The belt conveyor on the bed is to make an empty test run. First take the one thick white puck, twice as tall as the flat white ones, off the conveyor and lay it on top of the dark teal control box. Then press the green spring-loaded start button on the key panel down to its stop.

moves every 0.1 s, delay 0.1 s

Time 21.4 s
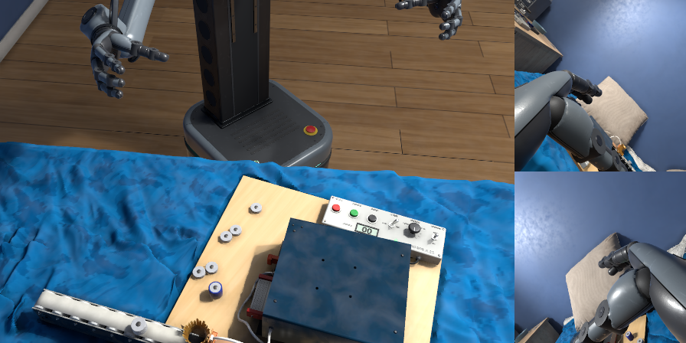C549 R446633425585506448451473417096t517487622i529606624m506607625r482607621e440627552 L589641483420496440440516579096t517513622i529394624m506393625r482393621e599618611

hold
Lt507496501i500497499m500499500
Lt537474501i501488494m500491498r500496499
Lt558444488i503473483m500475493r499487495
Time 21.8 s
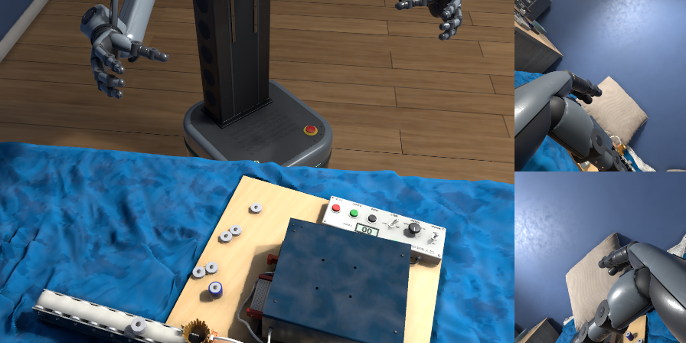C549 R446633425585506448451473417096t517487622i529606624m506607625r482607621e440627552 L589641483420496440440516579096t521510623i529393623m506393625r482393621e599618611

Lt552418468i504468476m500467487r497473485
Lt514410453i503475480m500469484r497470480
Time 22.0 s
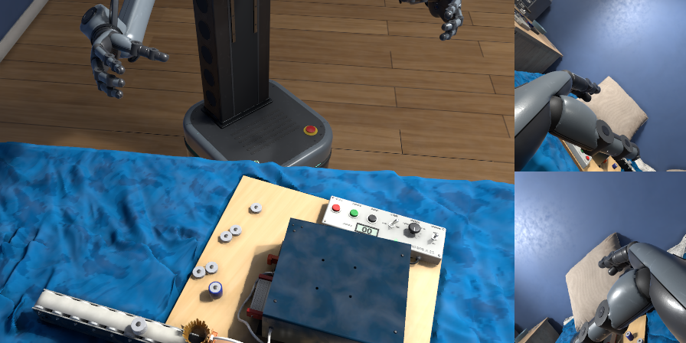C549 R446633425585506448451473417096t517487622i529606624m506607625r482607621e440627552 L589641483420496440440516579085t564479619i531379616m506377621r481385618e599618611

Lt485433461i502487488m500478484
Lt481467481i501494494m500490491r499491492
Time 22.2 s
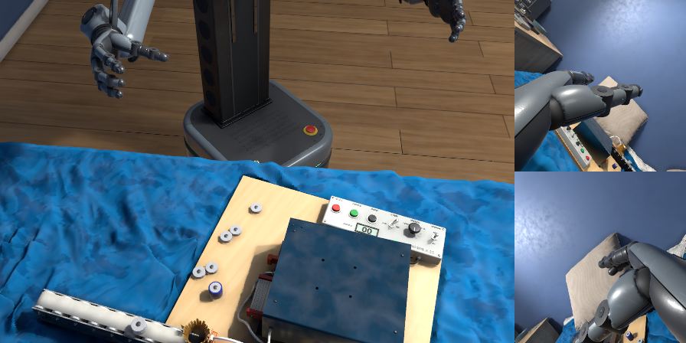C549 R446633425585506448451473417096t517487622i529606624m506607625r482607621e440627552 L589641483420496440440516579043t580420586i533364604m506356610r479364605e599618611

Lt488491497i500498498m500499498r500497497
Lt496507507i497522517m500525516r501509508
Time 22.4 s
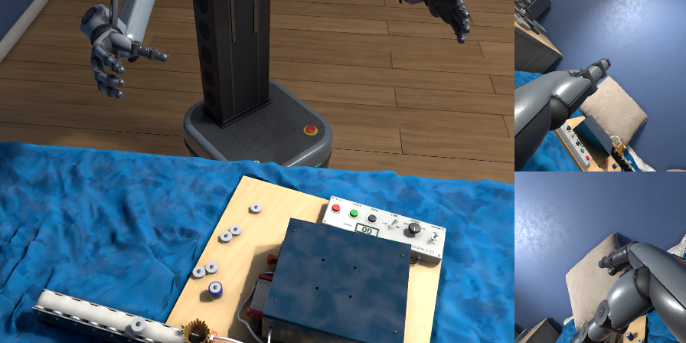C549 R446633425585506448451473417096t517487622i529606624m506607625r482607621e440627552 L589641483420496440440516579029t565401576i533361601m506350604r479359600e599618611

Lt491521512i494557528m500576515r505551520
Lt481534511i492581522m500596484r508590499
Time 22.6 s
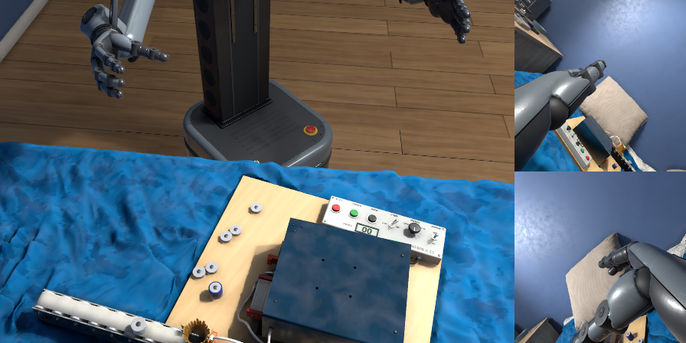C549 R446633425585506448451473417096t517487622i529606624m506607625r482607621e440627552 L589641483420496440440516579019t562404580i532371611m506364615r479364605e599618611

Lt469543502i493569506m500577456r507587461
Lt471536495m500535458r504552451
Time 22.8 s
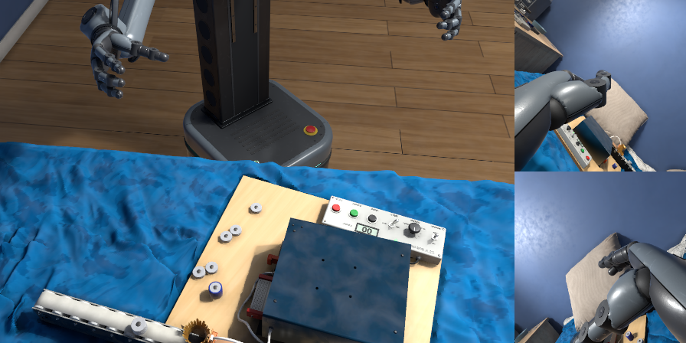C549 R446633425585506448451473417096t517487622i529606624m506607625r482607621e440627552 L589641483420496440440516579000t551424588i526425629m506438610r485430614e599618611

hold
Lt490510496m500502493
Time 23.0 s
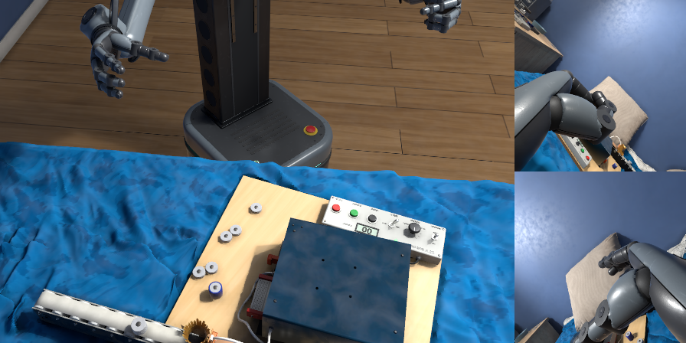C549 R446633425585506448451473417096t517487622i529606624m506607625r482607621e440627552 L589641483420496440440516579000t535448586i523457622m506455580r487460575e599618611

Lt490504494m500500496r500500495
Rm500498500 Lt490506497m500500497r500499496
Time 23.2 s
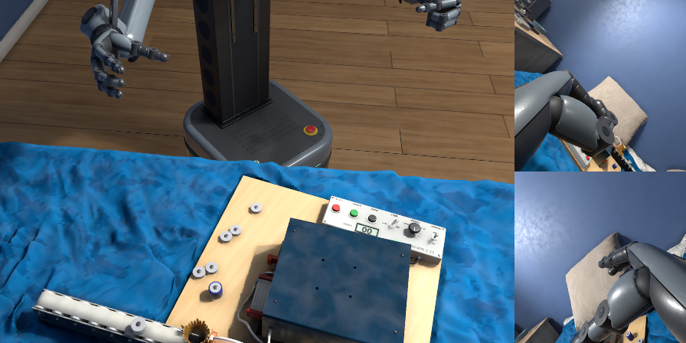C549 R446633425585506448451473417096t517487622i529606624m506607625r482607621e440627552 L589641483420496440440516579000t535451586i523462620m506456577r487461571e599618611

Rm500481499r501490501 Lt491506495i501488505
Rm500456486r504458495 Lt492506497i501487505
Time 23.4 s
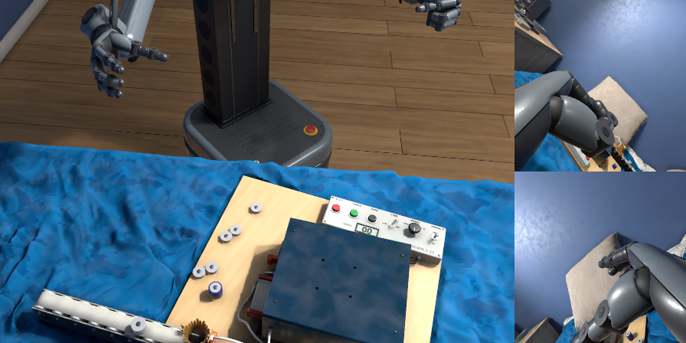C549 R446633425585506448451473417096t517487622i529606624m506606625r482607621e440627552 L589641483420496440440516579000t535452586i523464619m506456575r487460568e599618611

Ri500499500m500444464r505437468 Lt492505495i501485506
Rm500457457r504447448 Lt493506496
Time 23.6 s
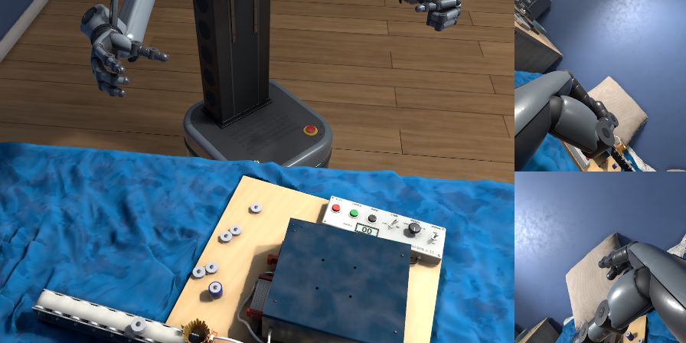C549 R446633425585506448451473417086t517487622i529606624m506575618r484580621e440627552 L589641483420496440440516579000t535453585i522465618m506456575r487460567e599618611

Rm500480468r501474453 Lt493506495i501484507
Lt494507496i501483507
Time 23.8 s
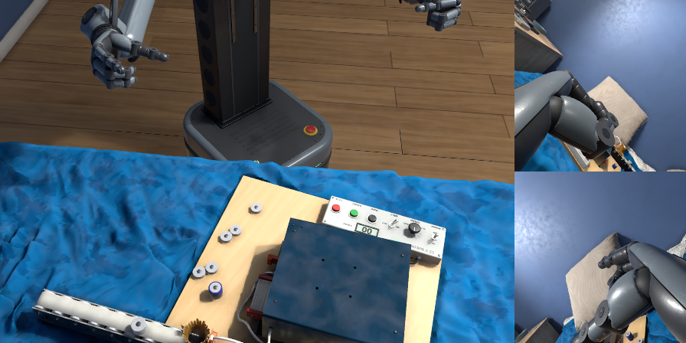C549 R446633425585506448451473417072t517487622i529605624m506546587r487541582e440627552 L589641483420496440440516579000t535453585i522465618m506456575r487460567e599618611

Rm500498493r500500492
Rm500500495r500500497 Lt494507496
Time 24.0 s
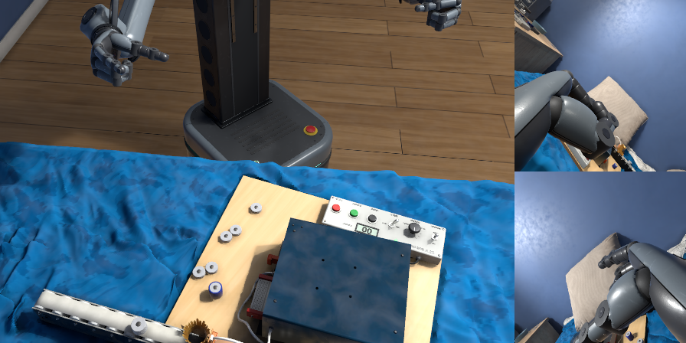C549 R446633425585506448451473417071t517487622i529605624m506544579r487540569e440627552 L589641483420496440440516579000t535454585i522466618m506456575r487460567e599618611

R500503500m500500496 L500503500t495508496
R500509500e500509500 L500509500e500509500
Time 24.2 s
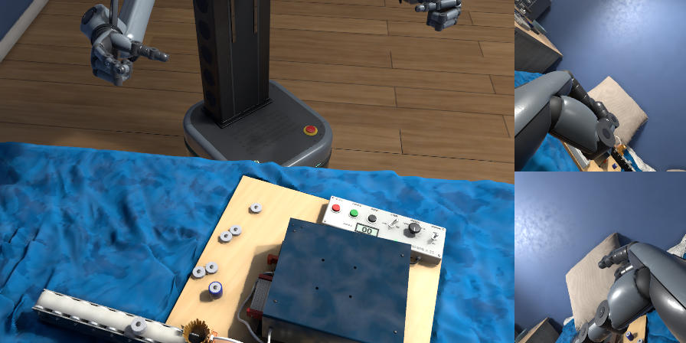C549 R446633425585506448451473417071t517487622i529605624m506544576r487540567e440627552 L589642483420496440440516579000t535454585i522466618m506456575r487460567e599618611

R500517500e500518500 L500517500t495507495e500518500
R500524500e500523500 L500524500t496505496e500523500
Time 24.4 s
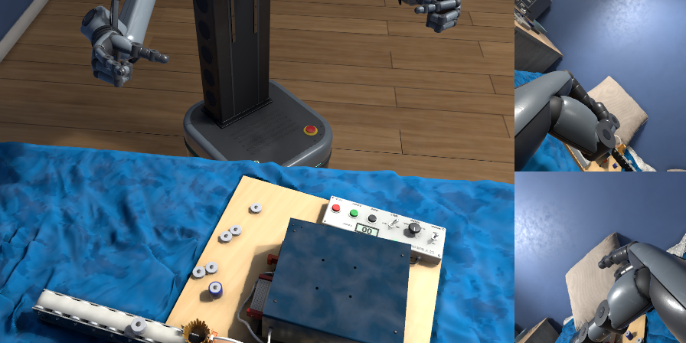C549 R446636425585506448451473417071t517487622i529605624m506544575r487540567e440631552 L589644483420497440440516579000t535456585i522466618m506456575r487460567e599622611

R500526500e501523499 L500526500e500524499
R500524500e501522499 L500524500t495505496e500523499
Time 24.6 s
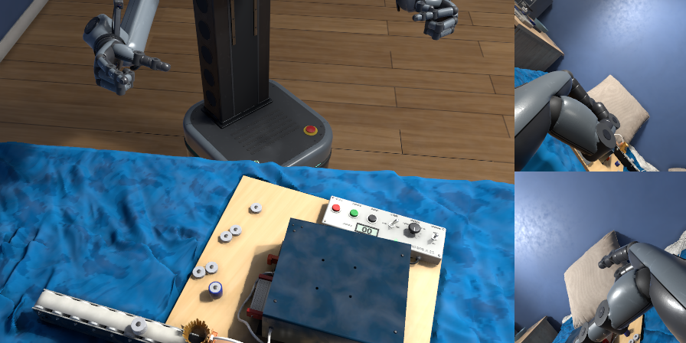C549 R446642425585506448451473417071t517487622i529605624m506544575r487540567e440636552 L589650483420497440440516579000t536456585i522466618m506456575r487460567e599627611

R500521500e500521500 L500521500e500521500
R500517500e499520501 L500517500e500519501
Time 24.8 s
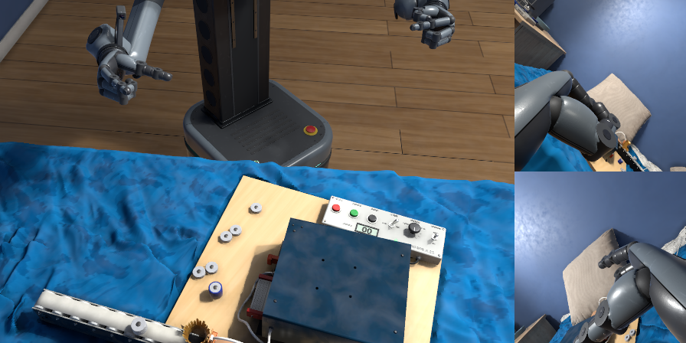C549 R446647425585506448451473417071t517487622i529605624m506544575r487540567e440641552 L589655483420496440440516579000t536456585i522466618m506456575r487460567e599632611

R500510500e498515501 L500510500t496505496e501514502
hold
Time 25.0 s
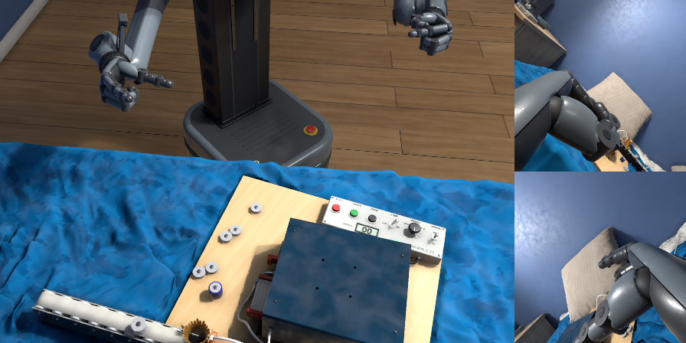C549 R446650425585506448451473417071t517487622i529605624m506544575r487540567e440644552 L589659483420496440440516579000t536456585i522466618m506456575r487460567e599635611

L500500500t494505495
Lt494504496
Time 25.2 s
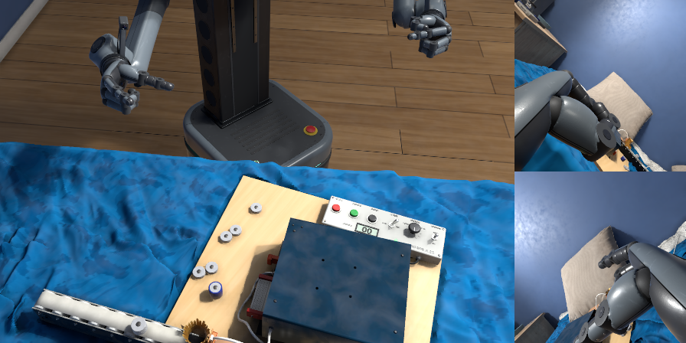C549 R446650425585506448452473417071t517487622i529605624m506544575r487540567e440645552 L589659483420496440440516579000t536456585i522465618m506456575r487460567e599635611

Lt494505495
hold
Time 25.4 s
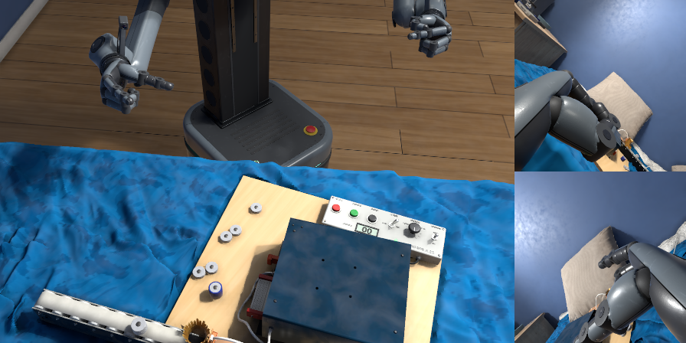C549 R446650425585506448451473417071t517487622i529605624m506544575r487540567e440645552 L589659483420496440440516579000t536457585i522466618m506456575r487460567e599635611

R498500494501500501500t500505502i499490502
R496501483504501503500t500511502i498484502e478497490 Lt494504496
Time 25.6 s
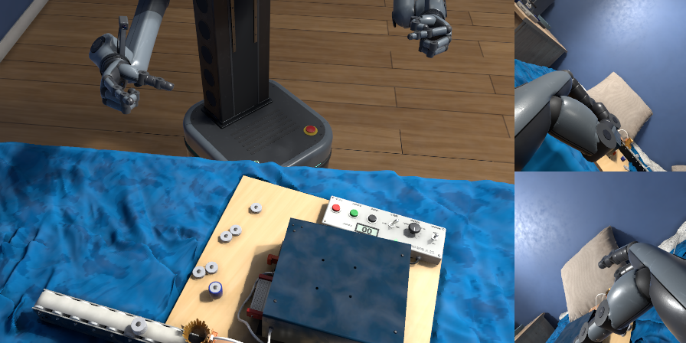C549 R446650424585507448452473417069t517488622i529603624m506544575r487540567e439645551 L589659483420496440440516579000t536457584i522466618m506456575r487460567e599635611

R493502470507502505500i499485501e464495482 Lt494504495
R490504459510502506500t500510501i499489500 Lt494505495
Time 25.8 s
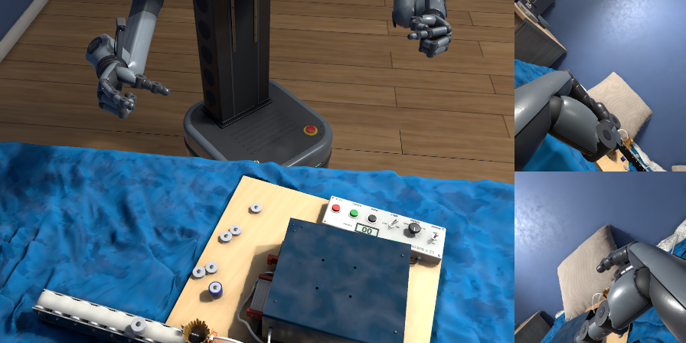C549 R444651418584512448452475416054t517496624i528591625m506544575r487540567e431644548 L589659483420496440440516579000t536457584i522466618m506456575r487460567e599635611

R489504453511503507500t500511500i499490500
R490504450511504508500t500510500i499489500 Lt494504496
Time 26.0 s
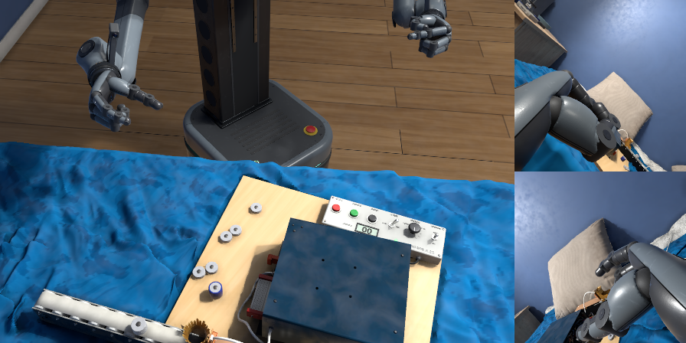C549 R442652407583520448452480415047t517501624i527585625m506544575r487540567e421642540 L589659483420496440440516579000t536457584i522466618m506456575r487460567e599635611

R490505450512504508500t500509500i499489500 Lt494504495
R490506451512503508500t500510500i500496500
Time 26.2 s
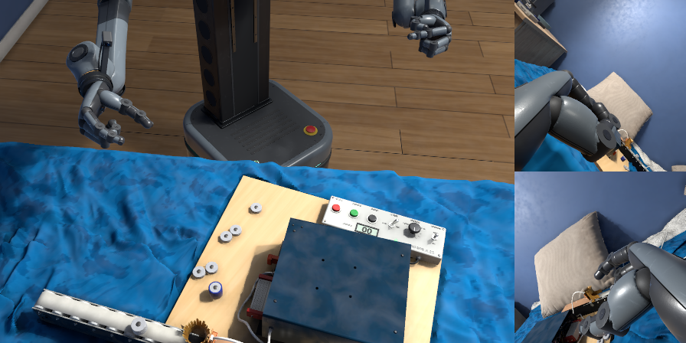C549 R440653396580529448451484414037t517507624i526578625m506544575r487540567e411638529 L589659483420496440440516579000t536457584i522466618m506456575r487460567e599635611

R491507451512503509500t500509500i500496500 Lt494505495
R492508450512504509500t500508500 Lt494504496
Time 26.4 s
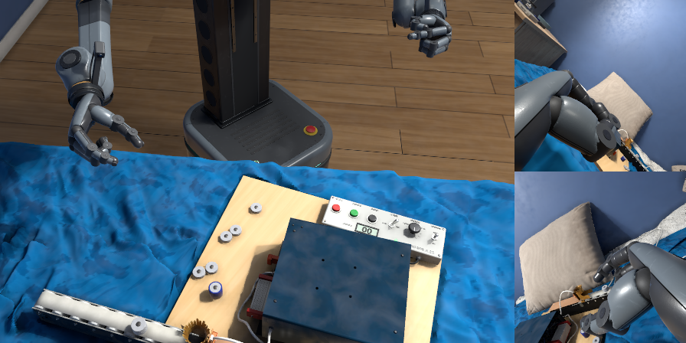C549 R438655386578539450450489414030t517513624i526576625m506544575r487540567e402631517 L589659483420496440440516579000t536457584i522466618m506456575r487460567e599635611

R493510450512504508500t500499499i500494499 Lt494504495
R494512451511504508500t501510498i499485497m500500498r500501498
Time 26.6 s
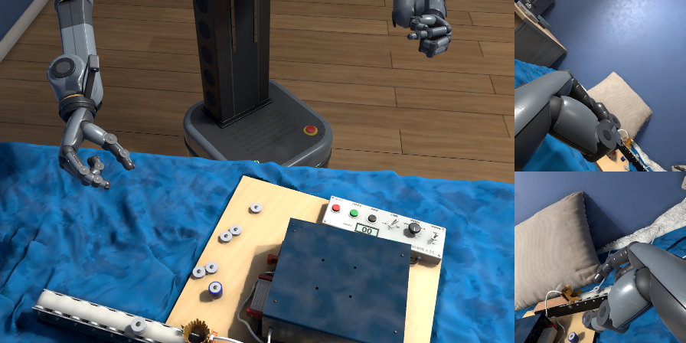C549 R436658375574547452449493414026t517516624i526574625m506544575r487540567e397622504 L589659483420496440440516579000t536457584i522466618m506456575r487460567e599635611

R495514451511504509500t500502500i500501500m500500501r500501500 Lt494505495
R497517452512504509500t500508499i500497499m500500499r500500499e504463436 Lt494504496
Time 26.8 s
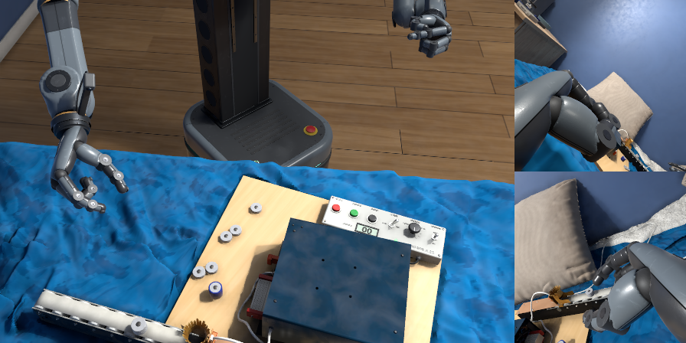C549 R435662361569557455447498415019t517520623i525568624m506544574r487541566e396614490 L589659483420497440440516579000t536457584i522466618m506456575r487460567e599635611

R500519454512503508500t499498500i501508501m500500501r500500501e512466440 Lt494504495
R503522458512503508500t499498500 Lt495503496
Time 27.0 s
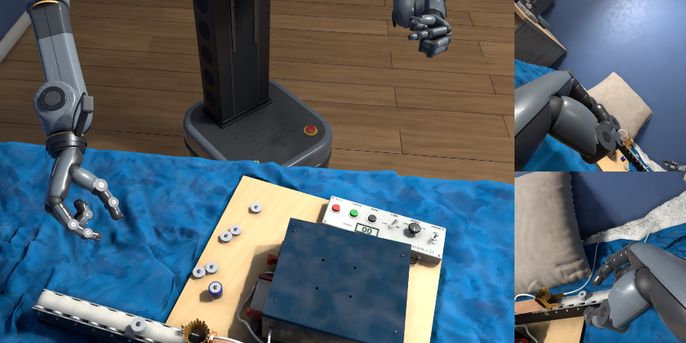C549 R436666354566563459446502416018t517522623i526569624m506544574r487540566e398608477 L589659483420497440440516579000t531459581i523453624m506456575r487460567e599636611

R504522462510504509500 Lt498501498i500496501
R505522469509504508500e526488456 Lt498500498i500499500
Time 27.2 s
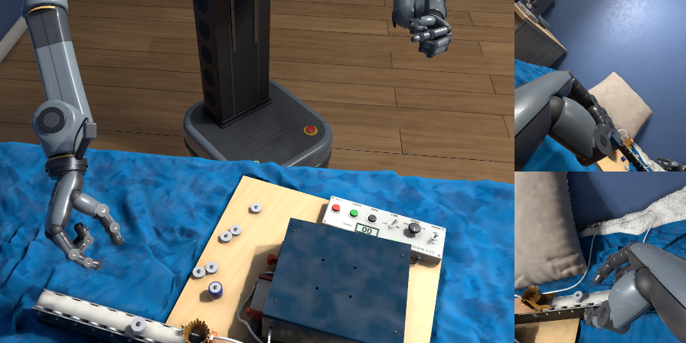C549 R437671346562569463444505417023t517519623i526573625m506544575r487541567e404603465 L589659483420497440440516579000t530459581i524451625m506456575r487460567e599636611

R506523476508503507500 Lt497499498
R508521484507502506500 Li500499500
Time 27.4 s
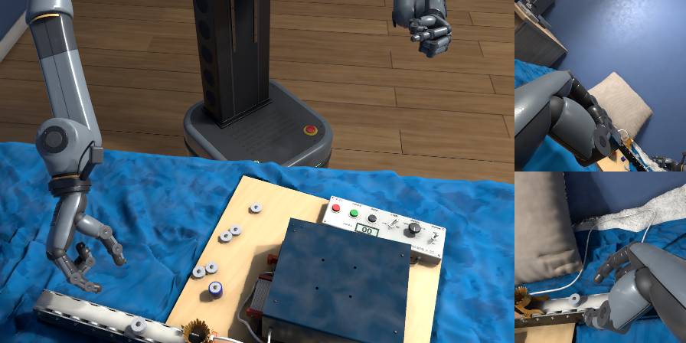C549 R438676341558574466443508418024t517518623i526574625m506544575r487541567e409602457 L589659483420497440440516579000t528459582i523453624m506456575r487460567e599635611

R507515490505502505500 Lt498500499i500497501
R504508496
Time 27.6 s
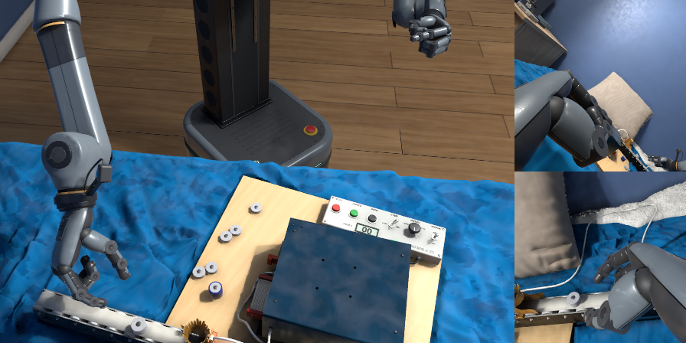C549 R440680338555577468441509419024t516518623i526574625m506544575r487541567e413602453 L589659483420497440440516579000t527459582i523454623m506456575r487460567e599635611

R502503499 Lt500500498
Lt499499498i500498501
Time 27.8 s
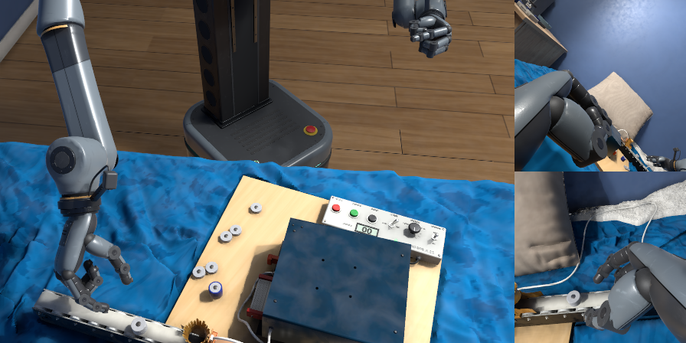C549 R440680338554578469441509420024t516518623i526574625m506544575r487541567e413602453 L589659483420496440440516579000t527459582i524453624m506456575r487460567e599635611

Lt498498498i500499500
L500500500
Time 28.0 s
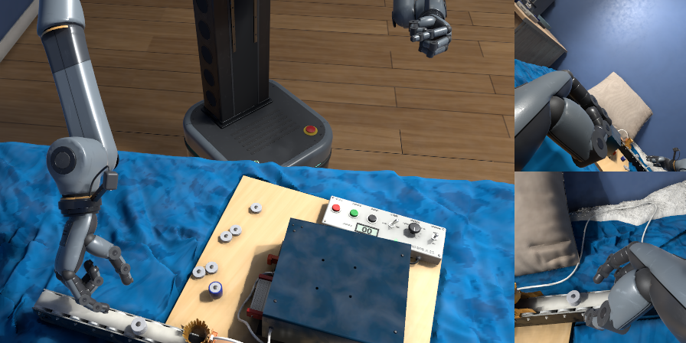C549 R440680338554578469441509420024t516518623i526574625m506544575r487541567e413602453 L589659483420496440440516579000t526458581i524452624m506456575r487460567e599635611

R500500501
R502502498 Lt499499499i500502500
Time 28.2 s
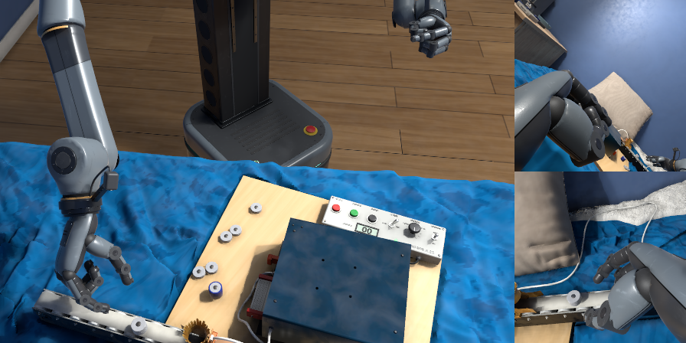C549 R440680338554578469441509420024t516518623i526574625m506544575r487541567e413602453 L589659483420496440440516579000t525457581i524452624m506456575r487460567e599635611

R505506493 Li500503499
R508511488 Lt499499499
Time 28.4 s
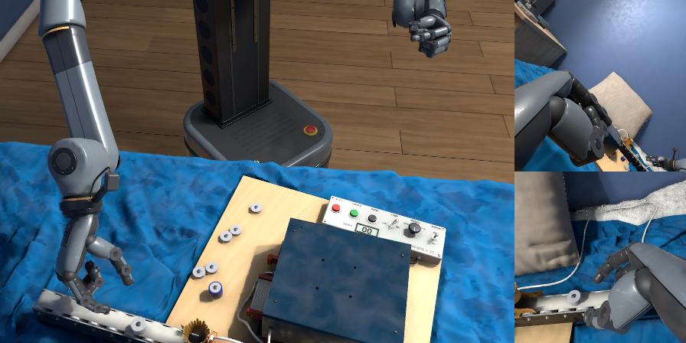C549 R441682337554578469441509420024t516518623i526574625m506544575r487541567e414604452 L589659483420496440440516579000t524457581i523453624m506456575r487460567e599635611

R510514484 Li500500501
R512516484 Li500499500
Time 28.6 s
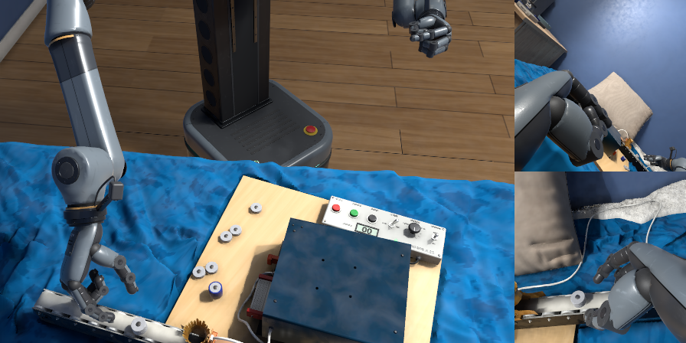C549 R443685333554578469441509420024t516518623i526574625m506544575r487541567e418608449 L589659483420497440440516579000t524456581i523454623m506456575r487460567e599635611

R512516487t500501500
R510514491t500505500i499496500
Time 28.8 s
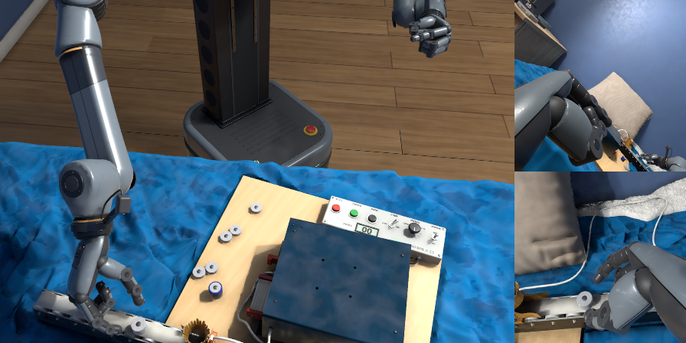C549 R446688331554578469441509420024t516518623i526574625m506544575r487541567e422612447 L589659483420497440440516579000t523457581i523453624m506456575r487460567e599635611

R507511494 Lt500499500i500499501
R504507497t500505500
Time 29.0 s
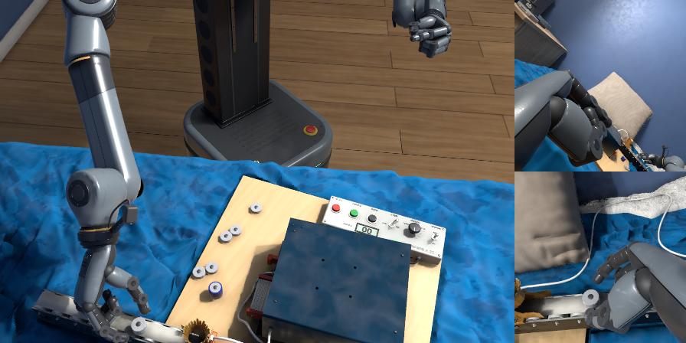C549 R448691329554578469441509420019t517522623i526571625m506544575r487541567e425615446 L589659483420497440440516579000t523457581i523453624m506456575r487460567e599635611

Rt500504500i499496500 Li500499500
Rt500503500i499496500
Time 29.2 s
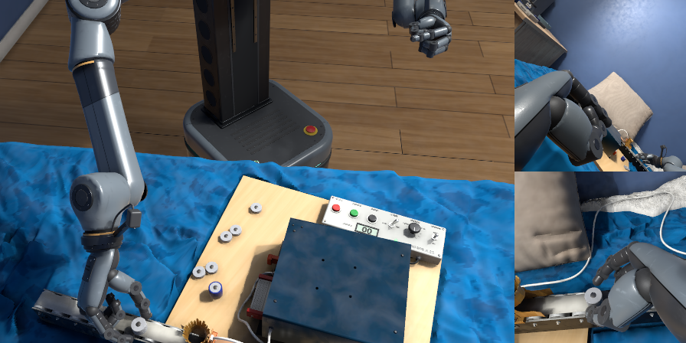C549 R448692329554578469441509420016t517524623i526569625m506544575r487541567e425615445 L589659483420497440440516579000t523456581i524453624m506456575r487460567e599635611

R500499500t500503500 Li500501500
Rt500503500i499496500 Li500502499
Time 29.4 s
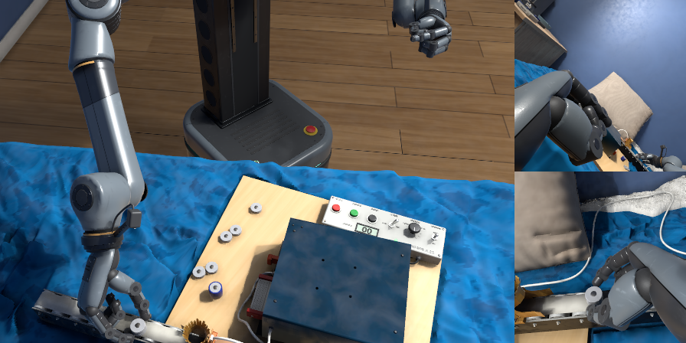C549 R448692329554578469441509420013t517526623i525566625m506544575r487541567e425615445 L589659483420496440440516579000t523456581i524452624m506456575r487460567e599635611

Rt500504500i499496500 Li500501500
Ri499496500
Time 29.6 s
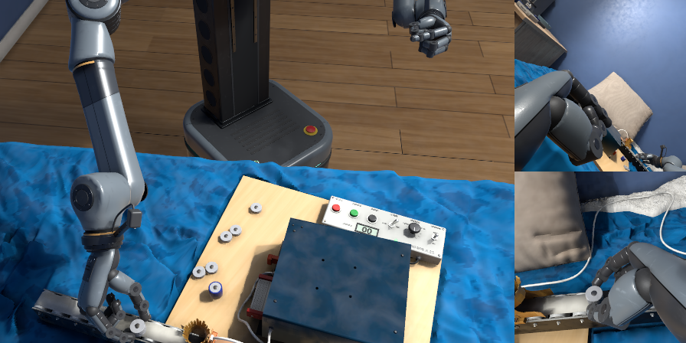C549 R448692329554578469441509420011t517527623i525565625m506544575r487541567e425615445 L589659483420496440440516579000t523456581i523454623m506456575r487460567e599635611

Rt501502499i500498499
Rt501506499i500493498m500500498r500500498
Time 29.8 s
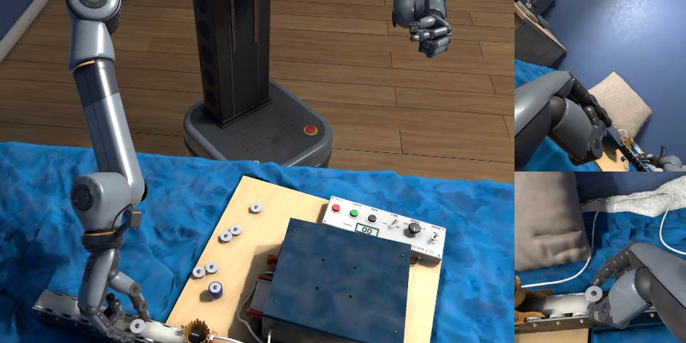C549 R448692329554578469441509420010t516527624i525564625m506544575r487541567e425615445 L589659483420496440440516579000t523456581i524452624m506456575r487460567e599635611

R499493501t501511497i499489496m500500497r500500497
R498481504t501512497i499488496
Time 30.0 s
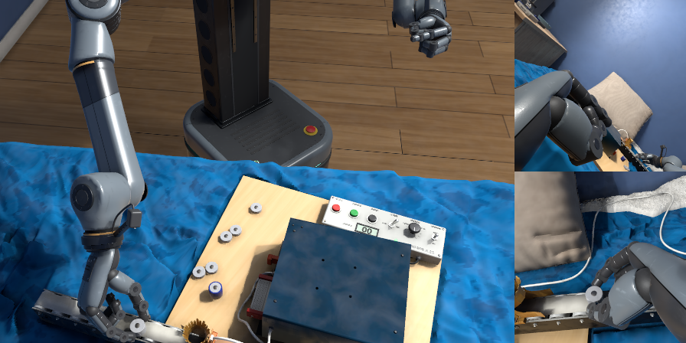C549 R448691329554578469441509420009t516528623i525563625m506544573r487541565e425615446 L589659483420496440440516579000t523456581i524452624m506456575r487460567e599635611

R504470509501501500500t502513497m500500497r500500497
R514463514m500500497r500500497
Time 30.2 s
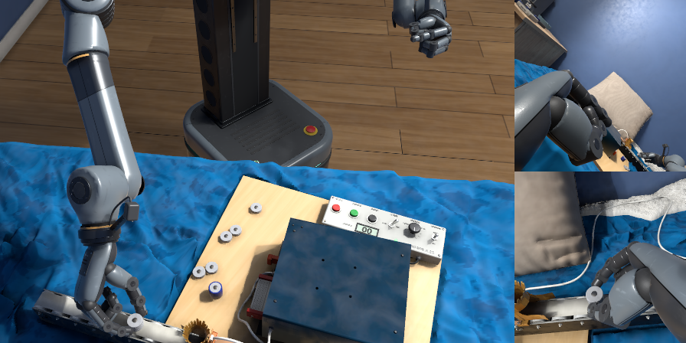C549 R449684331554578468440509420008t515528623i525563624m506544572r487541564e421610447 L589659483420496440440516579000t523456581i524452624m506456575r487460567e599635611

R527465516m500500497e486469506
R538474517501500500500m500500497r500500497
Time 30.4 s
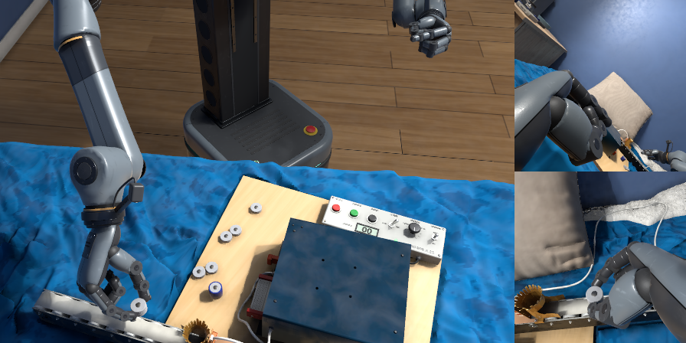C549 R454676334553578468440509421008t516529623i525563624m506544570r487541562e417603449 L589659483420496440440516579000t523456581i524452624m506456575r487460567e599635611

R545484516501501500500
R548490514501501500500m500500497r500500497
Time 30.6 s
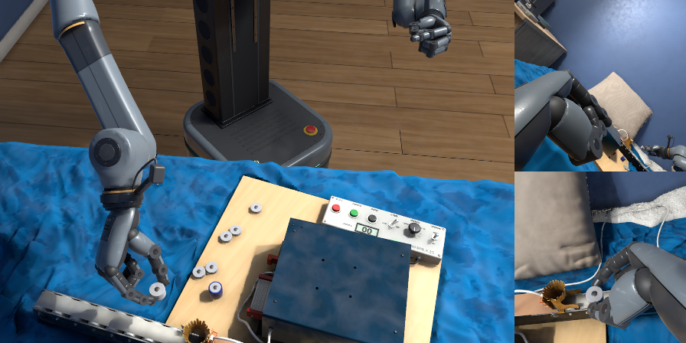C549 R463672338553579468439509421008t516529623i525563624m506544568r487541560e417600449 L589659483420496440440516579000t523456581i524452624m506456575r487460567e599636611

R550495512
R551498510501500499500m500500497r500501498
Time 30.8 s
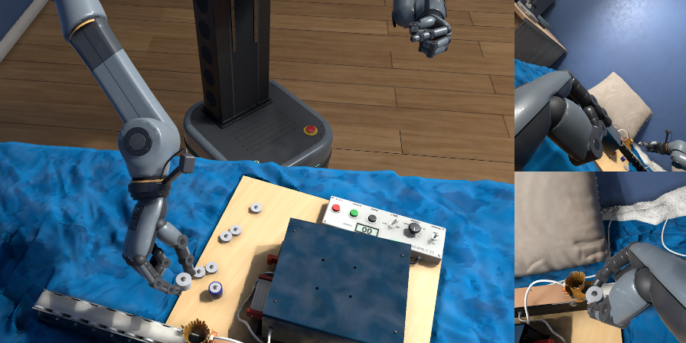C549 R474671340553579468439509421008t516529623i525563624m506544566r487541558e418602448 L589659483420496440440516579000t523456581i524452624m506456575r487460567e599635611

R551501510e516514488
R551502509501501500500e519516488
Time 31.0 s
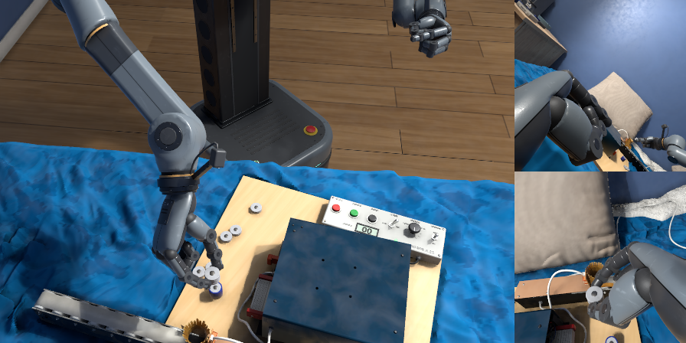C549 R485671343553579469439510422008t516529623i525563624m506544565r487541558e422606446 L589659483420496440440516579000t523456581i524452624m506456575r487460567e599636611

R551504508501501500500m500501498r500501499
R550506507
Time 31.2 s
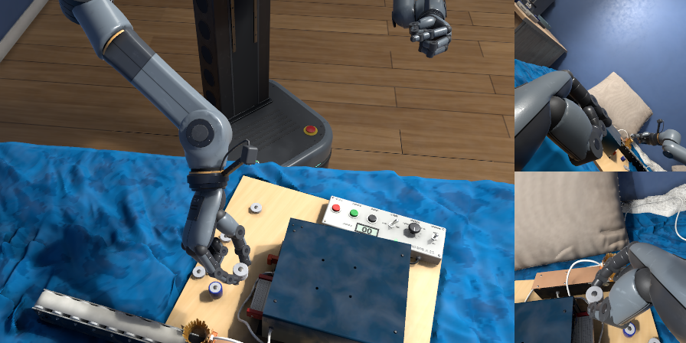C549 R499672345553579469438511422009t516529623i525563624m506545564r487542557e426610443 L589659483420496440440516579000t523456581i524452624m506456575r487460567e599636611

R549508506501500500500
R550510506501501500500
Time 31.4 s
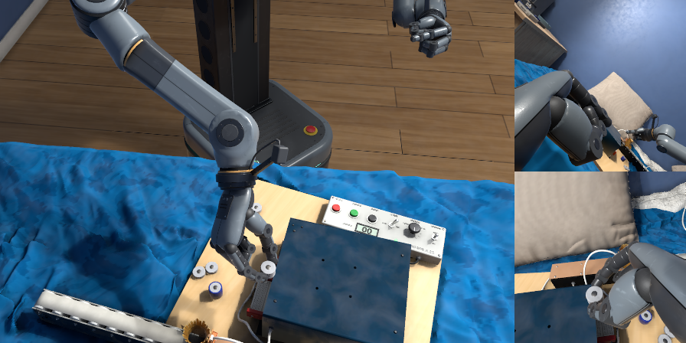C549 R507674346553579470438512423009t516529623i525563624m506545563r486542557e433616441 L589659483420497440440516579000t523456581i524452624m506456575r487460567e599636611

R547511506
R542513505e533516492
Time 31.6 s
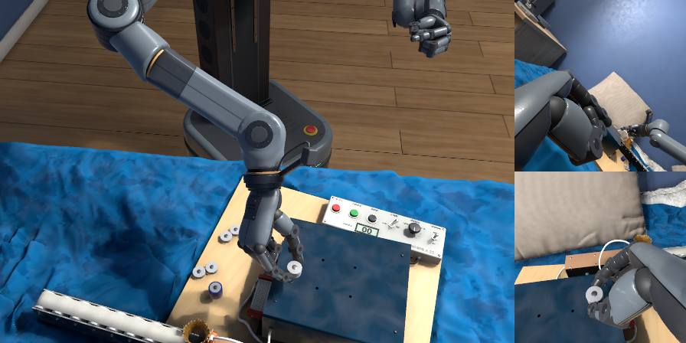C549 R518676347553579470437512423009t516529623i525563624m506545563r486542557e440621439 L589659483420497440440516579000t523456581i524452624m506456575r487460567e599636611

R532513503500501500500
R522513502
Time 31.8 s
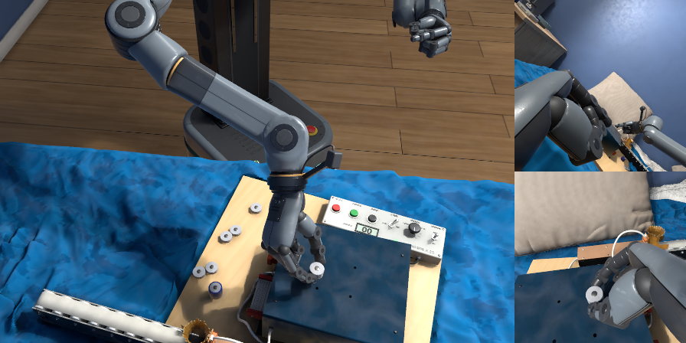C549 R526679348552580469437512423009t516529623i525563624m506545563r486542557e447623438 L589659483420496440440516579000t523456581i524452624m506456575r487460567e599635611

R512512501
R504509500
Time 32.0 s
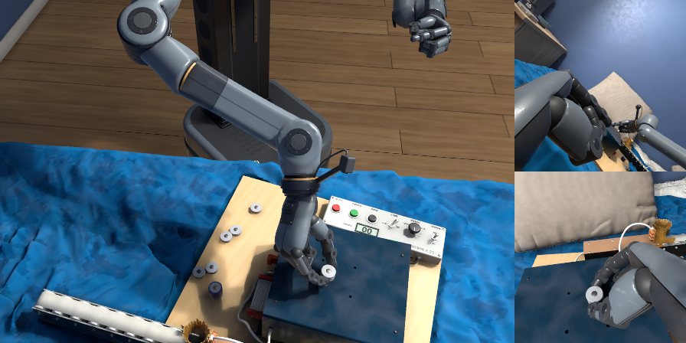C549 R529682348552580469436512424009t516529623i525563624m506545563r486542557e450625438 L589659483420496440440516579000t523456581i524452624m506456575r487460567e599635611

R500506500
R499505500
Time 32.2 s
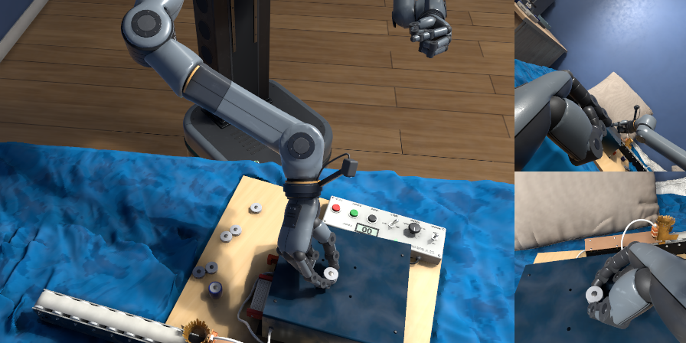C549 R529684348552580469437512424009t516529623i525563624m506545563r486542557e450626438 L589659483420496440440516579000t523456581i524452624m506456575r487460567e599635611

hold
R500503500501500500500
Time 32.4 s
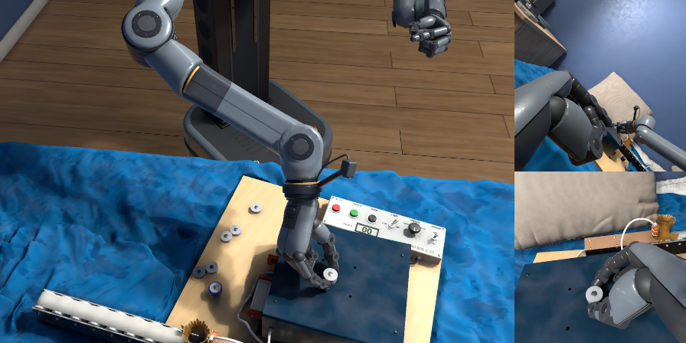C549 R529684348552579469437512424009t516528623i525563624m506545563r486542557e450626438 L589659483420496440440516579000t523456581i524452624m506456575r487460567e599635611

R500503500
hold
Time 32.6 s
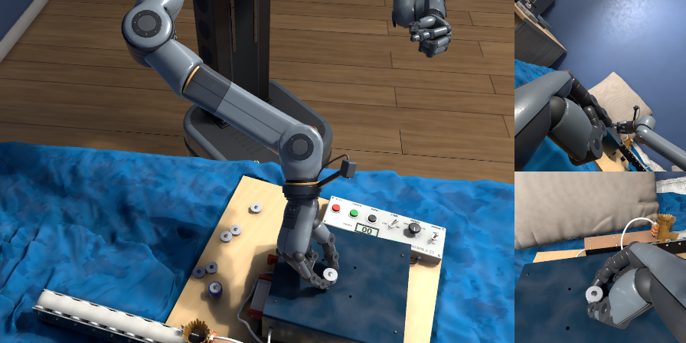C549 R529684348553579470437513424009t516528623i525563624m506545563r486542557e450626438 L589659483420496440440516579000t523456581i524452624m506456575r487460567e599635611

Rt503512497i499489497
Rt501506499i499495499
R500502500t500499500i500500499
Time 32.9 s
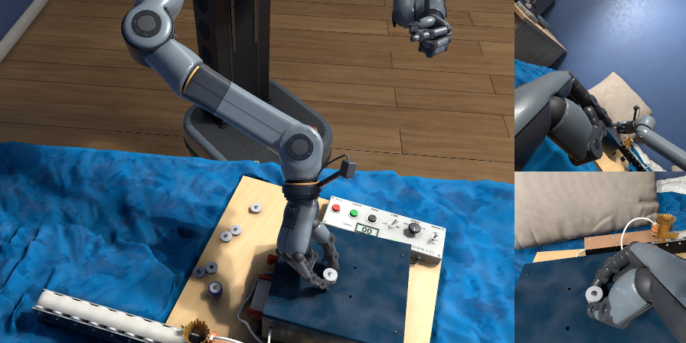C549 R529684348553580470437513424009t516528623i525563625m506545563r486542557e450626438 L589659483420496440440516579000t523456581i524452624m506456575r487460567e599635611

Ri500501500
Rt500498500i500501500
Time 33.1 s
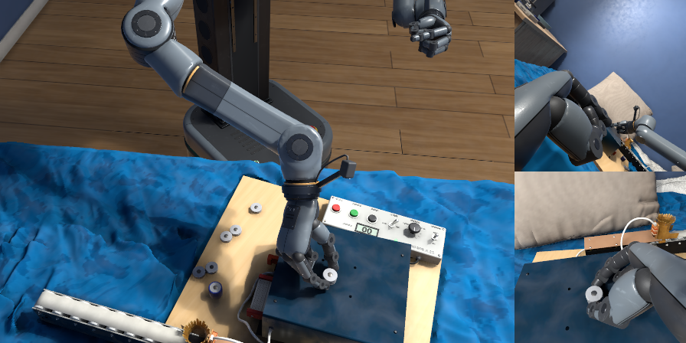C549 R528684348552580470437513424010t517528623i525565624m506545563r486542557e450626438 L589659483420496440440516579000t523456581i524452624m506456575r487460567e599635611

Rt500497500i500501500
Rt499496500i500502500
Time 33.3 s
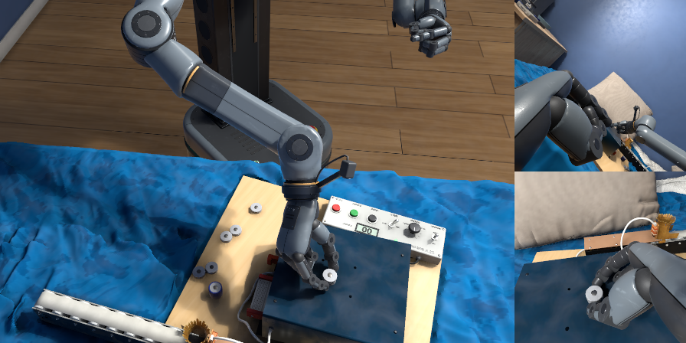C549 R528684348552580470437513424011t517527623i525566625m506545563r486542557e450626438 L589659483420496440440516579000t523456581i524452624m506456575r487460567e599635611

Rt500489500i501510500m500499505r500499504
Rt500481500i502518500m500500506r500498506 L499500497500500499500
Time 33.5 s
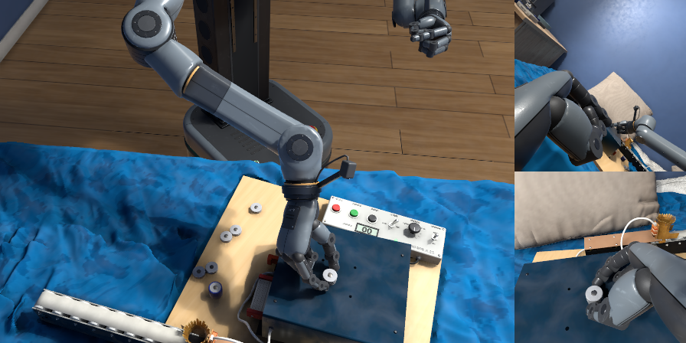C549 R529684348552580470437513424013t517526623i525566624m506545563r486542557e450626438 L589659483420496440440516579000t523456581i524452624m506456575r487460567e599635611

R500499500t500476499i502526499m500500506r500498508 L494500487502499496500
R498496500t500481500i503530498m500500506 L489501476503497492500
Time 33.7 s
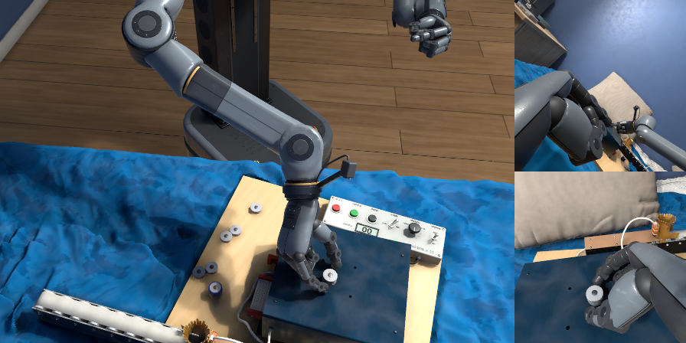C549 R529684348552580470437512424030t517514623i526576625m506544568r487541561e450626438 L589659482420498440440517578000t523456581i524452624m506456575r487460567e599636610

R494487502t500484500i503531496m500500505r500500504 L484502465504496488500
R489476504t500487500i501513500m500499505 L480502458505495485500
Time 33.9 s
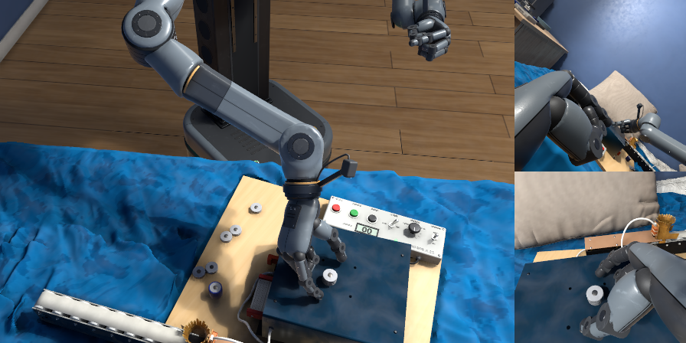C549 R528683349552580470437513424052t517501623i528596624m506544571r487540565e449625438 L586660476422505438440519577000t523456581i524452624m506456575r487460567e598641606

R481467506t500488498i500504500e474479500 L479502456506494484500
R473464507e467473502 L480503456506494484500
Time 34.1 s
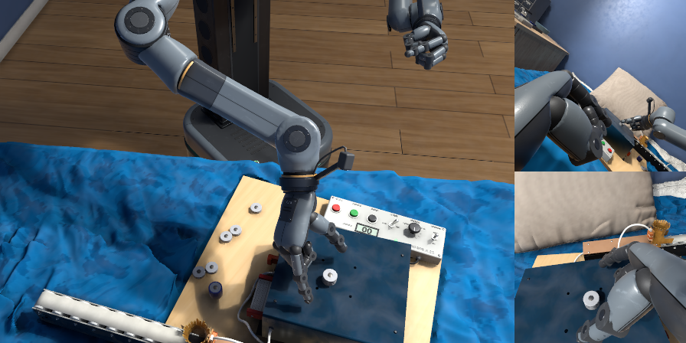C549 R525676350552580470436513424067t517493623i529608623m506544574r487540566e443621438 L582661466425516436439523576000t523456581i524452624m506456575r487460567e596647600

R467465507 L480504456506494484500
R464470506 L479506455506494484500
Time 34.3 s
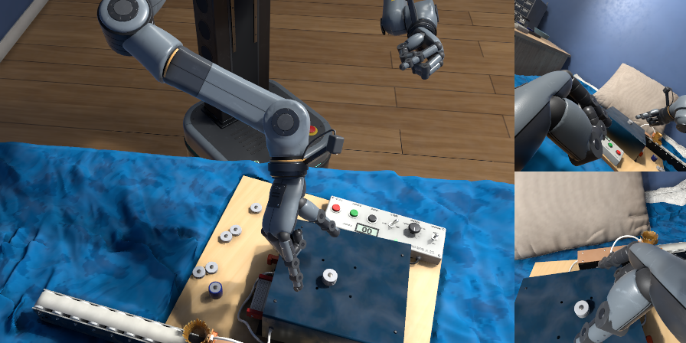C549 R519668351552579469436512424068t516488622i529603625m506544575r487540566e435615439 L578662456430527434439527575000t523456581i524452624m506456575r487460567e593652592

R464475505 L479507455506494484500
R467480504 L479508455506494483500
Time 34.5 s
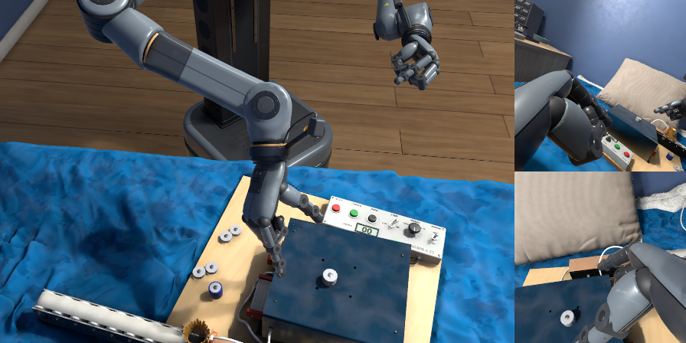C549 R511662352552579469436512424068t516487621i529601625m506544575r487540566e428609441 L573664446437538432440531574000t523456581i524452624m506456575r487460567e589658582

R474486503 L479510456506494483500
R482492502 L480511456506494484500e474511454
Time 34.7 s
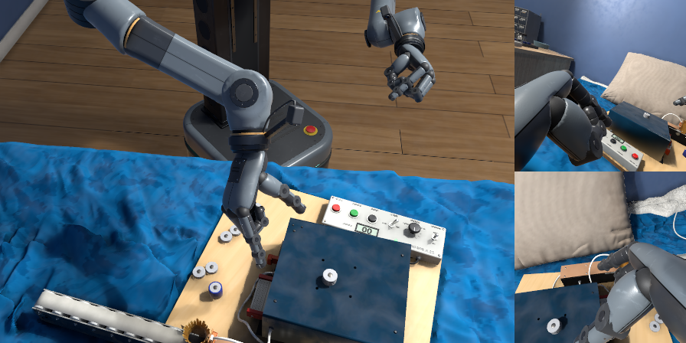C549 R504658353552579469437512424068t516487621i529601625m506544575r487540566e424604444 L569666436445549432441535573000t523456581i524452624m506456575r487460567e583661572

R491497500 L480514456505494484500
R498499500 L481517457505494484500
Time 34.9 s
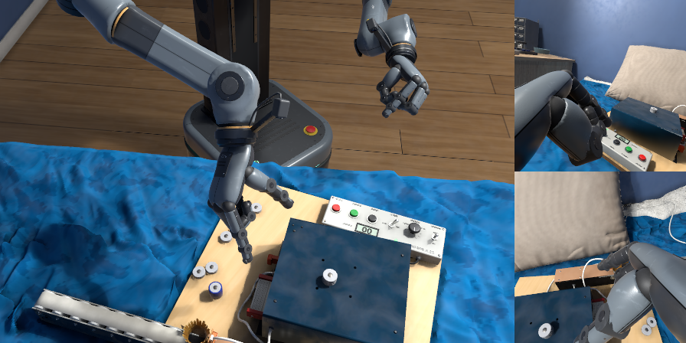C549 R501657353552580469437512424069t516487621i529601625m506544575r487540566e422602444 L565669426454557432442539572000t523456581i524452624m506456575r487460567e577663562

L481520458506494484500
L482523461506495485500e470495459
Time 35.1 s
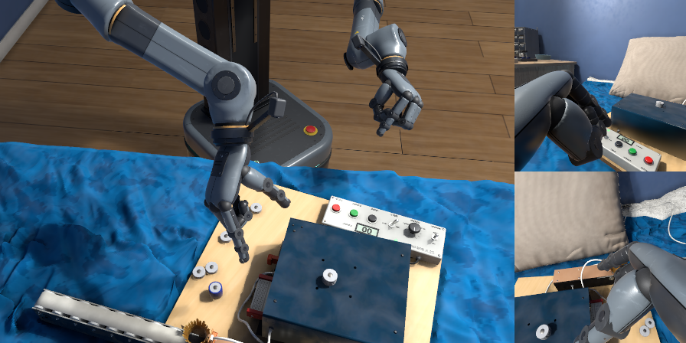C549 R501657353552580470437513424069t516487621i529601625m506544575r487540566e422602444 L561673417464565433444543571000t523456581i524452624m506456575r487460567e569663552

L485527468505495486500e481491464
L489528476504495488500e489490471
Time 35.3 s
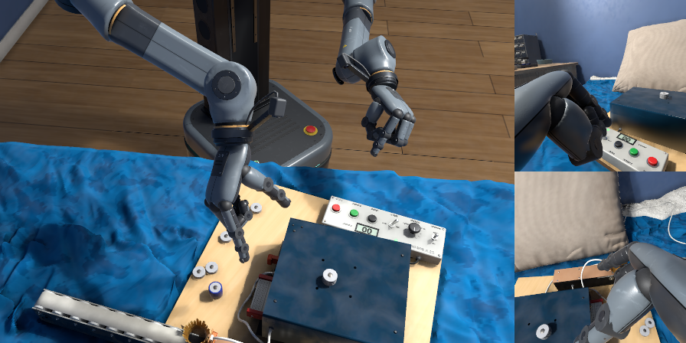C549 R501657353552580470437513424069t516487621i529601625m506544575r487540566e422602444 L558679409474571435447545571000t523456581i524452624m506456575r487460567e565661544

L492524485503497491500e496492480
L495518492502498493500e501494487
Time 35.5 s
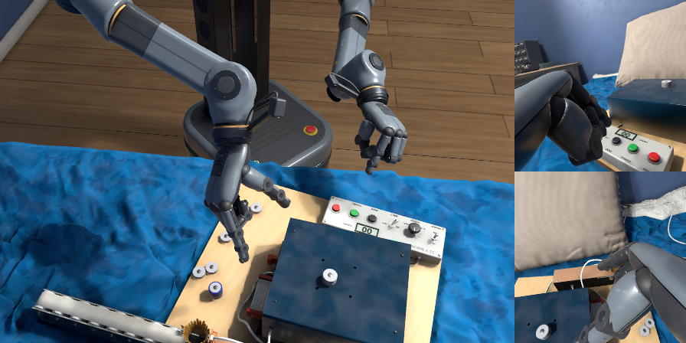C549 R501657353552580470437513424069t516487621i529601625m506544575r487540566e422602444 L556685404482575437448548571000t523456581i524452624m506456575r487460567e564659539

L498510497
hold
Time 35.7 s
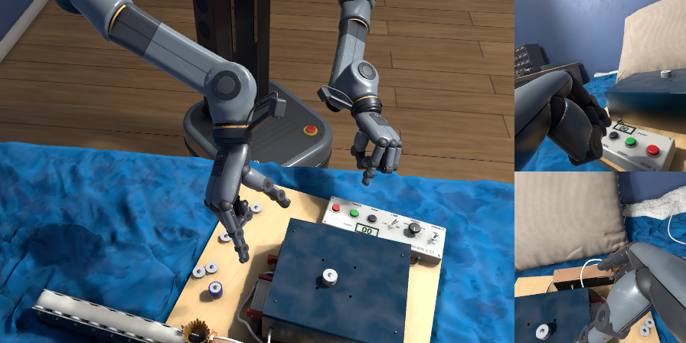C549 R501657353552580470437513424069t516487621i529601625m506544575r487540566e422602444 L555688403487577437450549571000t523456581i524452624m506456575r487460567e564658538

hold
hold
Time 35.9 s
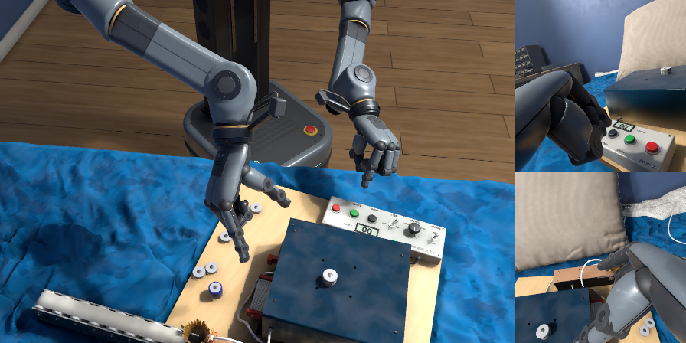C549 R501657353552580470437513424069t516487621i529601625m506544575r487540566e422602444 L555688403487577437450549571000t523456581i524452624m506456575r487460567e564658538

hold
L497505495e503496493
L494510489e505491485
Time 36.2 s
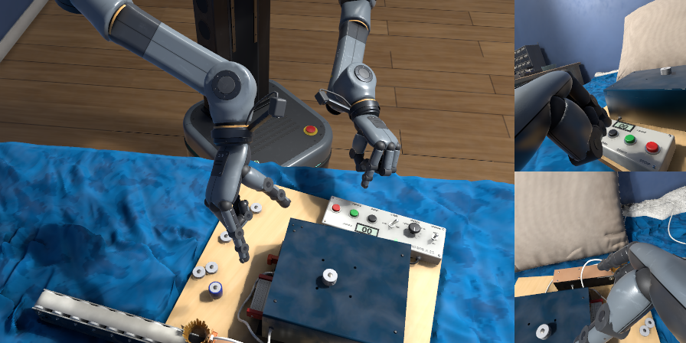C549 R501657353552580470437513424069t516487621i529601625m506544575r487540566e422602444 L555689403486577437449549571000t523456581i524452624m506456575r487460567e564658537

L492516485e505486478
L491521484e504483474
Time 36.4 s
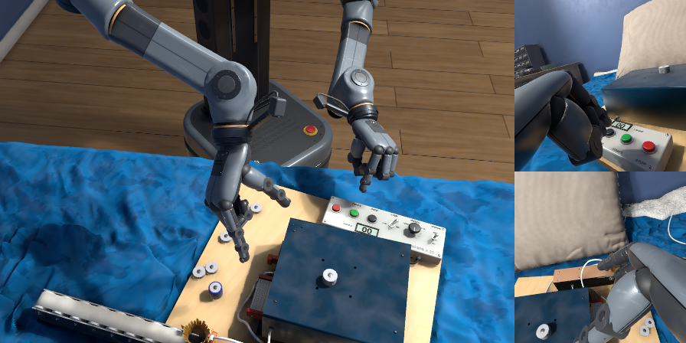C549 R501657353552580470437513424069t516487621i529601625m506544575r487540566e422602444 L553691400487577437450549571000t523456581i524452624m506456575r487460567e565655532

L494519489e503485479
L497514495e502490487
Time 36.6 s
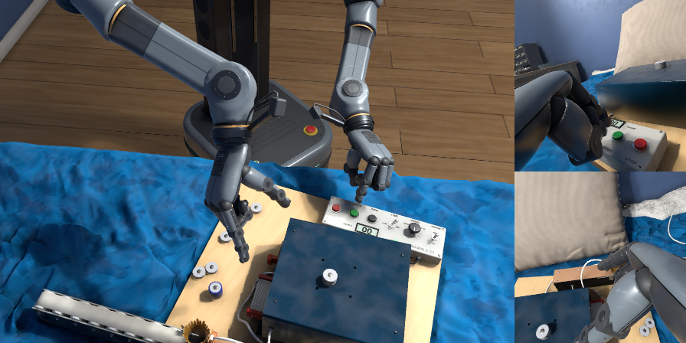C549 R501657353552580470437513424069t516487621i529601625m506544575r487540566e422602444 L552696397487577437450549571000t523456581i524452624m506456575r487460567e566651527

R500499500 L499511499e502493492
L500510500e502495494
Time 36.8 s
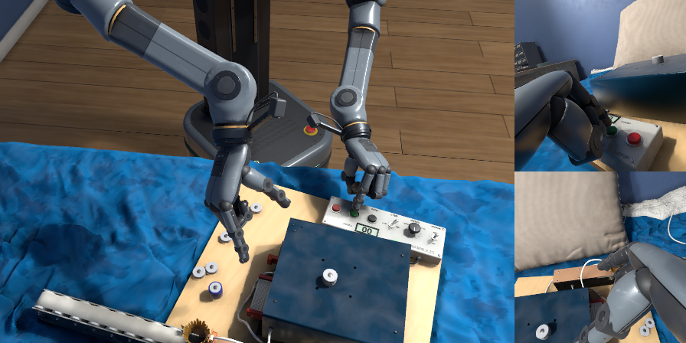C549 R501657353552580470437513424069t516487621i529601625m506544575r487540566e422602444 L551699396487577437450549571000t523456581i524452624m506456575r487460567e566650525

L500509500e502495495
L501508500e502496495
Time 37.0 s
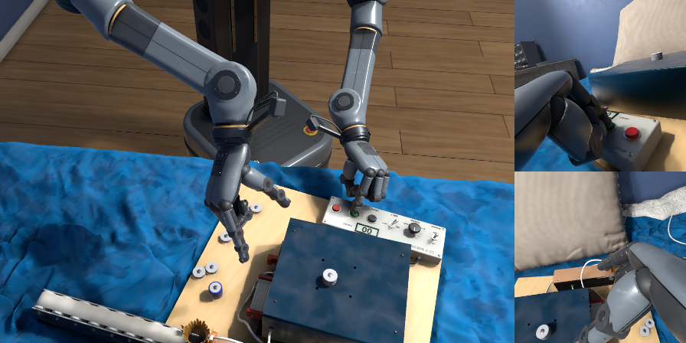C549 R501657353552580470437513424069t516487621i529602625m506544575r487540566e422602444 L551700396487576437450550571000t523456581i524452624m506456575r487460567e567649524

L501508500
hold
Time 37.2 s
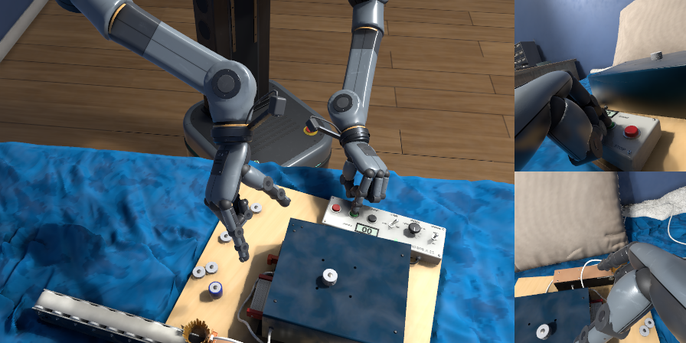C549 R501656354552580469437512424069t516487621i529602625m506544575r487540566e422602444 L551700396487576436450550570000t523456581i524451624m506456575r487460567e567648524

Li500503499
hold
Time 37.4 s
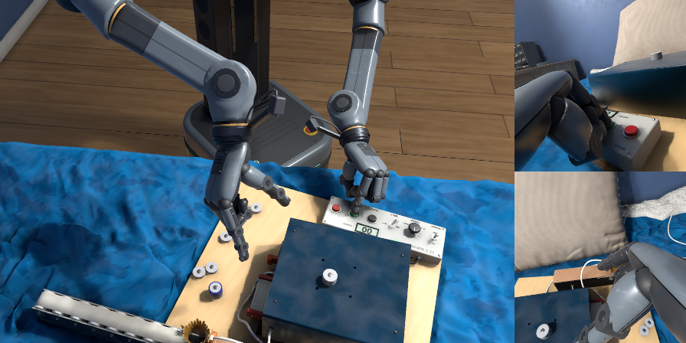C549 R500656354552580470437512424069t516487621i529602625m506544575r487540566e422602444 L551700396487576436450550570000t523456581i524451624m506456575r487460567e567648524

hold
L501498500i500503499e504501503
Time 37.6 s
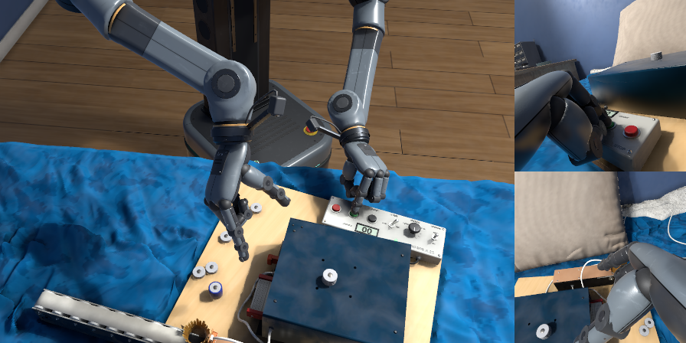C549 R500656354552580470437512424069t516487621i529602625m506544575r487540566e422602444 L551700396486576436450550570000t523456581i524451624m506456575r487460567e567648524

L502487502i500504499e510503507
L502472506e515507514
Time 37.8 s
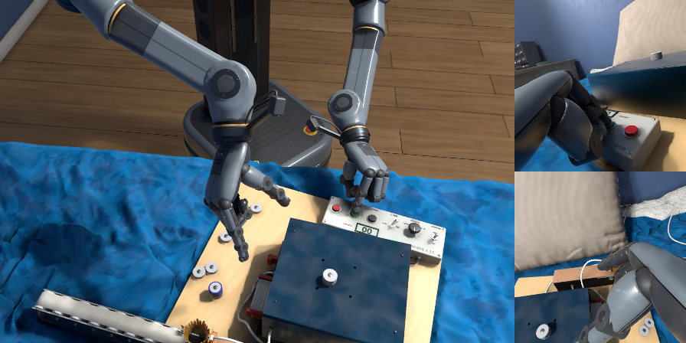C549 R500657353552580470437513424069t516487621i529602625m506544575r487540566e422602444 L551699396486576437450549571000t523456581i524452624m506456575r487460567e570649525

L502461512i500501499e517508519
L503458516e519507519
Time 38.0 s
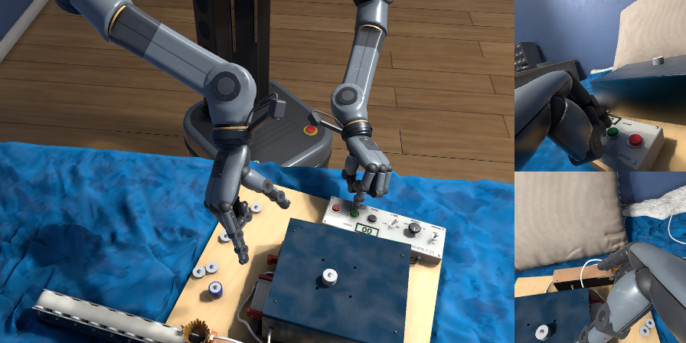C549 R501657353552580470437513424069t516487621i529602625m506544575r487540566e422602444 L552692398486577437450549571000t523456581i523454623m506456575r487460567e573651529

L503460517i500501500e520504517
L504465517
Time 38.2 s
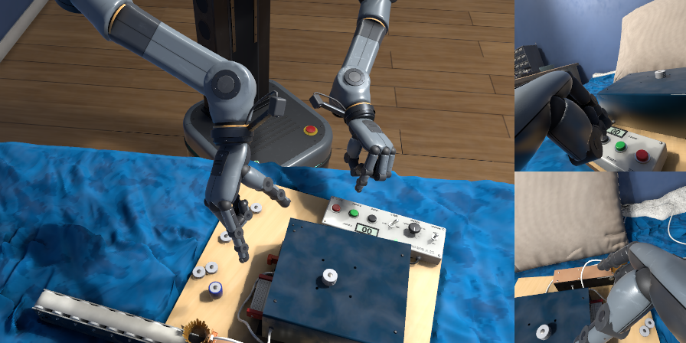C549 R501656353552580470437513424069t516487621i529602625m506544575r487540566e422602444 L553683401486577437450549571000t523456581i523454623m506456575r487460567e578652533

L504469516
L503476513500500500500i500499500
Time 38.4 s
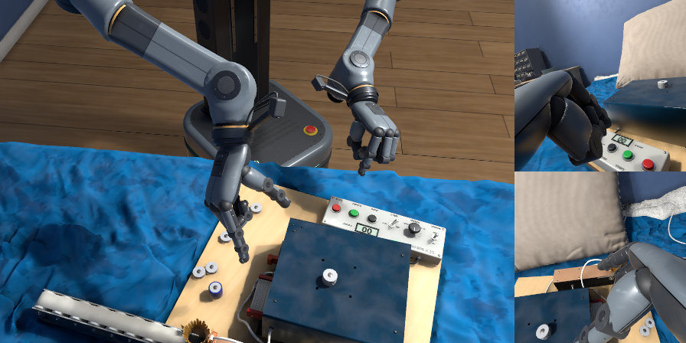C549 R501657353552580470437513424069t516487621i529602625m506544575r487540566e422602444 L554674406487577437450549571000t523456581i523454623m506456575r487460567e581652536

L502483510i500499500
L501491505i500499500
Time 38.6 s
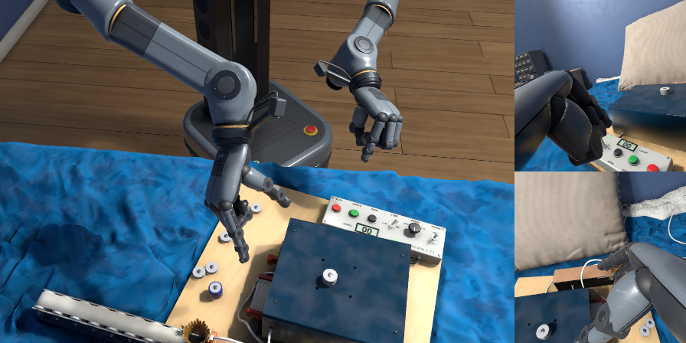C549 R501656353552580470437513424069t516487621i529602625m506544575r487540566e422602444 L554671408486577437450549571000t523456581i523454623m506456575r487460567e583652538

hold
L500500500
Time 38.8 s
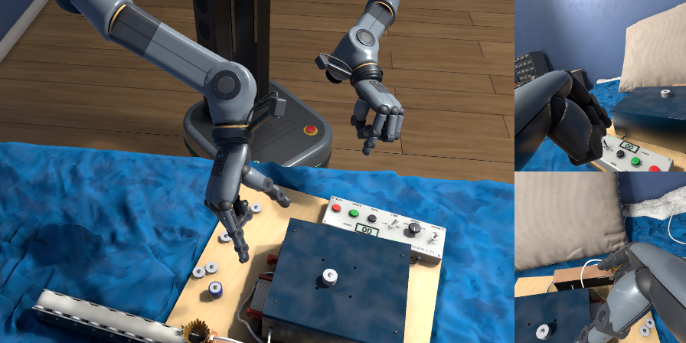C549 R501657353552580470437513424069t516487621i529602625m506544575r487540566e422602444 L554670408486577437450549571000t523456581i523453623m506456575r487460567e583652538

hold
hold
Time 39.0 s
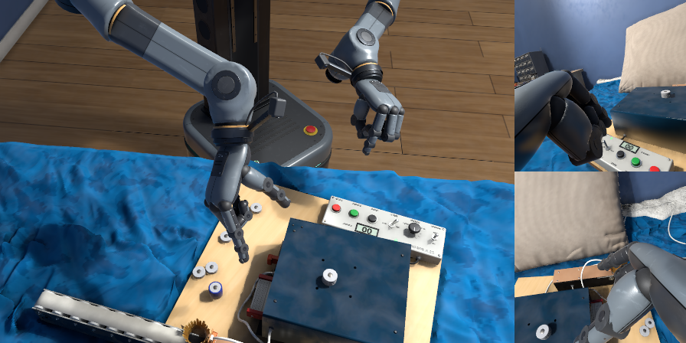C549 R501657353552580470437513424069t516487621i529602625m506544575r487540566e422602444 L554670408486577437450549571000t523456581i523453623m506456575r487460567e583652538

hold
hold
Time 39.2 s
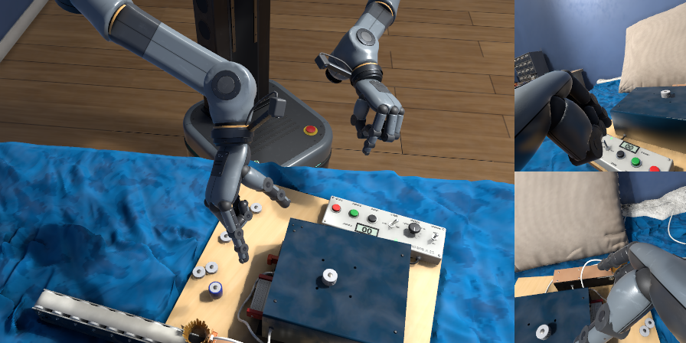C549 R501657353552580470437513424069t516487621i529602625m506544575r487540566e422602444 L554670408486577437450549571000t523456581i523453623m506456575r487460567e583652538

hold
hold
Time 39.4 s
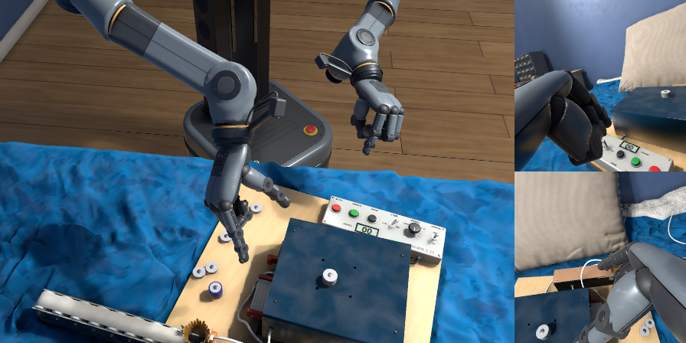C549 R501657353552580470437513424069t516487621i529602625m506544575r487540566e422602444 L554670408486577437450549571000t523456581i523453623m506456575r487460567e583652538

hold
hold
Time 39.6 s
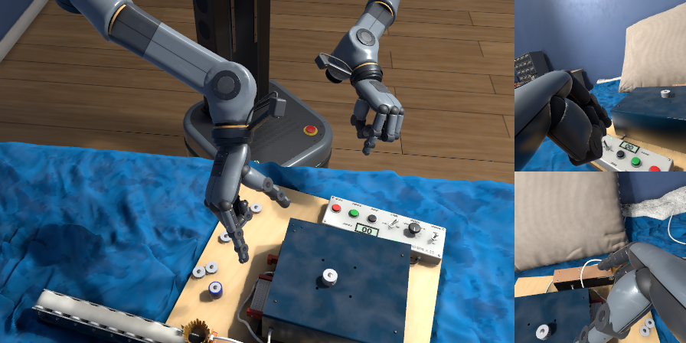C549 R501657353552580470437513424069t516487621i529602625m506544575r487540566e422602444 L554670408486577437450549571000t523456581i523453623m506456575r487460567e583652538

hold
hold
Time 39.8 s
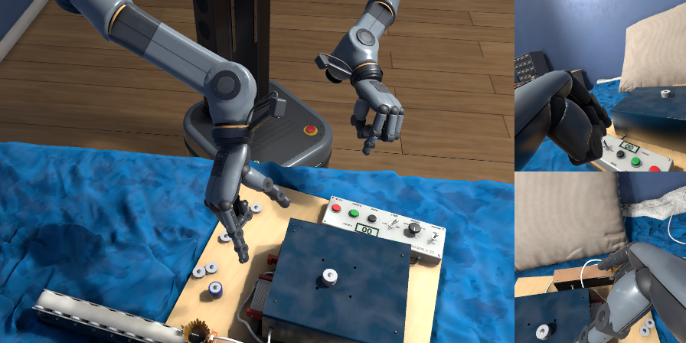C549 R501657353552580470437513424069t516487621i529602625m506544575r487540566e422602444 L554670408486577437450549571000t523456581i523453623m506456575r487460567e583652538

hold
hold
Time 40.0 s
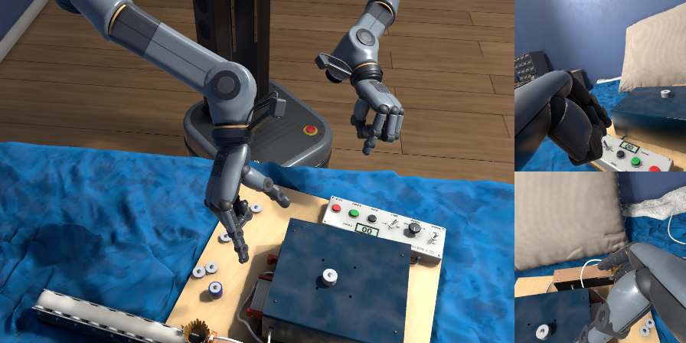C549 R501657353552580470437513424069t516487621i529602625m506544575r487540566e422602444 L554670408486577437450549571000t523456581i523453623m506456575r487460567e583652538

hold
hold
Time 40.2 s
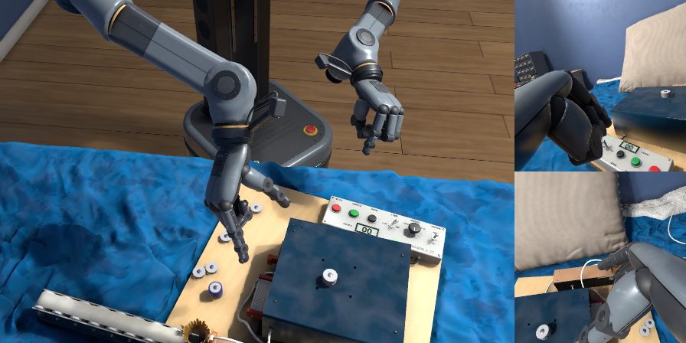C549 R501657353552580470437513424069t516487621i529602625m506544575r487540566e422602444 L554670408486577437450549571000t523456581i523453623m506456575r487460567e583652538

hold
hold
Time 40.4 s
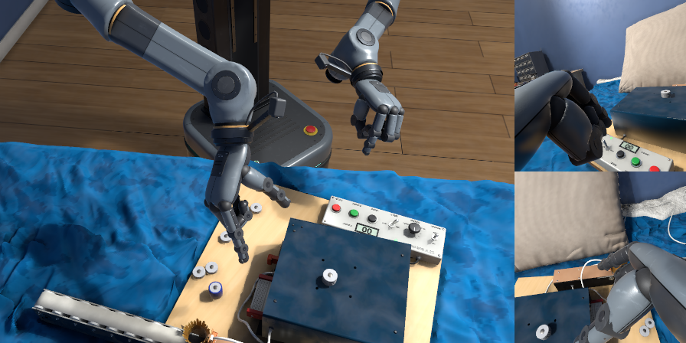C549 R501657353552580470437513424069t516487621i529602625m506544575r487540566e422602444 L554670408486577437450549571000t523456581i523453623m506456575r487460567e583652538

done
